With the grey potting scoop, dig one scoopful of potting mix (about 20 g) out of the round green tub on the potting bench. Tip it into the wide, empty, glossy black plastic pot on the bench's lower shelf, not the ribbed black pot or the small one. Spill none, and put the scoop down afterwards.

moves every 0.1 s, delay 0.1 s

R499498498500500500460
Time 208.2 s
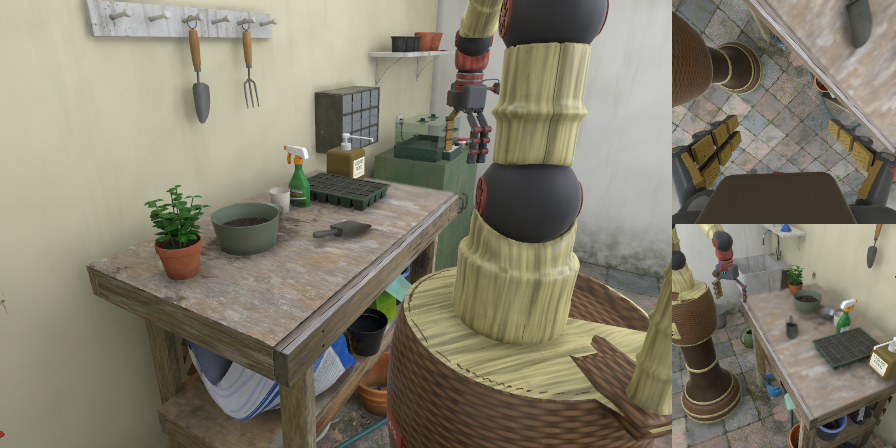C523 R581569525500600500477500597132e570453434

R496499499500502500460
R492501501500506501460
R483504504500513502500
R473507507500521503500
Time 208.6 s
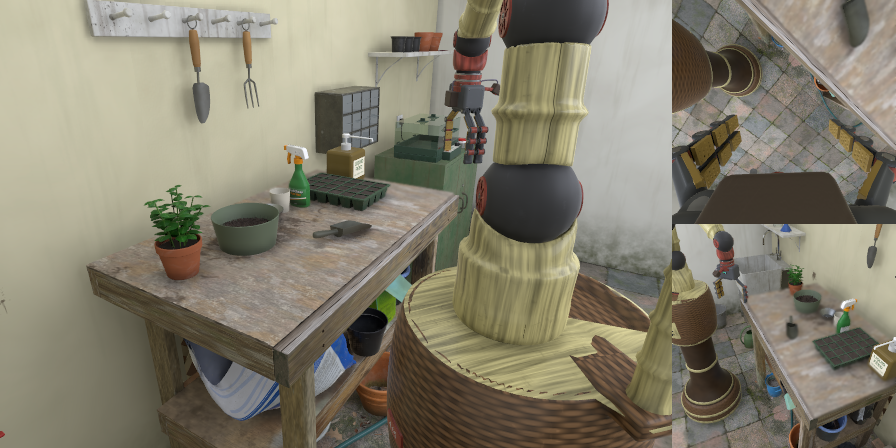C523 R578570526498600499486500599132e569453435

R463510510500529503500
R456512513501534504500
R452513514502537505500
R451513514503539505460
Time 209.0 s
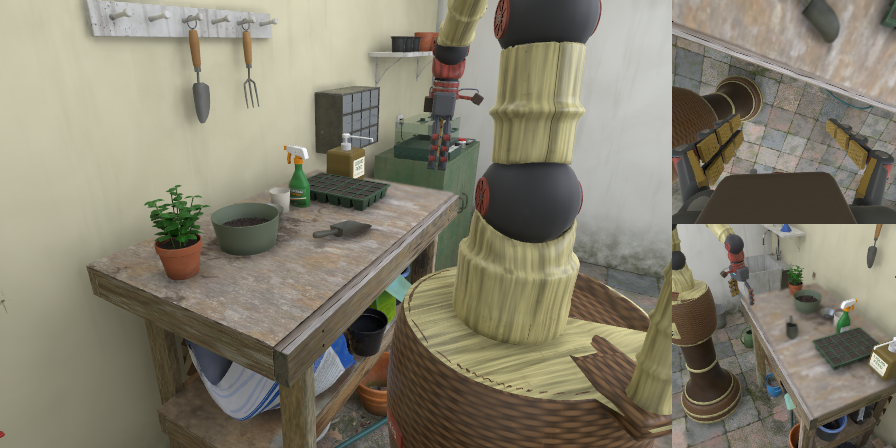C523 R562575532494600502532500595119e565456440

R451513513503539505460
R451513514504539505460
R452513514504539505463
R452514514504539504500
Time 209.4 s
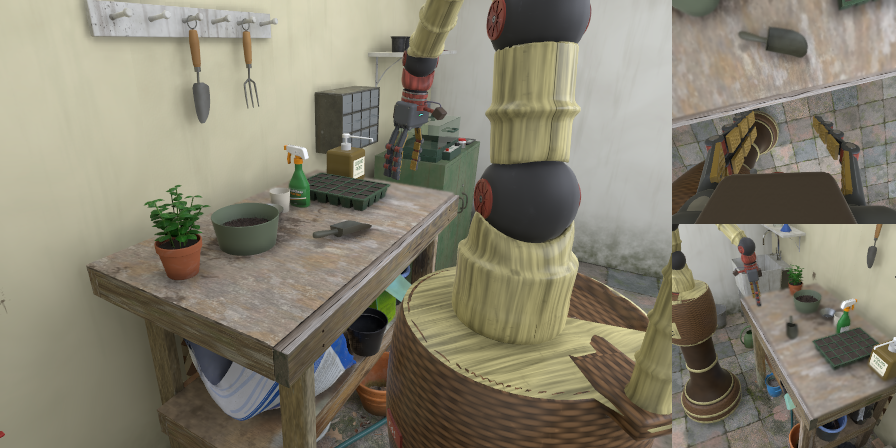C523 R542581539492599510577500563083e558458443

R452514515505539503500
R451513515506539502500
R451512515506539502500
R452513514506539502500
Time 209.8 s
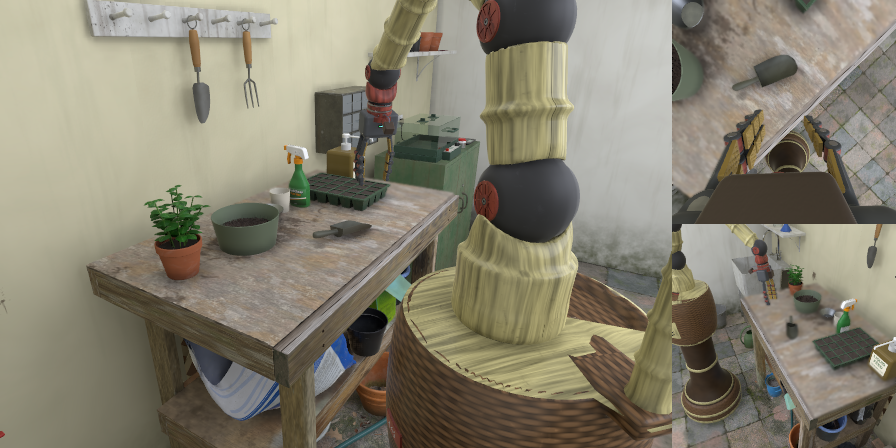C523 R522588545498598519599499513065e547463448

R453513515506539501500
R453514515505539500500
R455514515505539499500
R459515514505540499500
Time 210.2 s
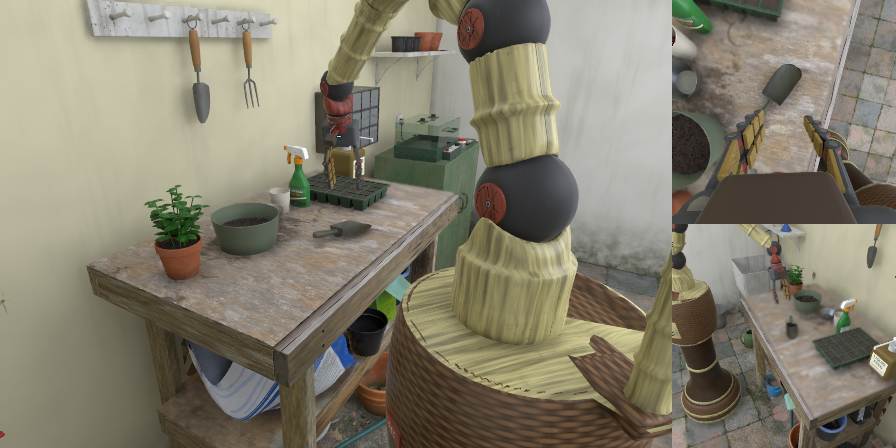C523 R503594552512597523591499458065e533472455

R468516511504538499500
R479516508503534499500
R491513505502526499500
R498508502502518500500
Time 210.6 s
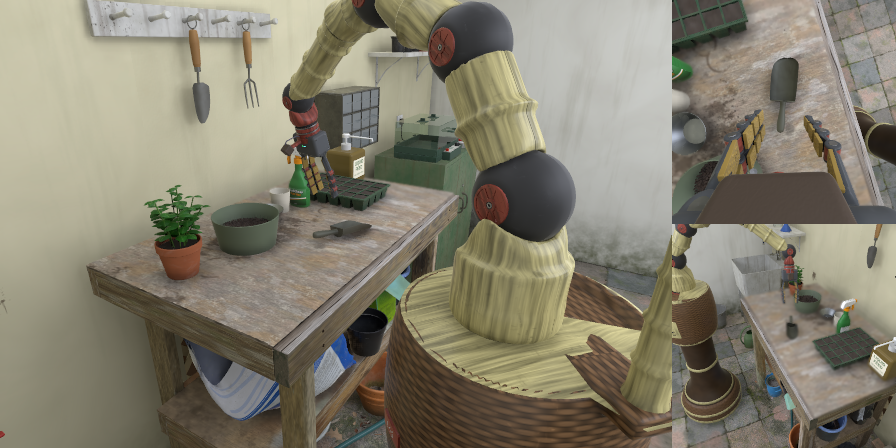C523 R492601556525595518561499421065e521485463

R502504500501510501500
hold
hold
hold
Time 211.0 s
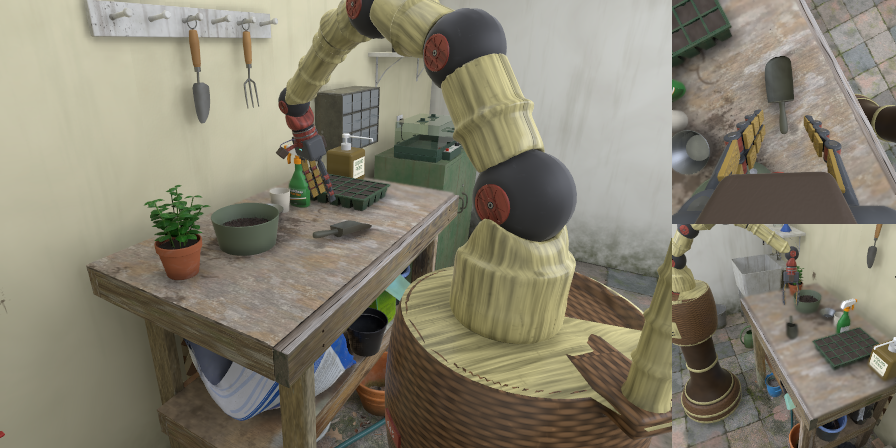C523 R492602556526595517554500416065e521487465

hold
hold
hold
R504497499
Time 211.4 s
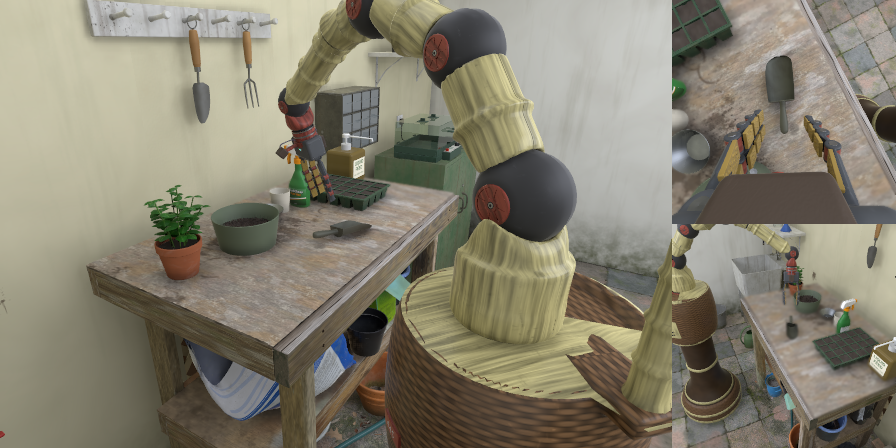C523 R492603556526595517554500416065e521487465

R504496499
hold
hold
hold
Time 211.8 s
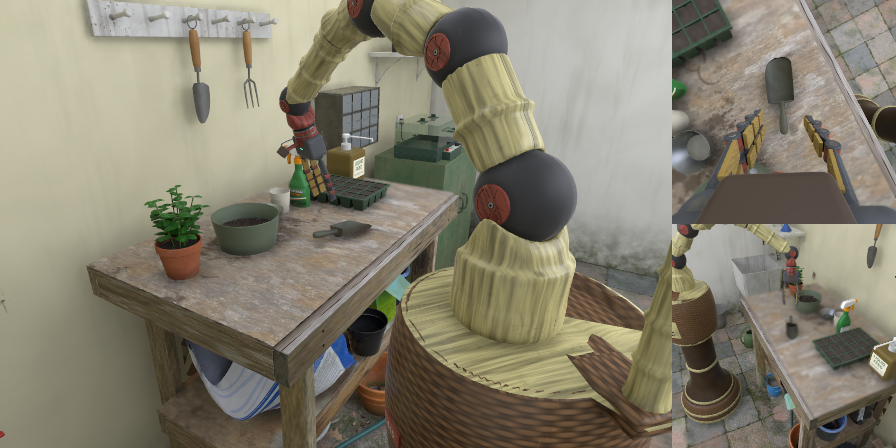C523 R493602556526595517554500416065e521486465

R501499499
R501502499e498508503
R502509498e498515503
R502518498e498523504
R502525499e497528505
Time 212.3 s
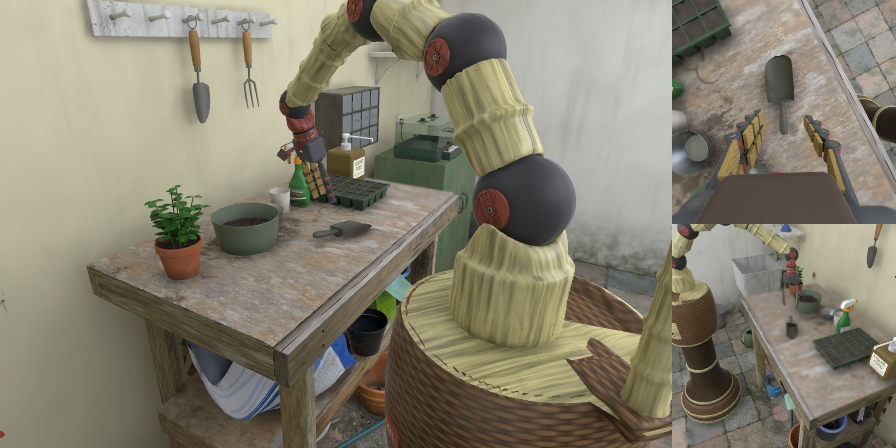C523 R493606556526595517554500416065e521490465

R501522500e497527504
R501520499e498526503
R501518499e498525503
R502518498e498525503
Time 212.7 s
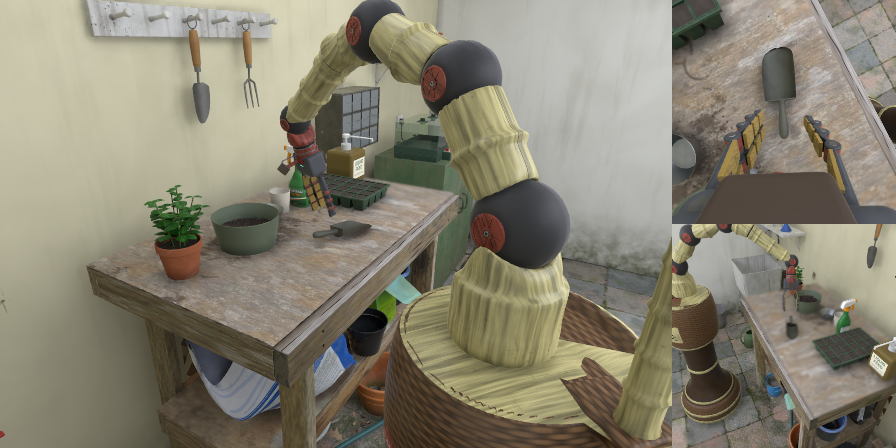C523 R493616556526595517554500416065e521500465

R502518499e498524503
R502517499e498524503
R501515499e498523503
R501507500e499517501
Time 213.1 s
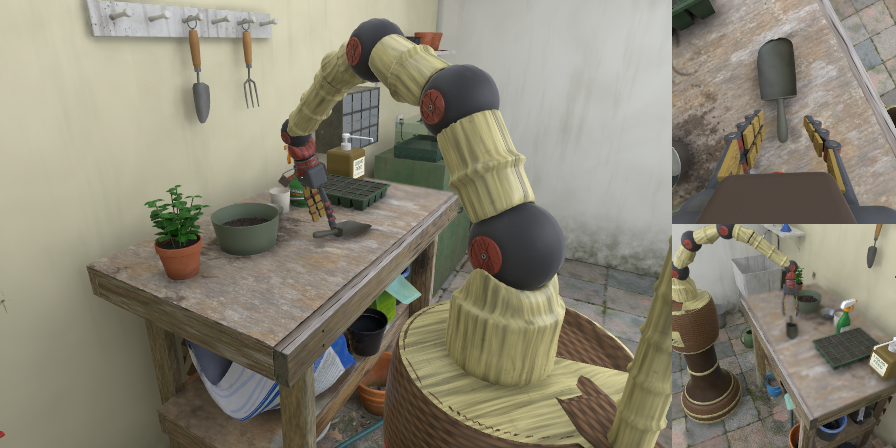C523 R493624556526595517554500416065e521507465

hold
hold
hold
hold
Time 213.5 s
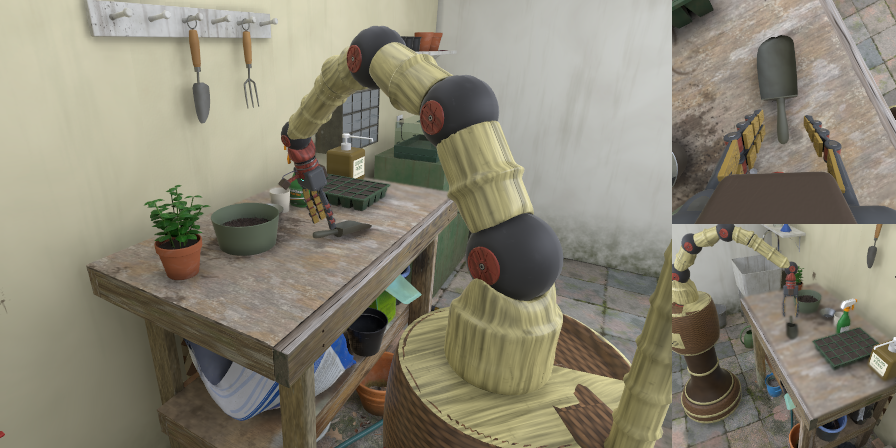C523 R493624556526595517554500416065e521509465

R502505500500500500472
R502510502
R504516503
R505519505
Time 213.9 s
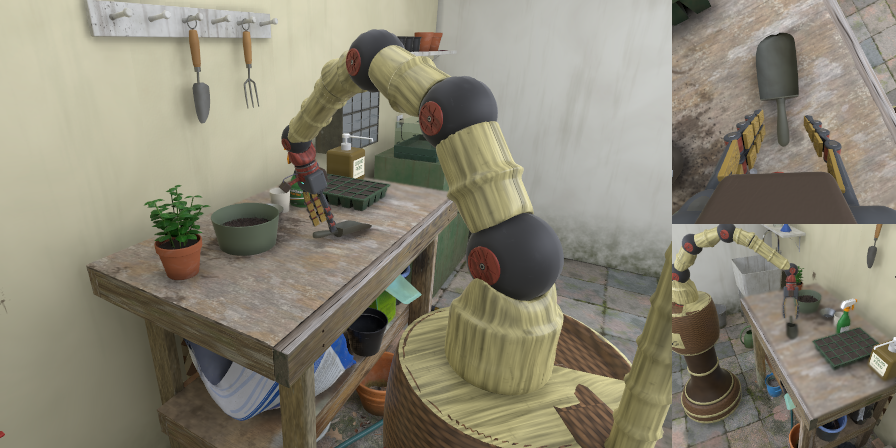C523 R493628557526595517554500416064e520511466

R506519503
R505515502
R504509501
R503506500
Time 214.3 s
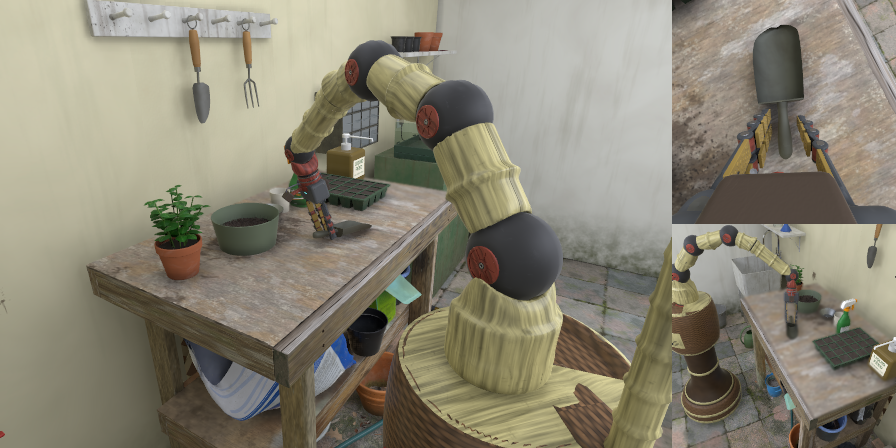C523 R495635559526595516554500416037e520515469

hold
hold
R502499499500500500464
hold
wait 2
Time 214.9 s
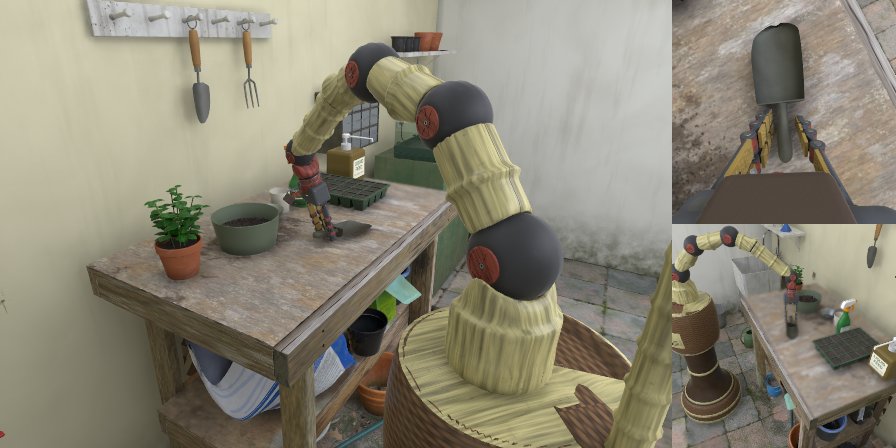C523 R495636559526595517554500416037e520515469

hold
hold
hold
hold
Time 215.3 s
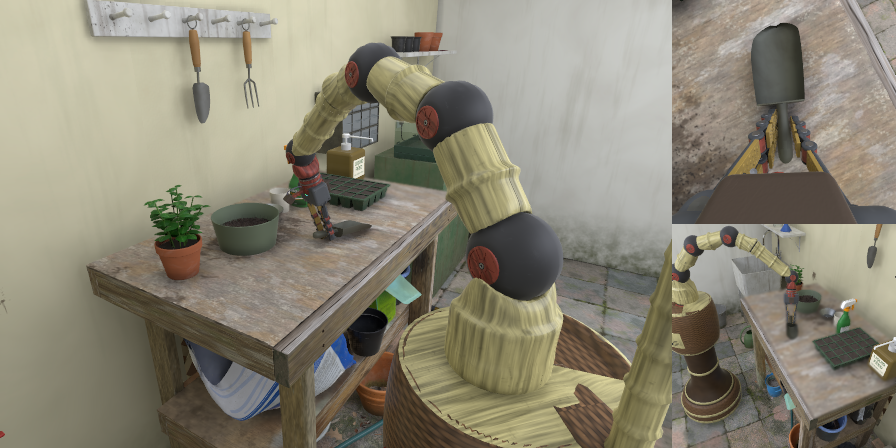C523 R495636559526595517554500416019e520516469

hold
hold
hold
hold
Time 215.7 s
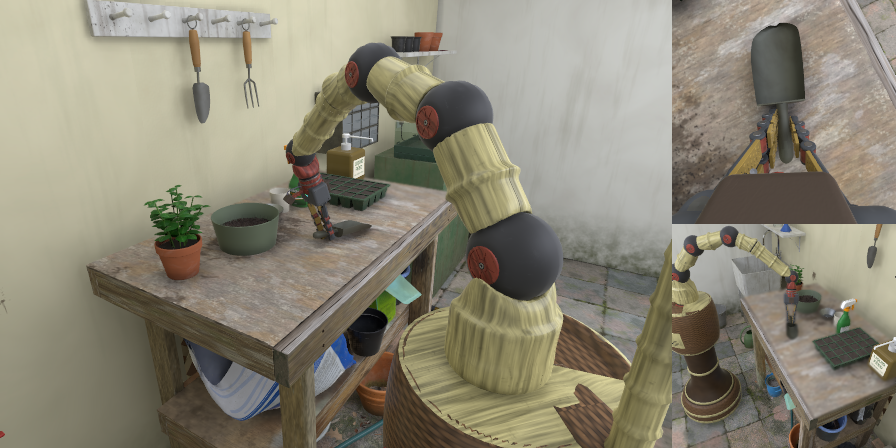C523 R495636559526595517554500416019e520516469

hold
hold
hold
R501498498
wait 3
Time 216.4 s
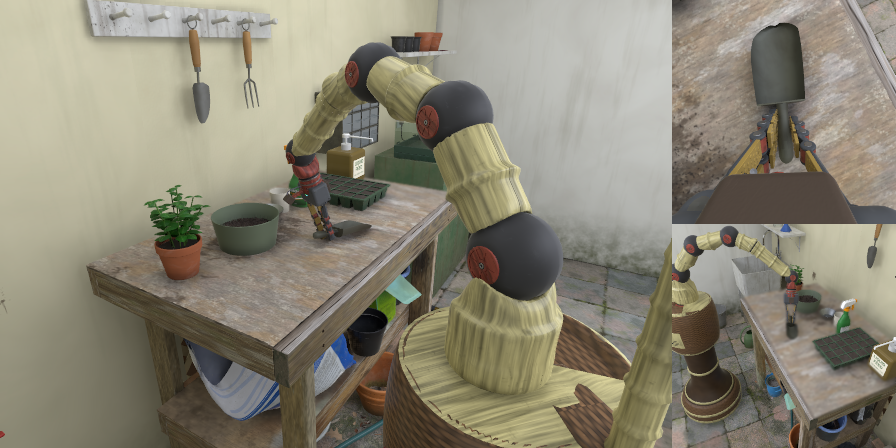C523 R495636559526595517554500416018e520515469

R501493500501499500500
R501486500501498501500
R501472500501496502500
R502461498501494502500
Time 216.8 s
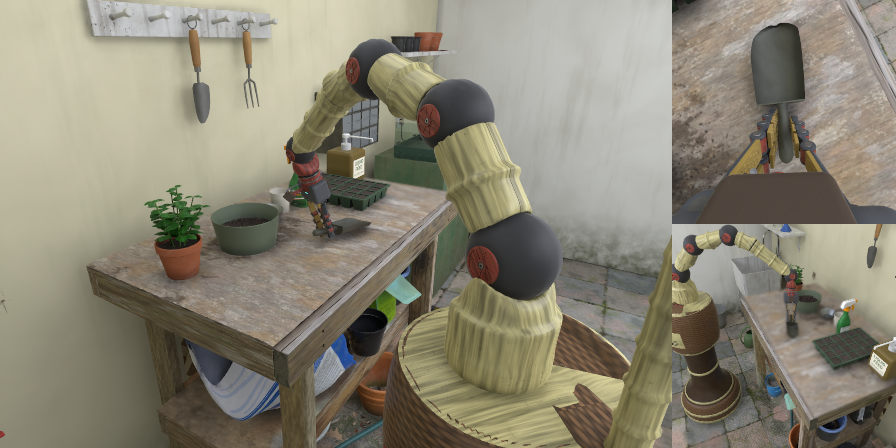C523 R495632559524595518557501418018e522512467

R500450498502492503500
R498447496501490504500
R491450491499486506500
R485458484498481508500
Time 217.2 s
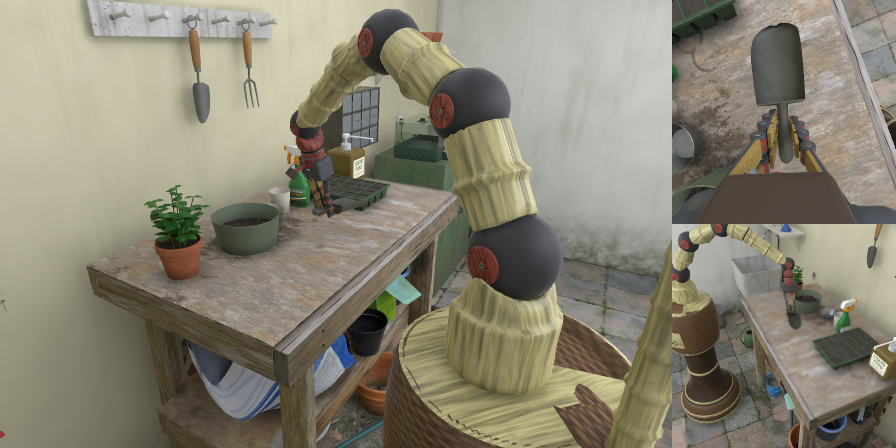C523 R493612557515596522568506427018e527499459

R476467475496476510500
R470473469493472511500
R467476465491469510500
R466478464490469510500
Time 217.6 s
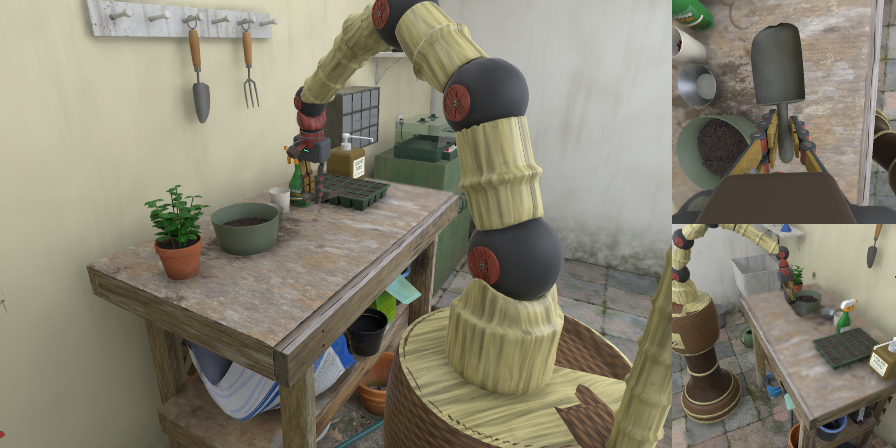C523 R481601546494598516589513457018e531490450

R465479463488469509500
R465479463487469507500
R465478463487469506500
R466479463486470504500
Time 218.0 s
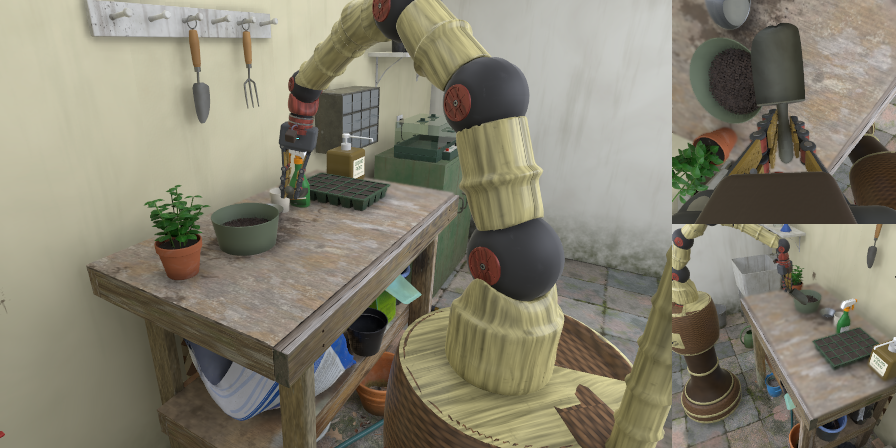C523 R467592531481598494598519496018e529489450

R470480466487473503500
R474484470489477501500
R483488479492484501500
R490492486495490500500
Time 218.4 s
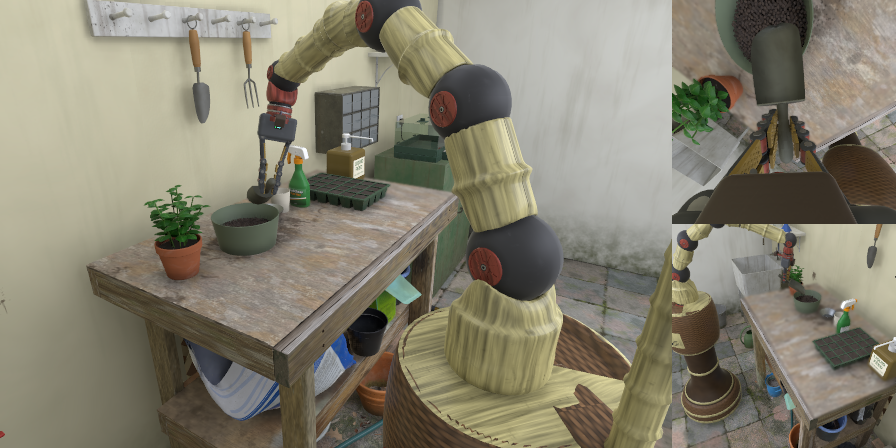C523 R456586520484595474594523524018e523493453

hold
R501498497499499500500
hold
hold
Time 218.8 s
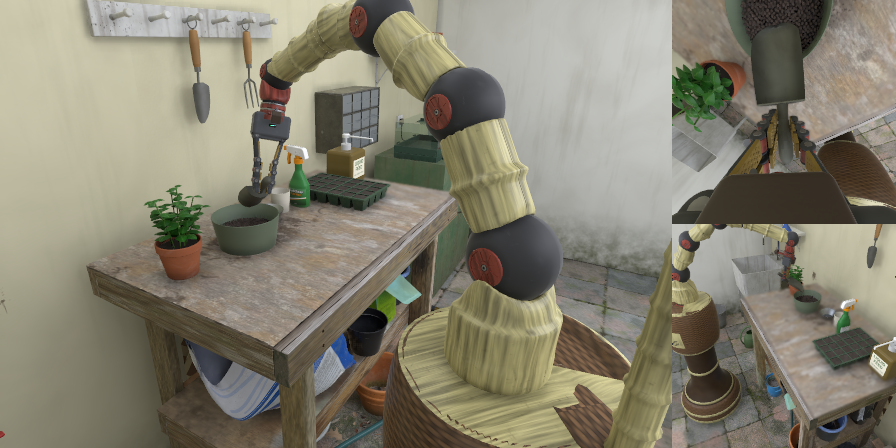C523 R455585518485594471593523527018e522494454

R500501500498500499500
R500505502495500498500
R498512505490500496500
R497517507487500494500
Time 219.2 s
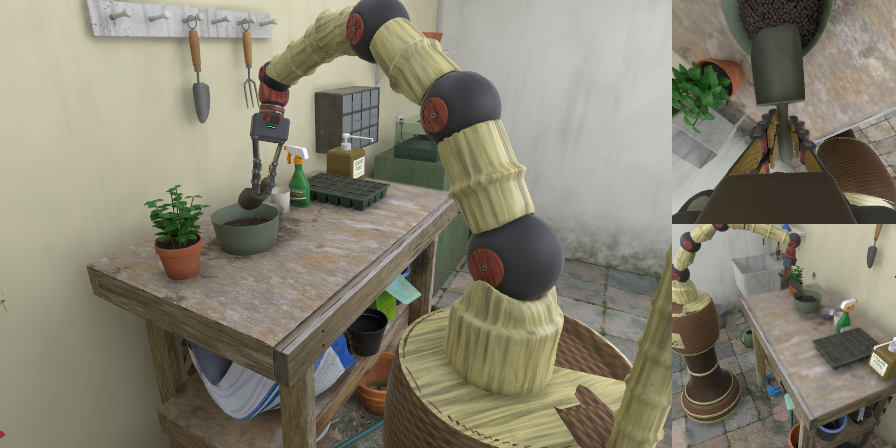C523 R454587519488593464594522526018e519500459

R497521508487500493500
R496521509489500494500
R496518509493500497500
R495517510
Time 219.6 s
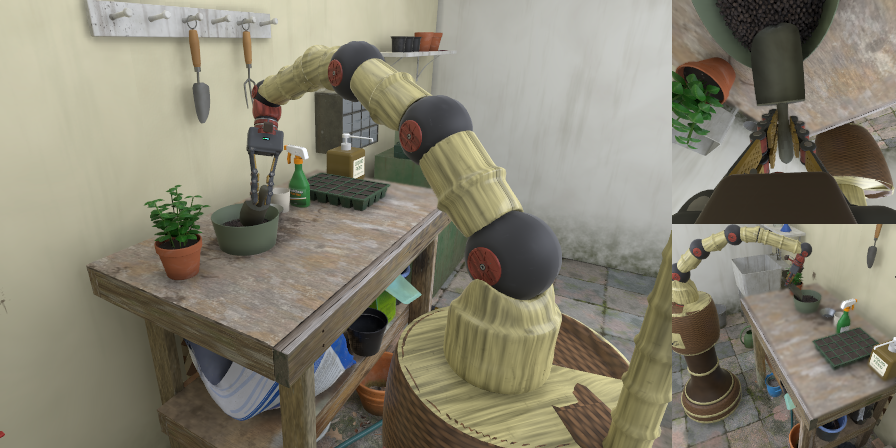C523 R452597524496586450596518523018e511519471

R495515511
R494516512
R494516512502501501500
R494517511504501502500
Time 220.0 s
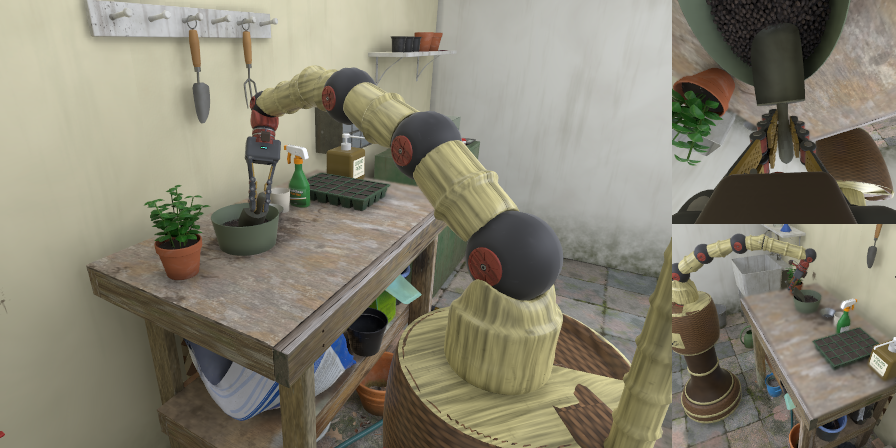C523 R449604529495587450596518523018e509529476

R495514511506500503500
R496512510507500504500
R496510509507500504500
R496509509507500504500
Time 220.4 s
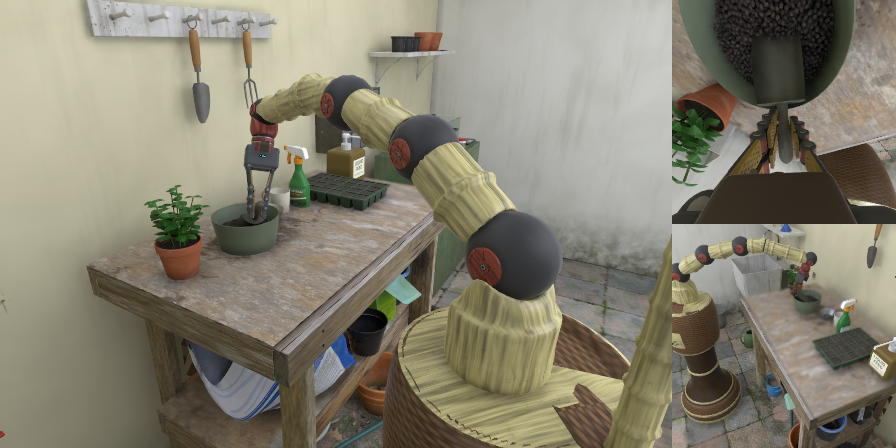C523 R446609534491590457595521524018e509530476

R496507509508500504500
R497504508509500505500
R500501503511500506500
R503497497513500507500
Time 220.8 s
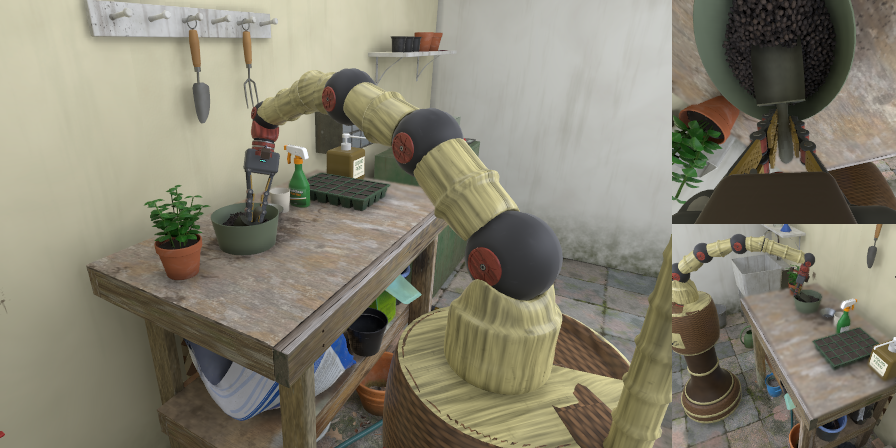C523 R444613537485593468593524527018e510524473

R505495493515500508500
R506495491516500508500
R508494491517498509500
R509494491518497510500
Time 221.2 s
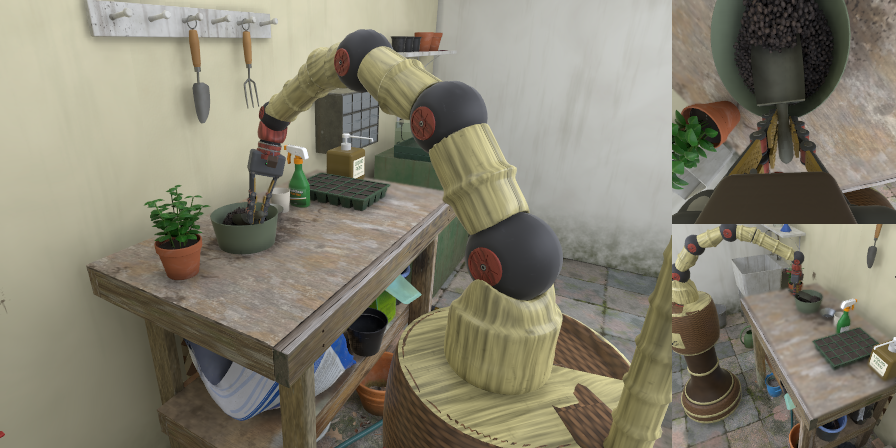C523 R446612534474596488590528533018e517506461

R510494493519496511500
R511493494519495511500
R512491496519493511500
R512489497518492511500
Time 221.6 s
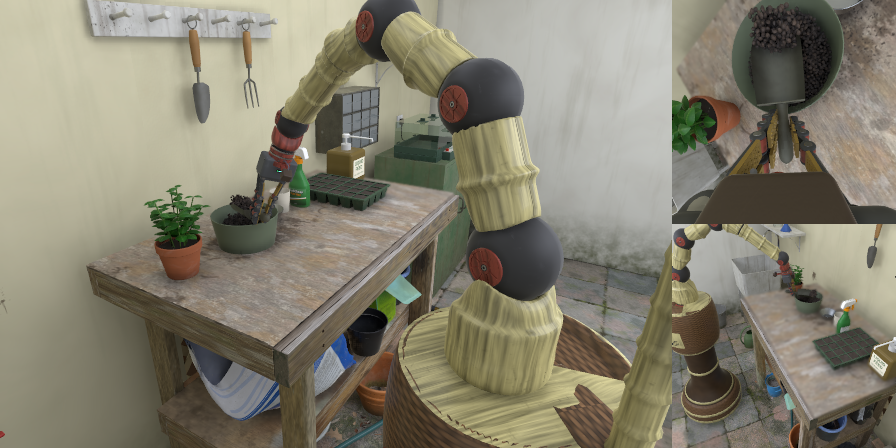C523 R450610532460591511582531547018e527494448

R512489499517492511500
R511490501517493511500
R510493502517493511500
R509494502516493511500
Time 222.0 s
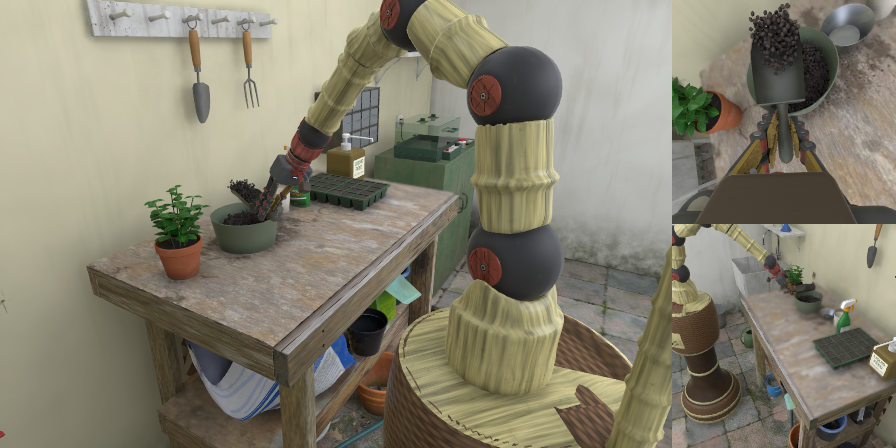C523 R454607532444578527572530563018e535493440

R507495503516494512500
R505495505515494512500
R503496504512495510500
R502496503508496508500
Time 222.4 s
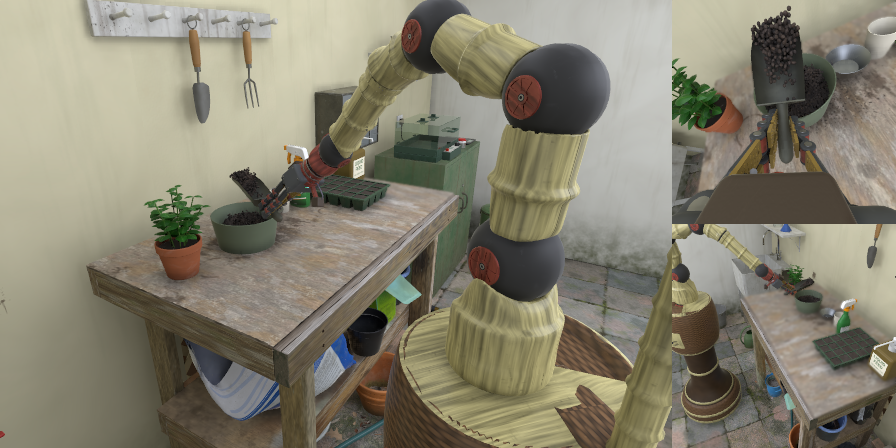C523 R455606534431562536562526574018e542503433

hold
R501497500502500502500
hold
hold
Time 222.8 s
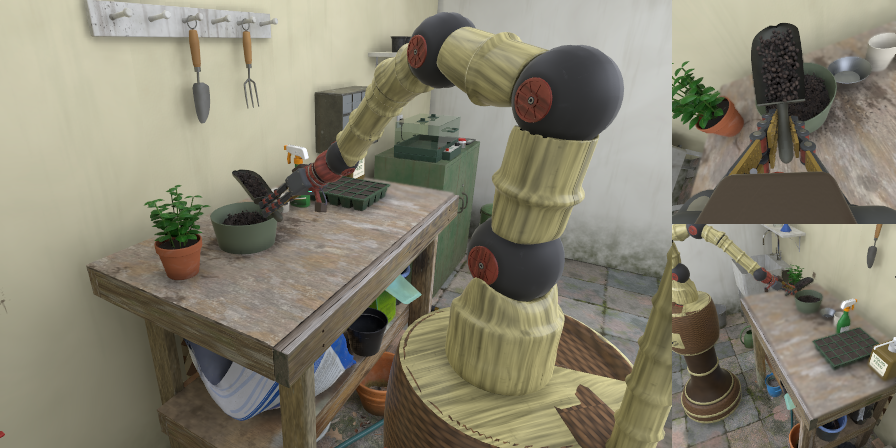C523 R455606535428558537560526576018e543506432

hold
hold
hold
hold
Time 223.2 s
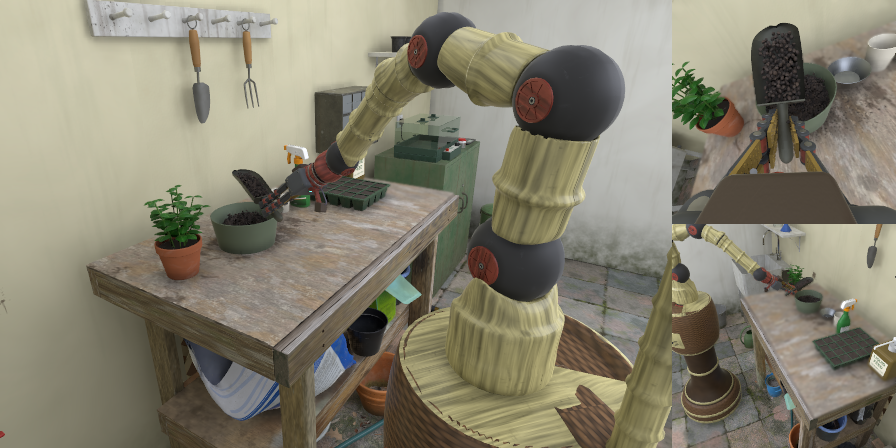C523 R455606534428558537560526576018e543505432

hold
hold
R506498498500500500500
R513499497499501500500
R526499494499503499500
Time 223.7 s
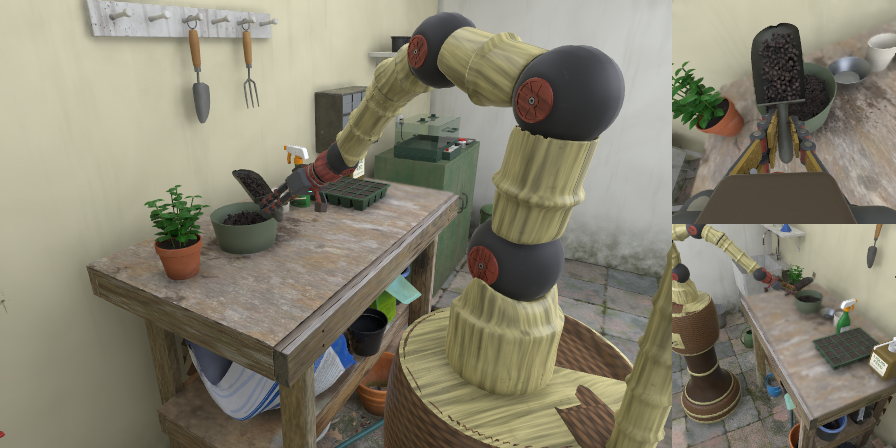C523 R456606534428559537560526576019e544505432

R538500491498504498500
R552501488498506497500
R561502487497507497500
R566503486497508496500
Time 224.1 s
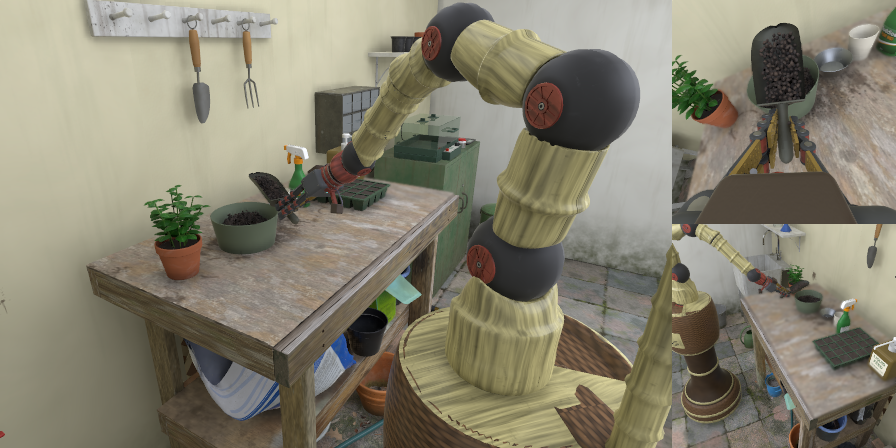C523 R473607531432562541566526570018e551501424

R567505486496509496500
R567505487496509496500
R567504487495509496500
R567504487495508496500
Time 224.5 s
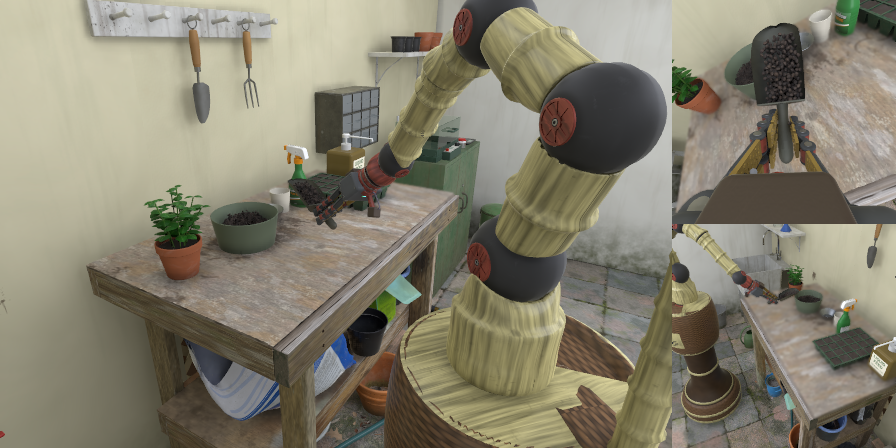C523 R500609525440567545575526561018e559496415

R567504487496508496500
R566504488496508496500
R566504489496509496500
R565505491496508496500
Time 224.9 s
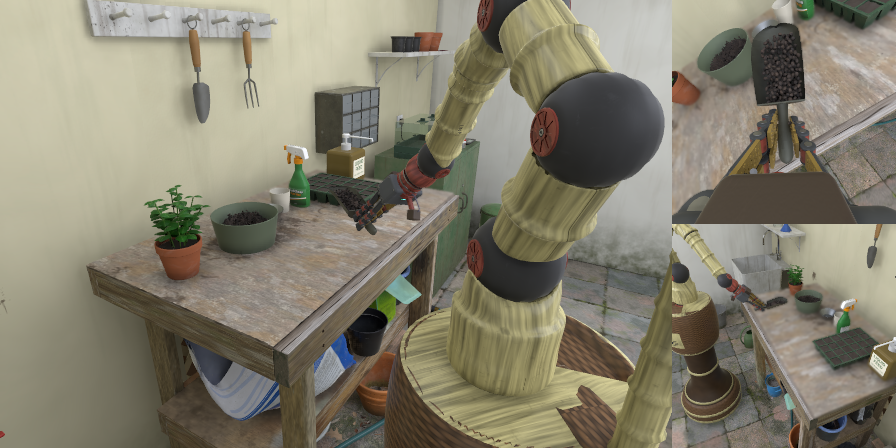C523 R526611520449572547582526550018e564492410

R565506494496506497500
R565507498497504498500
R566509502498503498500
R566511505
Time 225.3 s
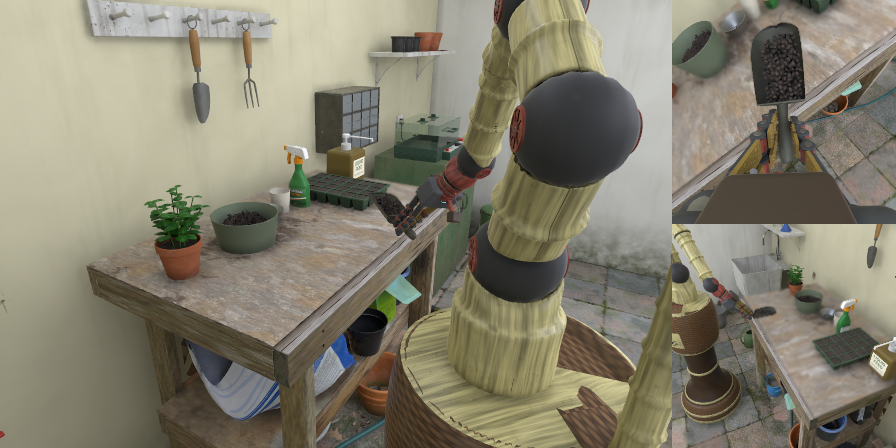C523 R552615518454576547587526543018e570492412

R564512507
R558517507
R550523506
R537535504
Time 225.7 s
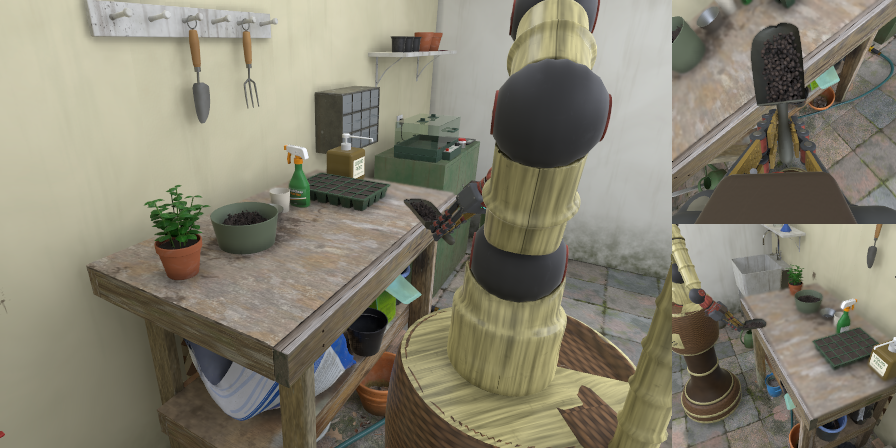C523 R577621521455576546587526542018e579497422

R524546502
R511556500
R503561500
R499565498e516540531
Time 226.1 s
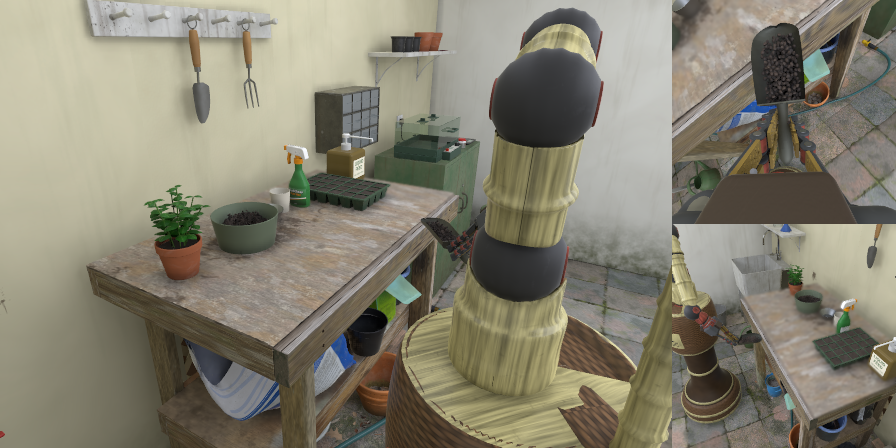C523 R586641523455577546587526542018e586510432

R498566498
R499567498
R499566498
R498566497
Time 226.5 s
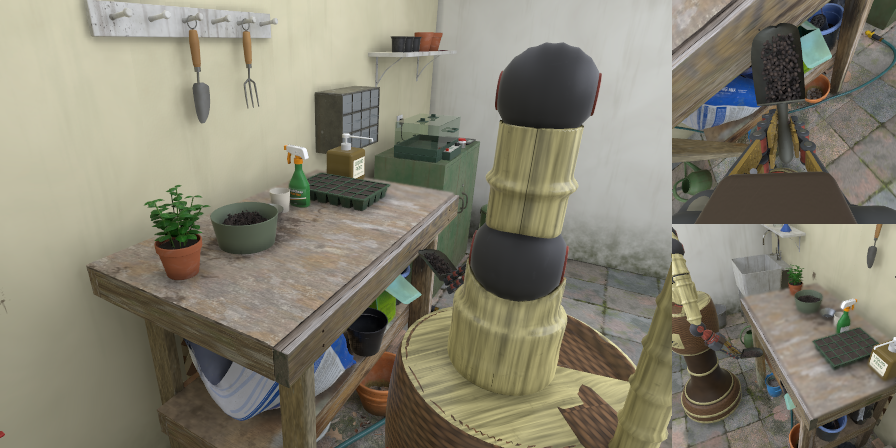C523 R586668523455576546587525542018e592529443

R497564498501501500500
R492560500500501500500e508548527
R487553503499502500500e507539534
R479543508499503500500
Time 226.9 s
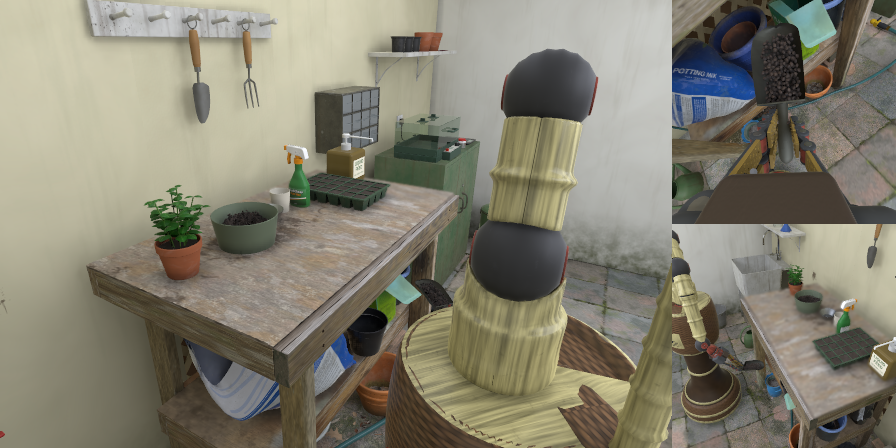C523 R584693524455576547587526541018e595548454

R471534512498503501500
R462522517498504502500
R457517519497505503500
R455514521497505503500
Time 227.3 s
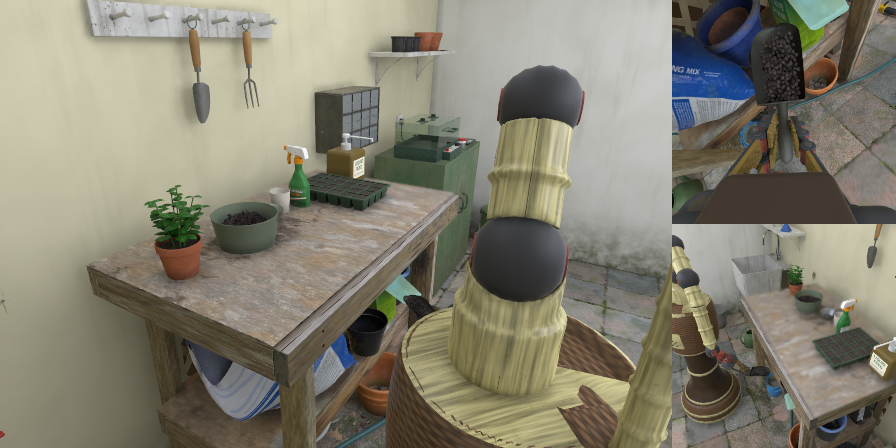C523 R572707530456577546589530535018e588558461

R455514522497505504500
R455514522497505504500e472517521
R454514521497505504500
R454513521497505504500
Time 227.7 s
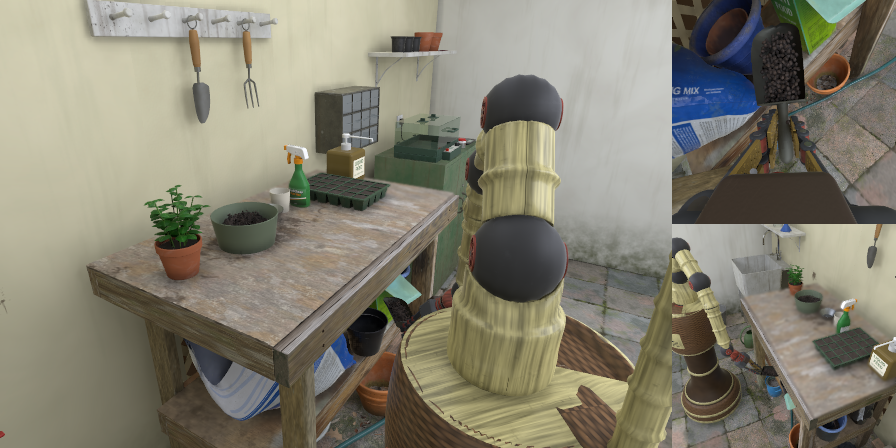C523 R554713539455577545589536527019e576565469

R456512521498505504500
R462510518498504503500
R469508514499503503500
R479504510500502502500
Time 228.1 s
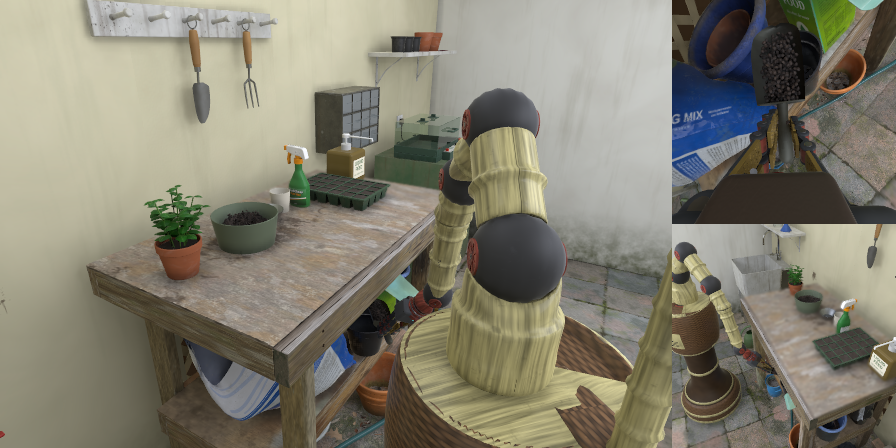C523 R538719548455577544589541520019e567571473

R487502505500502501500
R494499502500501501500
hold
hold
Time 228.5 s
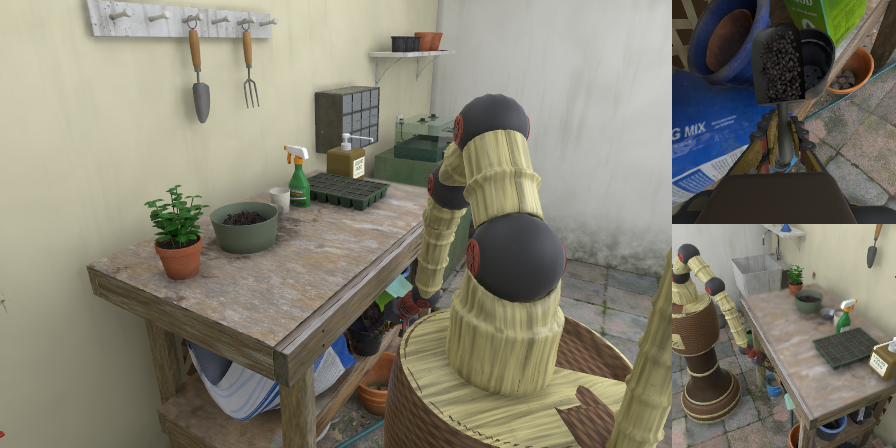C523 R533720550454577545589543518019e564573474

R500499499
hold
hold
hold
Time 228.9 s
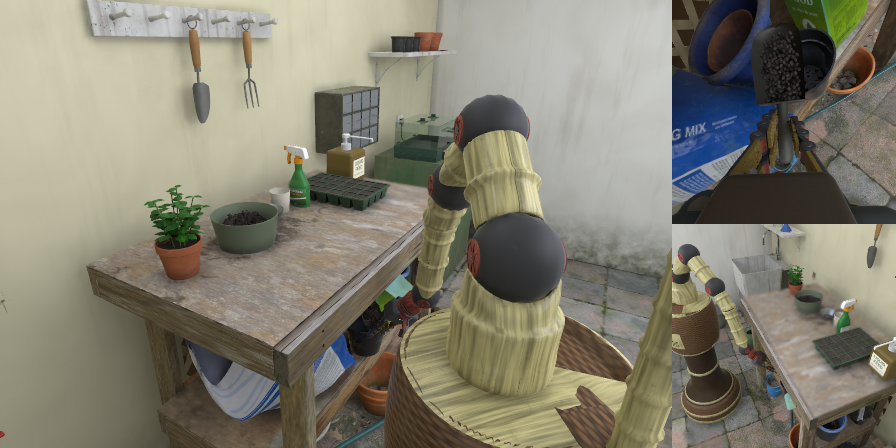C523 R533720550454577545589543518019e564573474

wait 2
R499497500499500502500
R499497500496500504500
R498496502491500508500
R497495503487501512500
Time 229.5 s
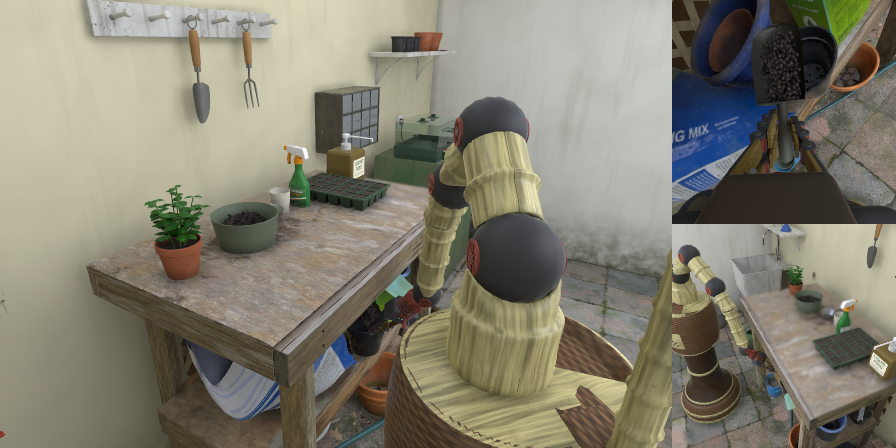C523 R532720550450577540586549515019e566573478

R497495504485502514500
R496495504485502515500
R497492504485503514500
R498489504484503513500
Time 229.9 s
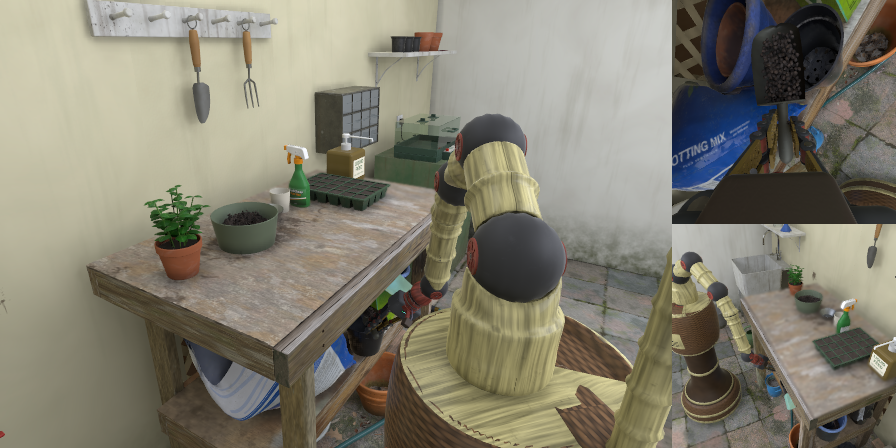C523 R531718552435572525575567500019e572576487

R500486504482503512500
R500485504482502511500
R500484505482503511500
R500484506482504510500
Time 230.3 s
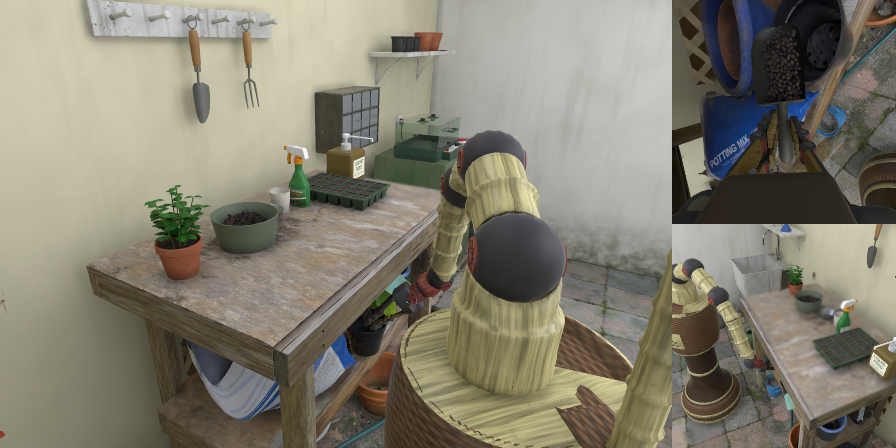C523 R531713554425566509563575479019e576579492

R500485507482504510500
R500486508483505510500
R500488508483506509500
R500488509484506509500
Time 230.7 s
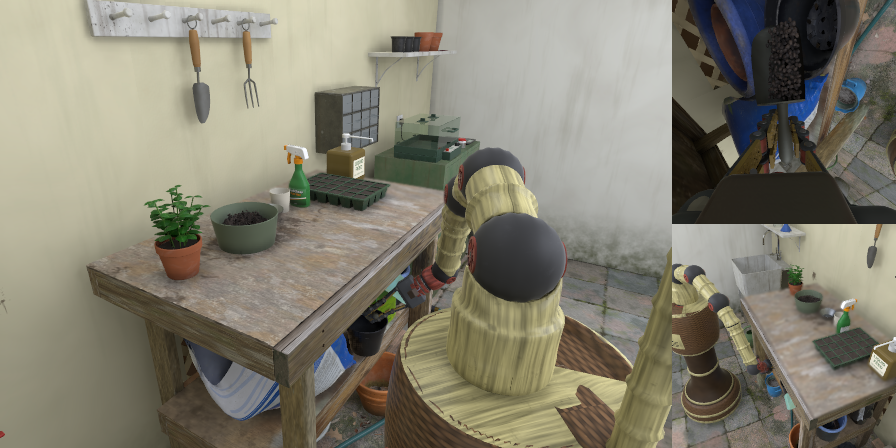C523 R532708557417556498551574456019e579587495

R499489509484507508500
R499490509485508508500
R499491509486509509500
R500493509488510510500
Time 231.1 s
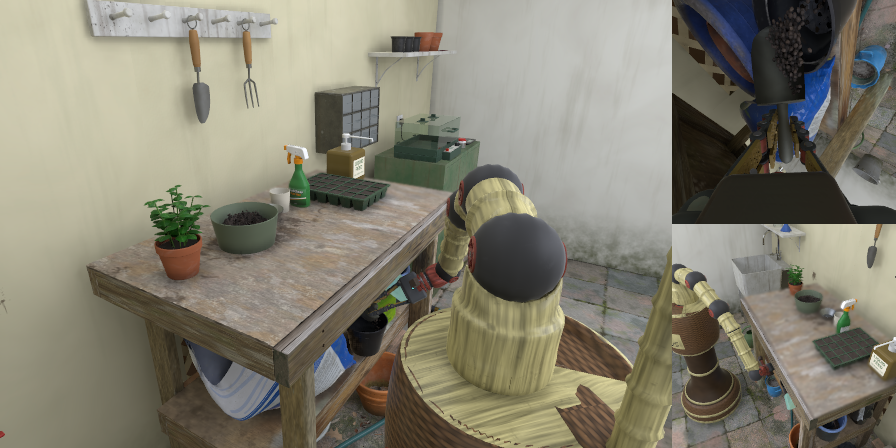C523 R532704562411545495537567435019e582596495

R501496506490512511500
R501498505491513512500
R500499503492514513500
R500499502493515513500
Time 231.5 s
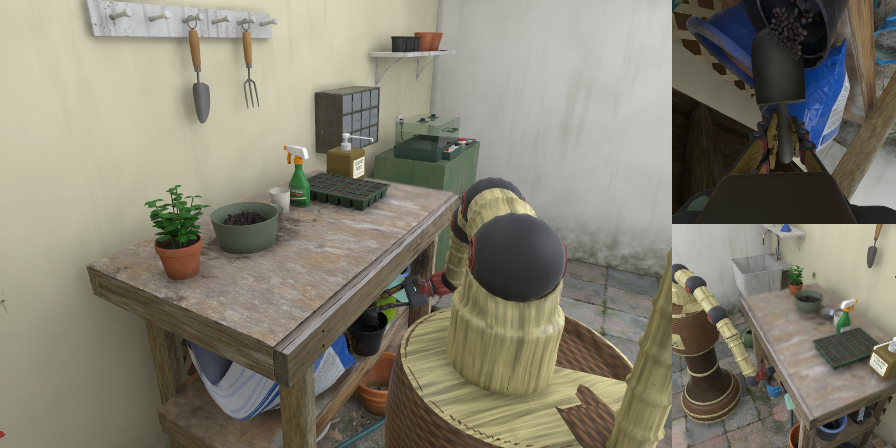C523 R532704564405529505514561422019e584605493

R501499501494517513500
R501500500495519513500
R499501498496521515500
R499501496497522517500
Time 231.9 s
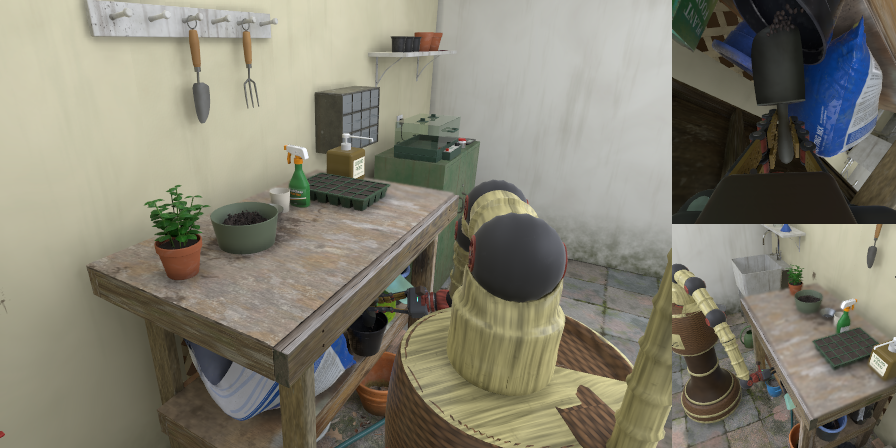C523 R533704565405512529482554418018e586608490

R499502495498523518500
R499501495499523517500
R499501495499523517500
R499501495498522516500
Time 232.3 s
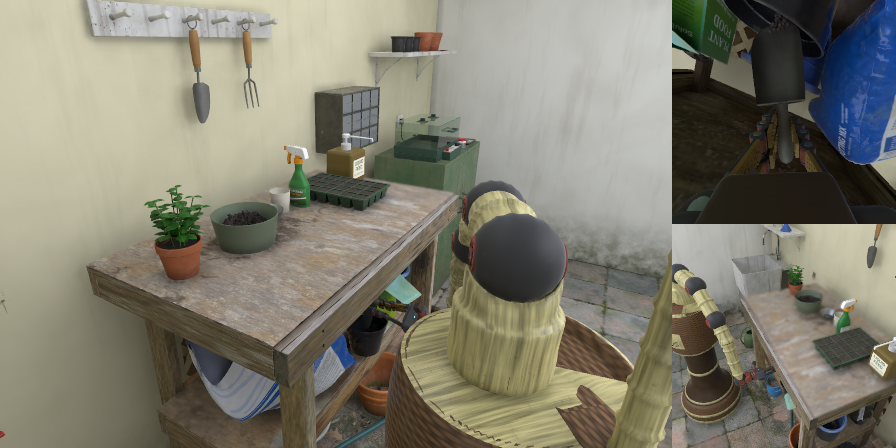C523 R533705564419491558445543429018e582615486

R499502496498517512500
R499500497499511508500
R499498499501505504500
hold
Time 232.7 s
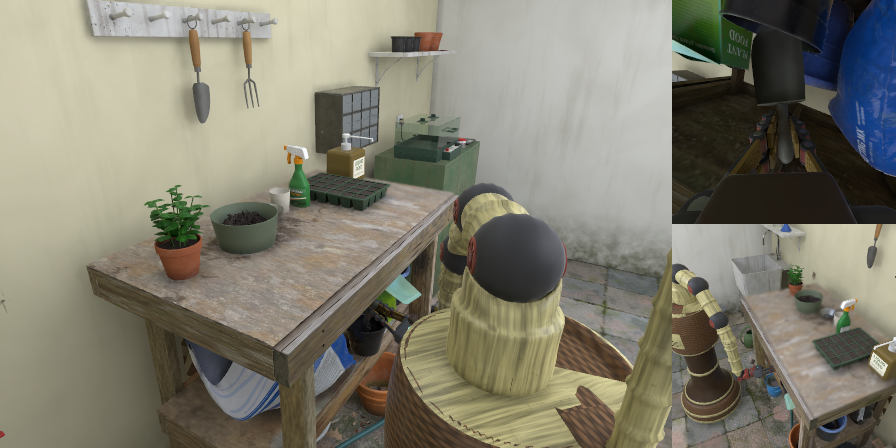C523 R533706563432483571428534439018e576619484

hold
R499498498500500500500
hold
hold
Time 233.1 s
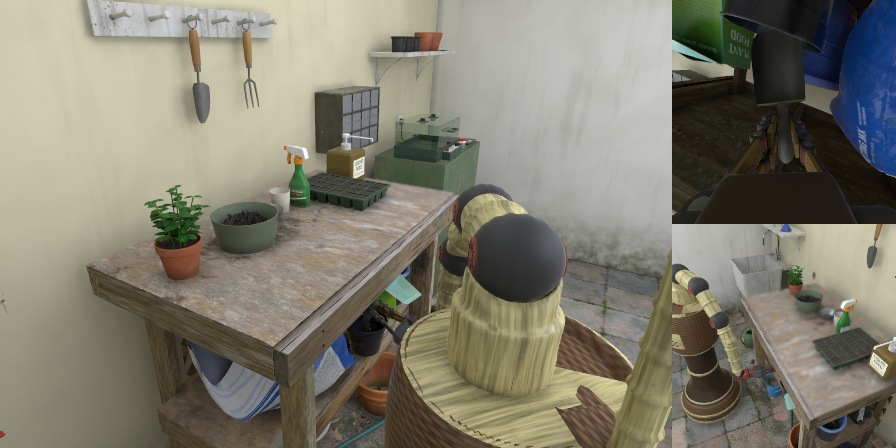C523 R533707563432482571428534440018e576619484

hold
hold
hold
hold
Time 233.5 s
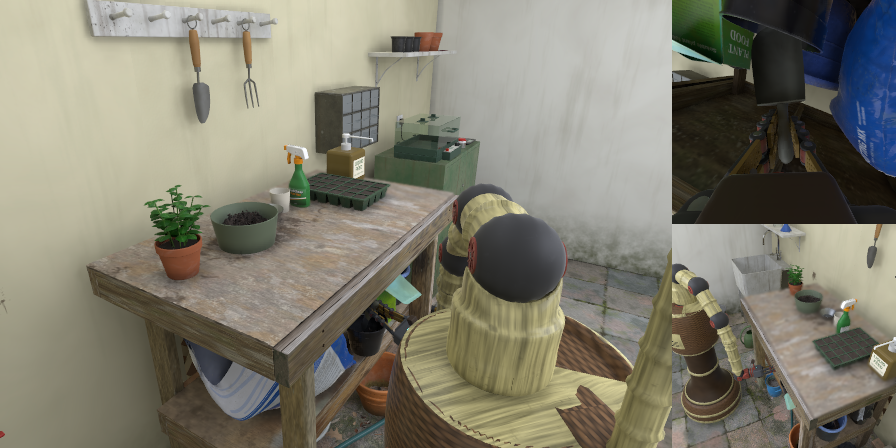C523 R533706563432482571428534440018e576619484

hold
hold
hold
hold
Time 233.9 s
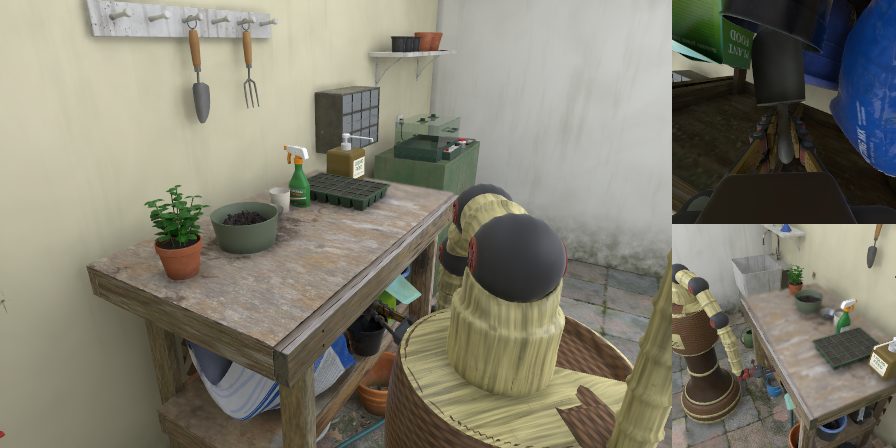C523 R533706563432482571428534440018e576619484

hold
hold
hold
R499497498501498498500
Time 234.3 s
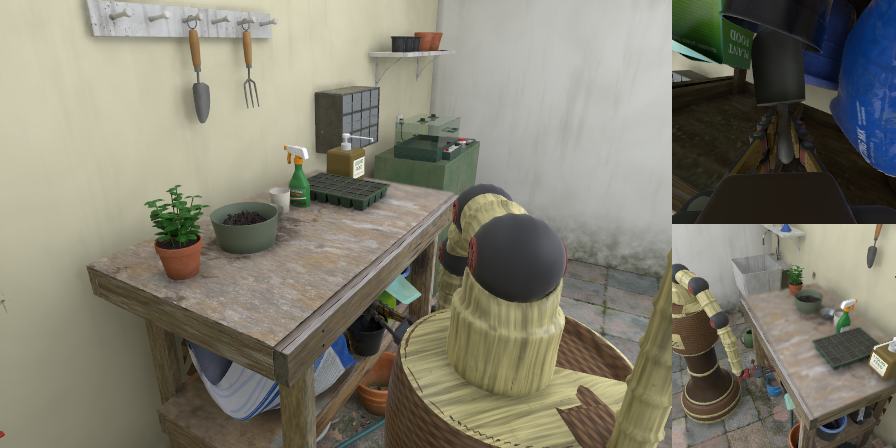C523 R533706563432482571428534440018e576619484

R499496497503494496500
R500494495507488491500
R500493492511483487500
R500491489514479482500
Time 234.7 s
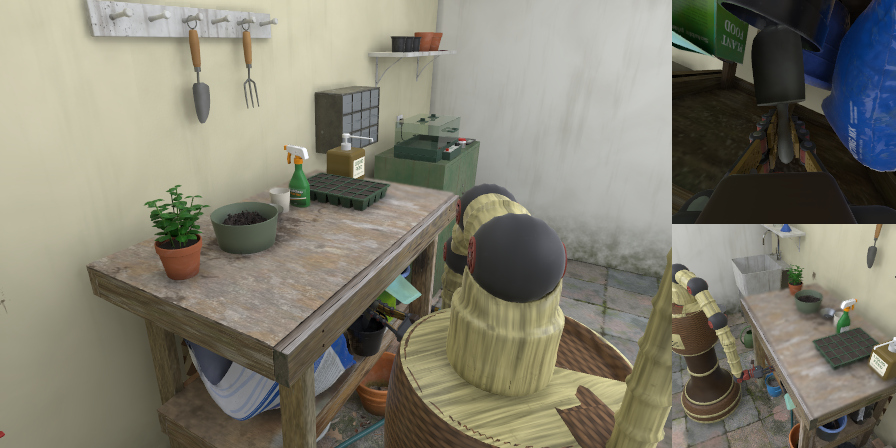C523 R533705561421485559442547434018e581618484

R501491487515477479500
R501491486516476477500
R501492485516477476500
R502494483517478475500
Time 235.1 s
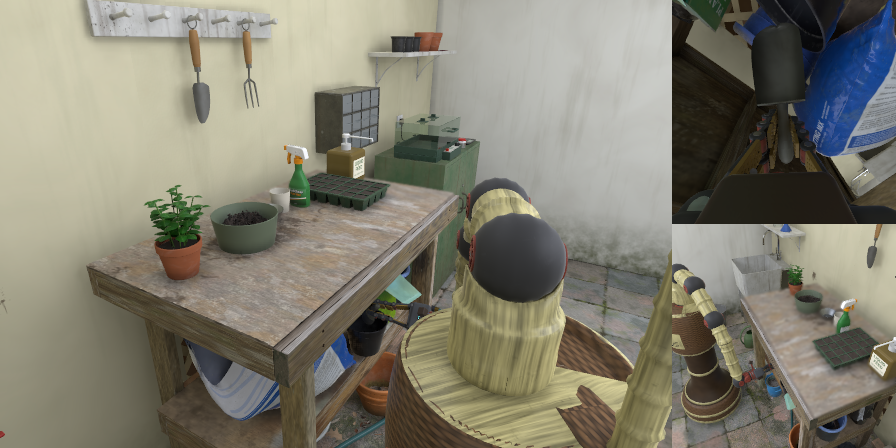C523 R533703556405503530481573434018e587608487

R504496479518479475500
R505499475519479475500
R506500473520480475500
R506501472520481475500
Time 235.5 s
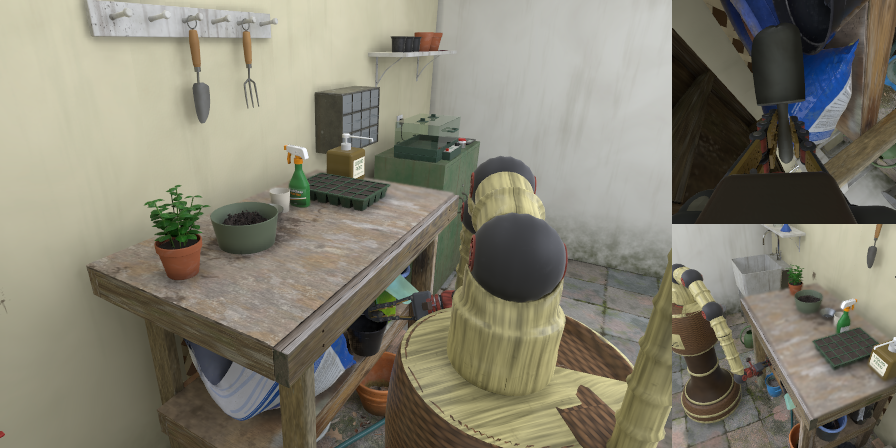C523 R535703547406532509525586456018e588590490

R509501472520482475500
R517498474520484475500
R527492476519485476500
R541485478517486478500
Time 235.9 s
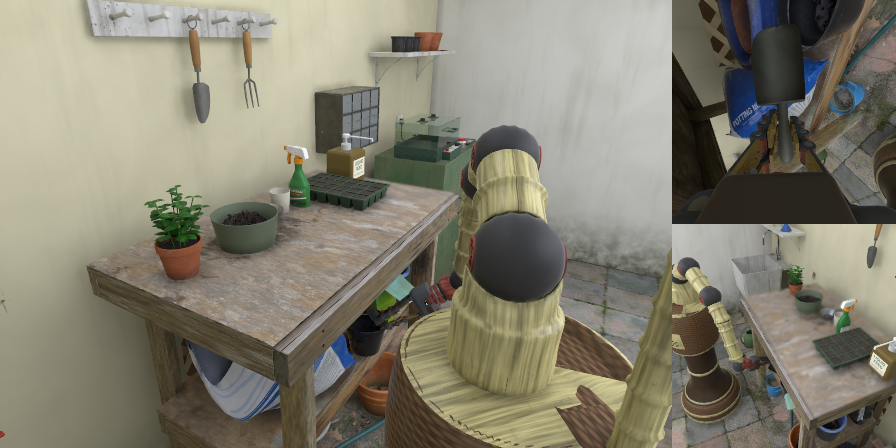C523 R542703537421561503560579488018e586568488

R553480480515487480500
R561477481513488481500
R563475482513489481500
R562473483513490482500
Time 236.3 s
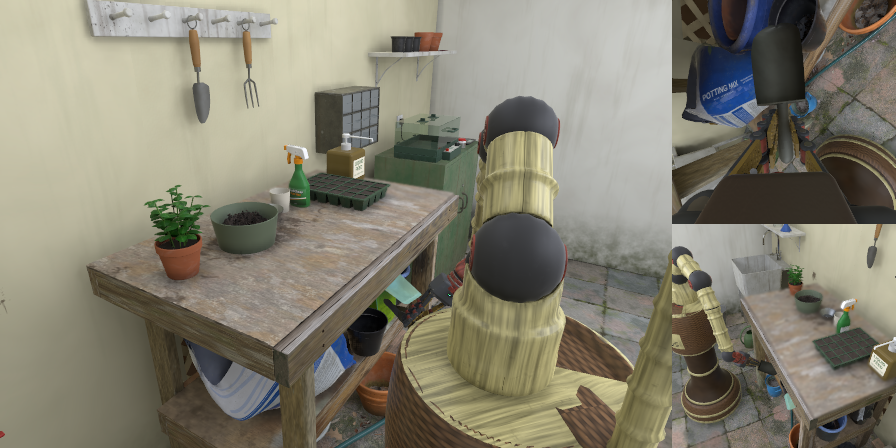C523 R565695529439579506579560513018e593548480

R559470484513491483500
R547462486511493485500
R533452490509495487500
R518441494506497489500
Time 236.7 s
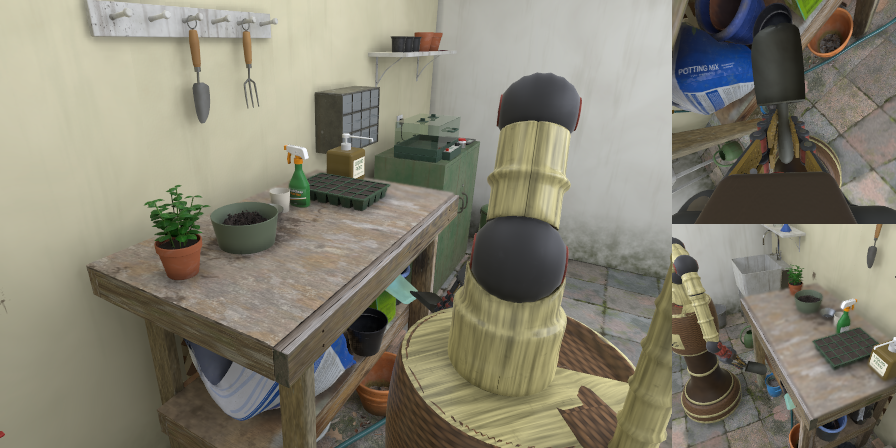C523 R584681523455588515587539529018e596528467

R507433497504498491500
R501428498503499493500
R499427499503499494500
R499427499502500494500
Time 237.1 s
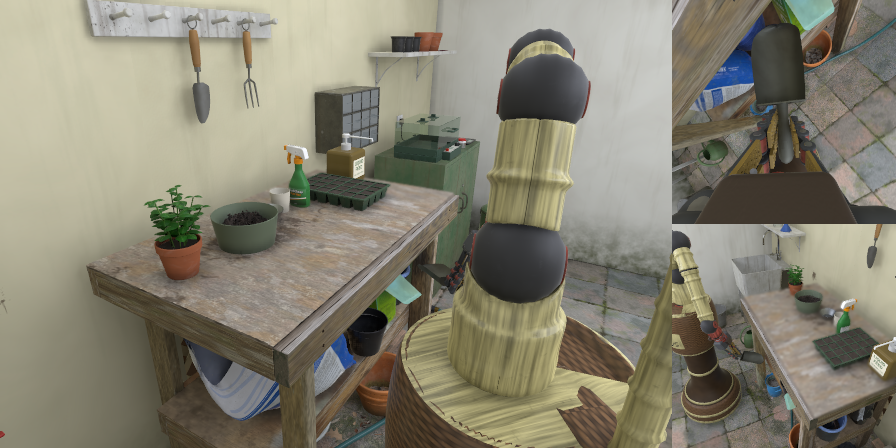C523 R586654522466592520591527532018e589505454

R498427499502500494500
R497428499502500494500
R494431500503501494500
R486440501502504495500
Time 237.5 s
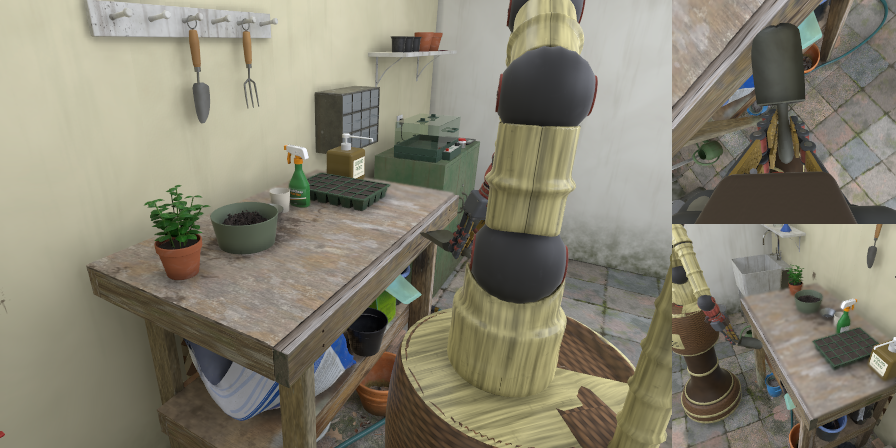C523 R586626522474594523593517532018e580487438

R475451502502508496500
R461465504501512496500
R451476506501515497500
R445484507501517498500
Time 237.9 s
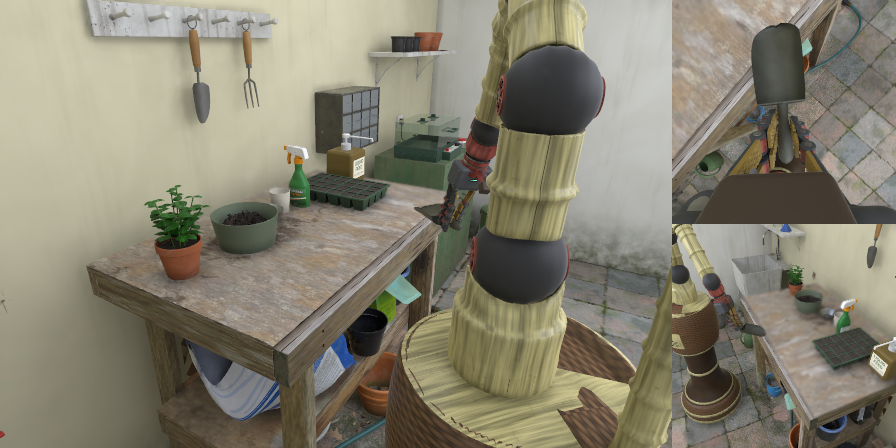C523 R572611524485595527598511517018e570478427

R444487508501518499500
R445491511501519499500
R446495514501520499500
R448501519501521499500
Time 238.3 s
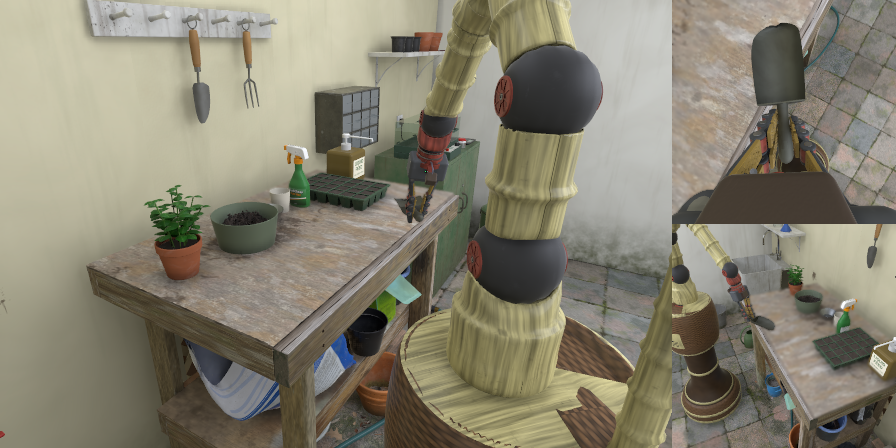C523 R550609529496595530599507491018e560476428

R450505523501522499500
R449510525500524499500
R445512529500526499500
R443513531500527498500
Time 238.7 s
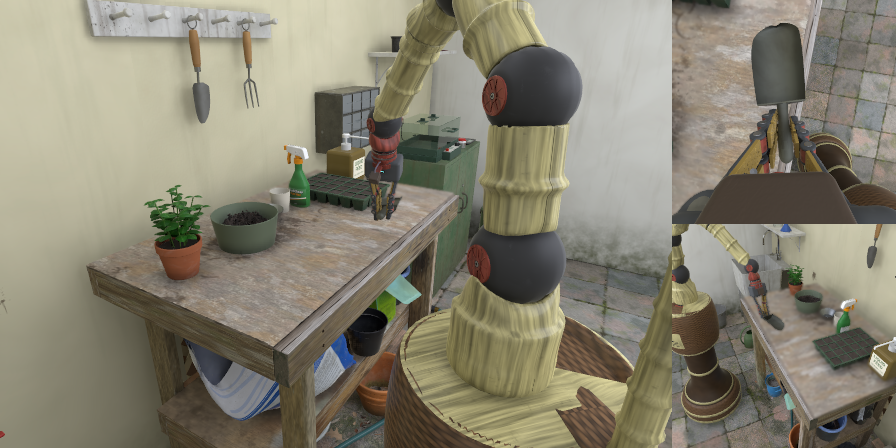C523 R529612540510595529591503458018e548484441

R442513532500528498500
R443513532500528498500
R446514530500526499500
R454517526500522499500
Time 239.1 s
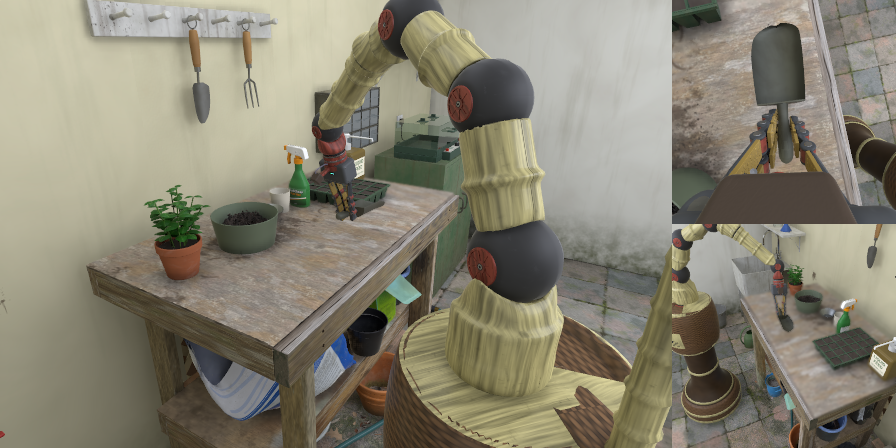C523 R505619553524595520568499427018e529500458

R467521518500517500500
R481525511501511500500
R493526504501505501500
R499523500
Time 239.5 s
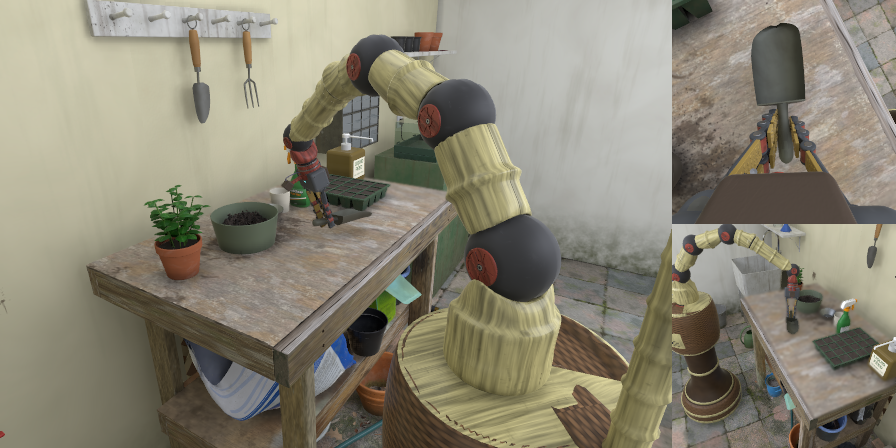C523 R494629559528595515554497416018e521514468

R501518499
R502513499
R501507499
R501502499
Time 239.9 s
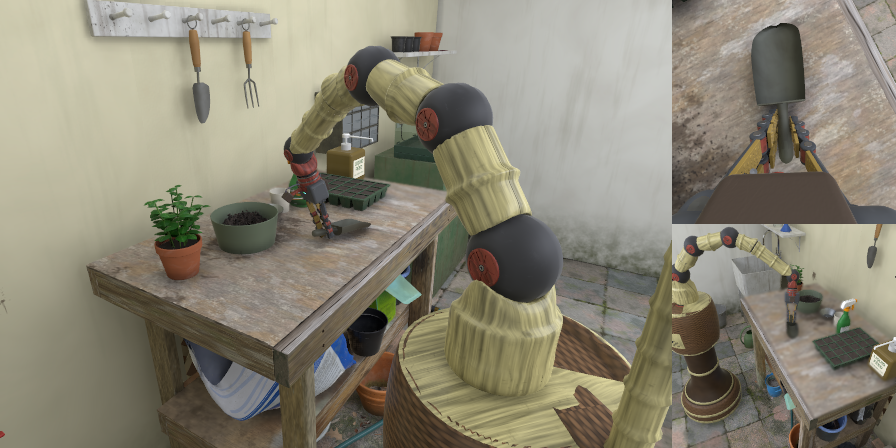C523 R494636559527595515554498416018e520517469

hold
hold
hold
R502497500500500500528
hold
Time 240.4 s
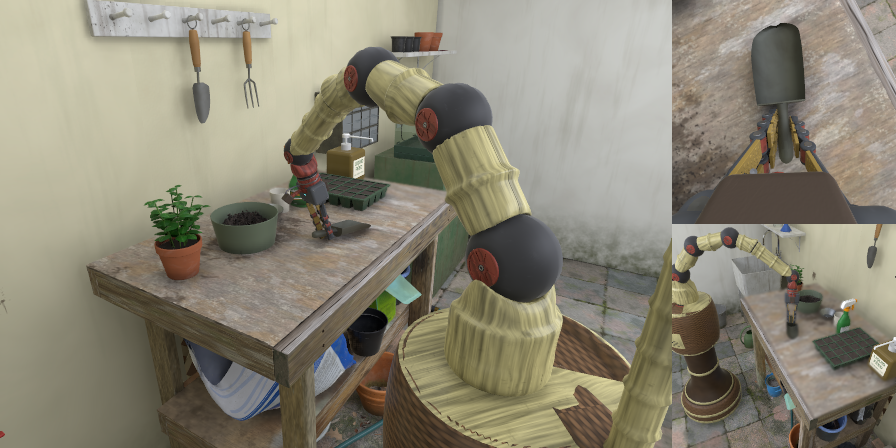C523 R494636559527595515554498416018e520517469

R501498499
hold
hold
hold
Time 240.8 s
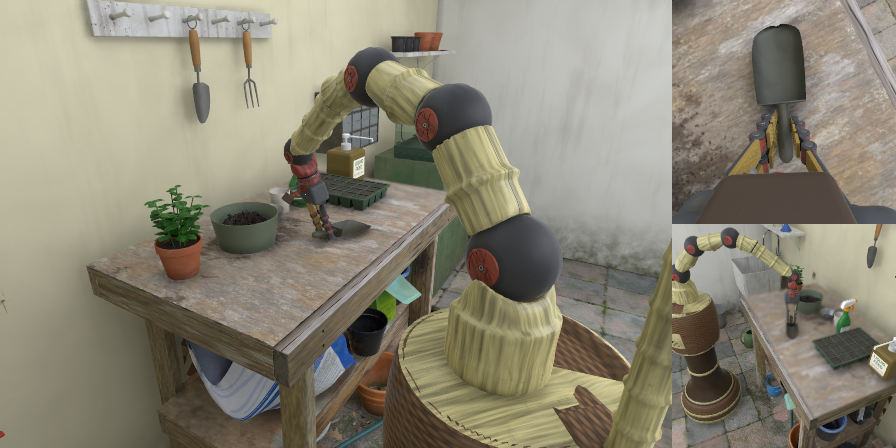C523 R494636559527595515554498416026e520517469

hold
hold
hold
hold
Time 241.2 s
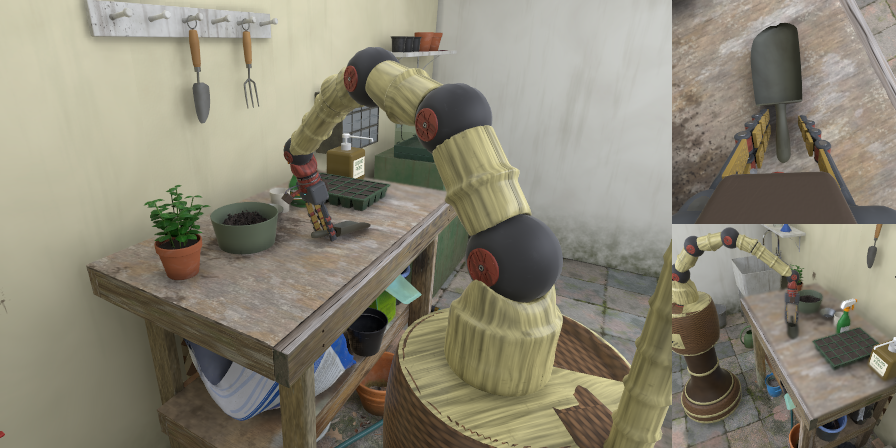C523 R494636559527595515554498416047e520517469

hold
R500492498
R498485497
R494471496
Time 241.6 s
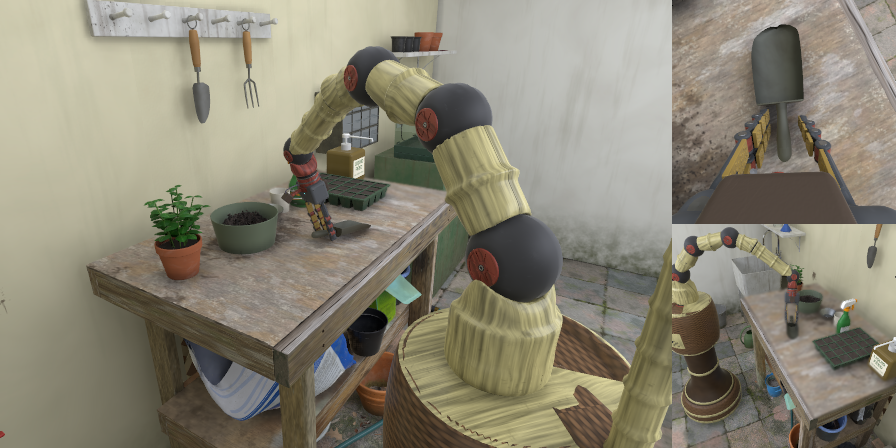C523 R494633559527595515554498416047e520516468

R492460494
R489449493
R489444492
R490445493
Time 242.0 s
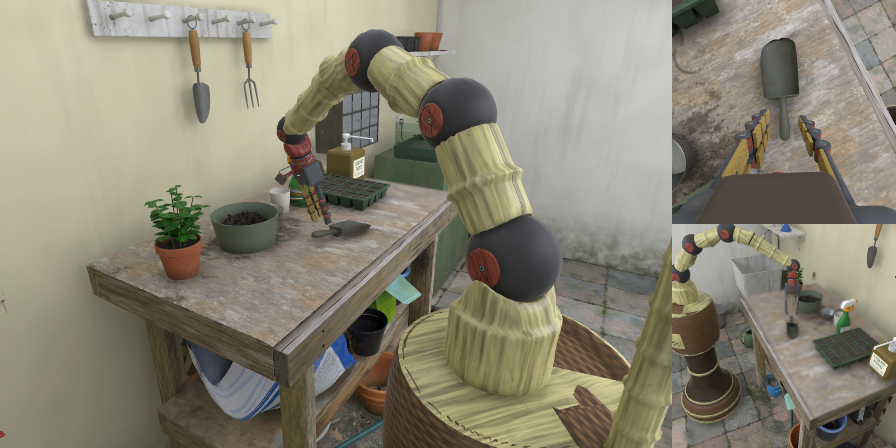C523 R489615557527595516554499416047e520508463

R492453494
R496471497
hold
R502499499
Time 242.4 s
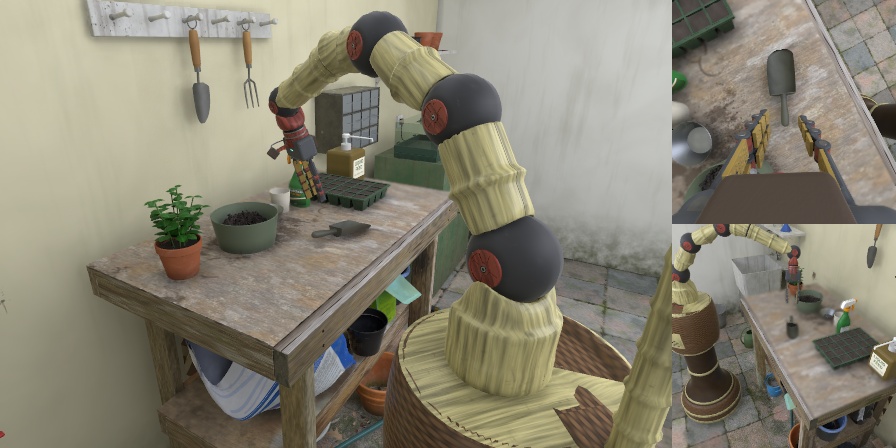C523 R487602555527595515554498416047e521503460

hold
hold
hold
hold
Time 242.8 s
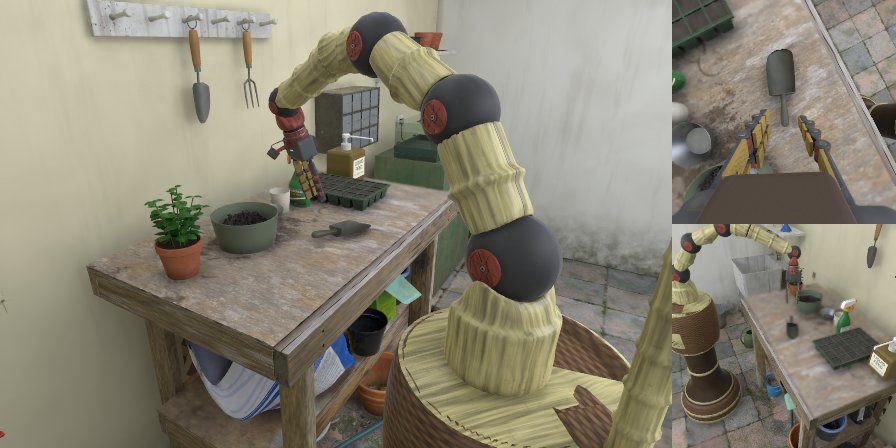C523 R487603555527595515554498416047e521503460

hold
hold
hold
hold
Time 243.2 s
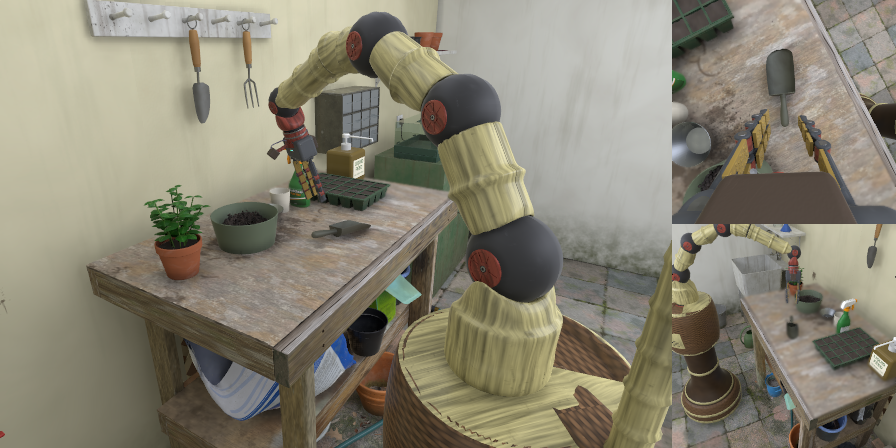C523 R487603555527595515554498416047e521503460

hold
hold
hold
hold
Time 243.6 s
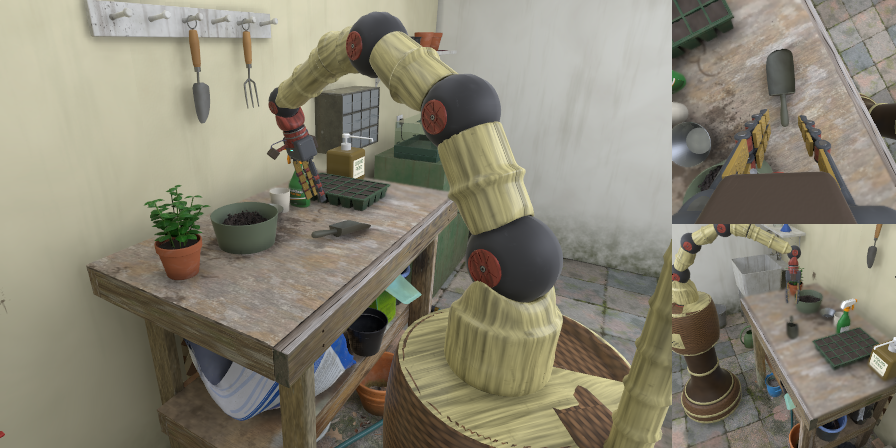C523 R487603555527595515554498416047e521503460

done
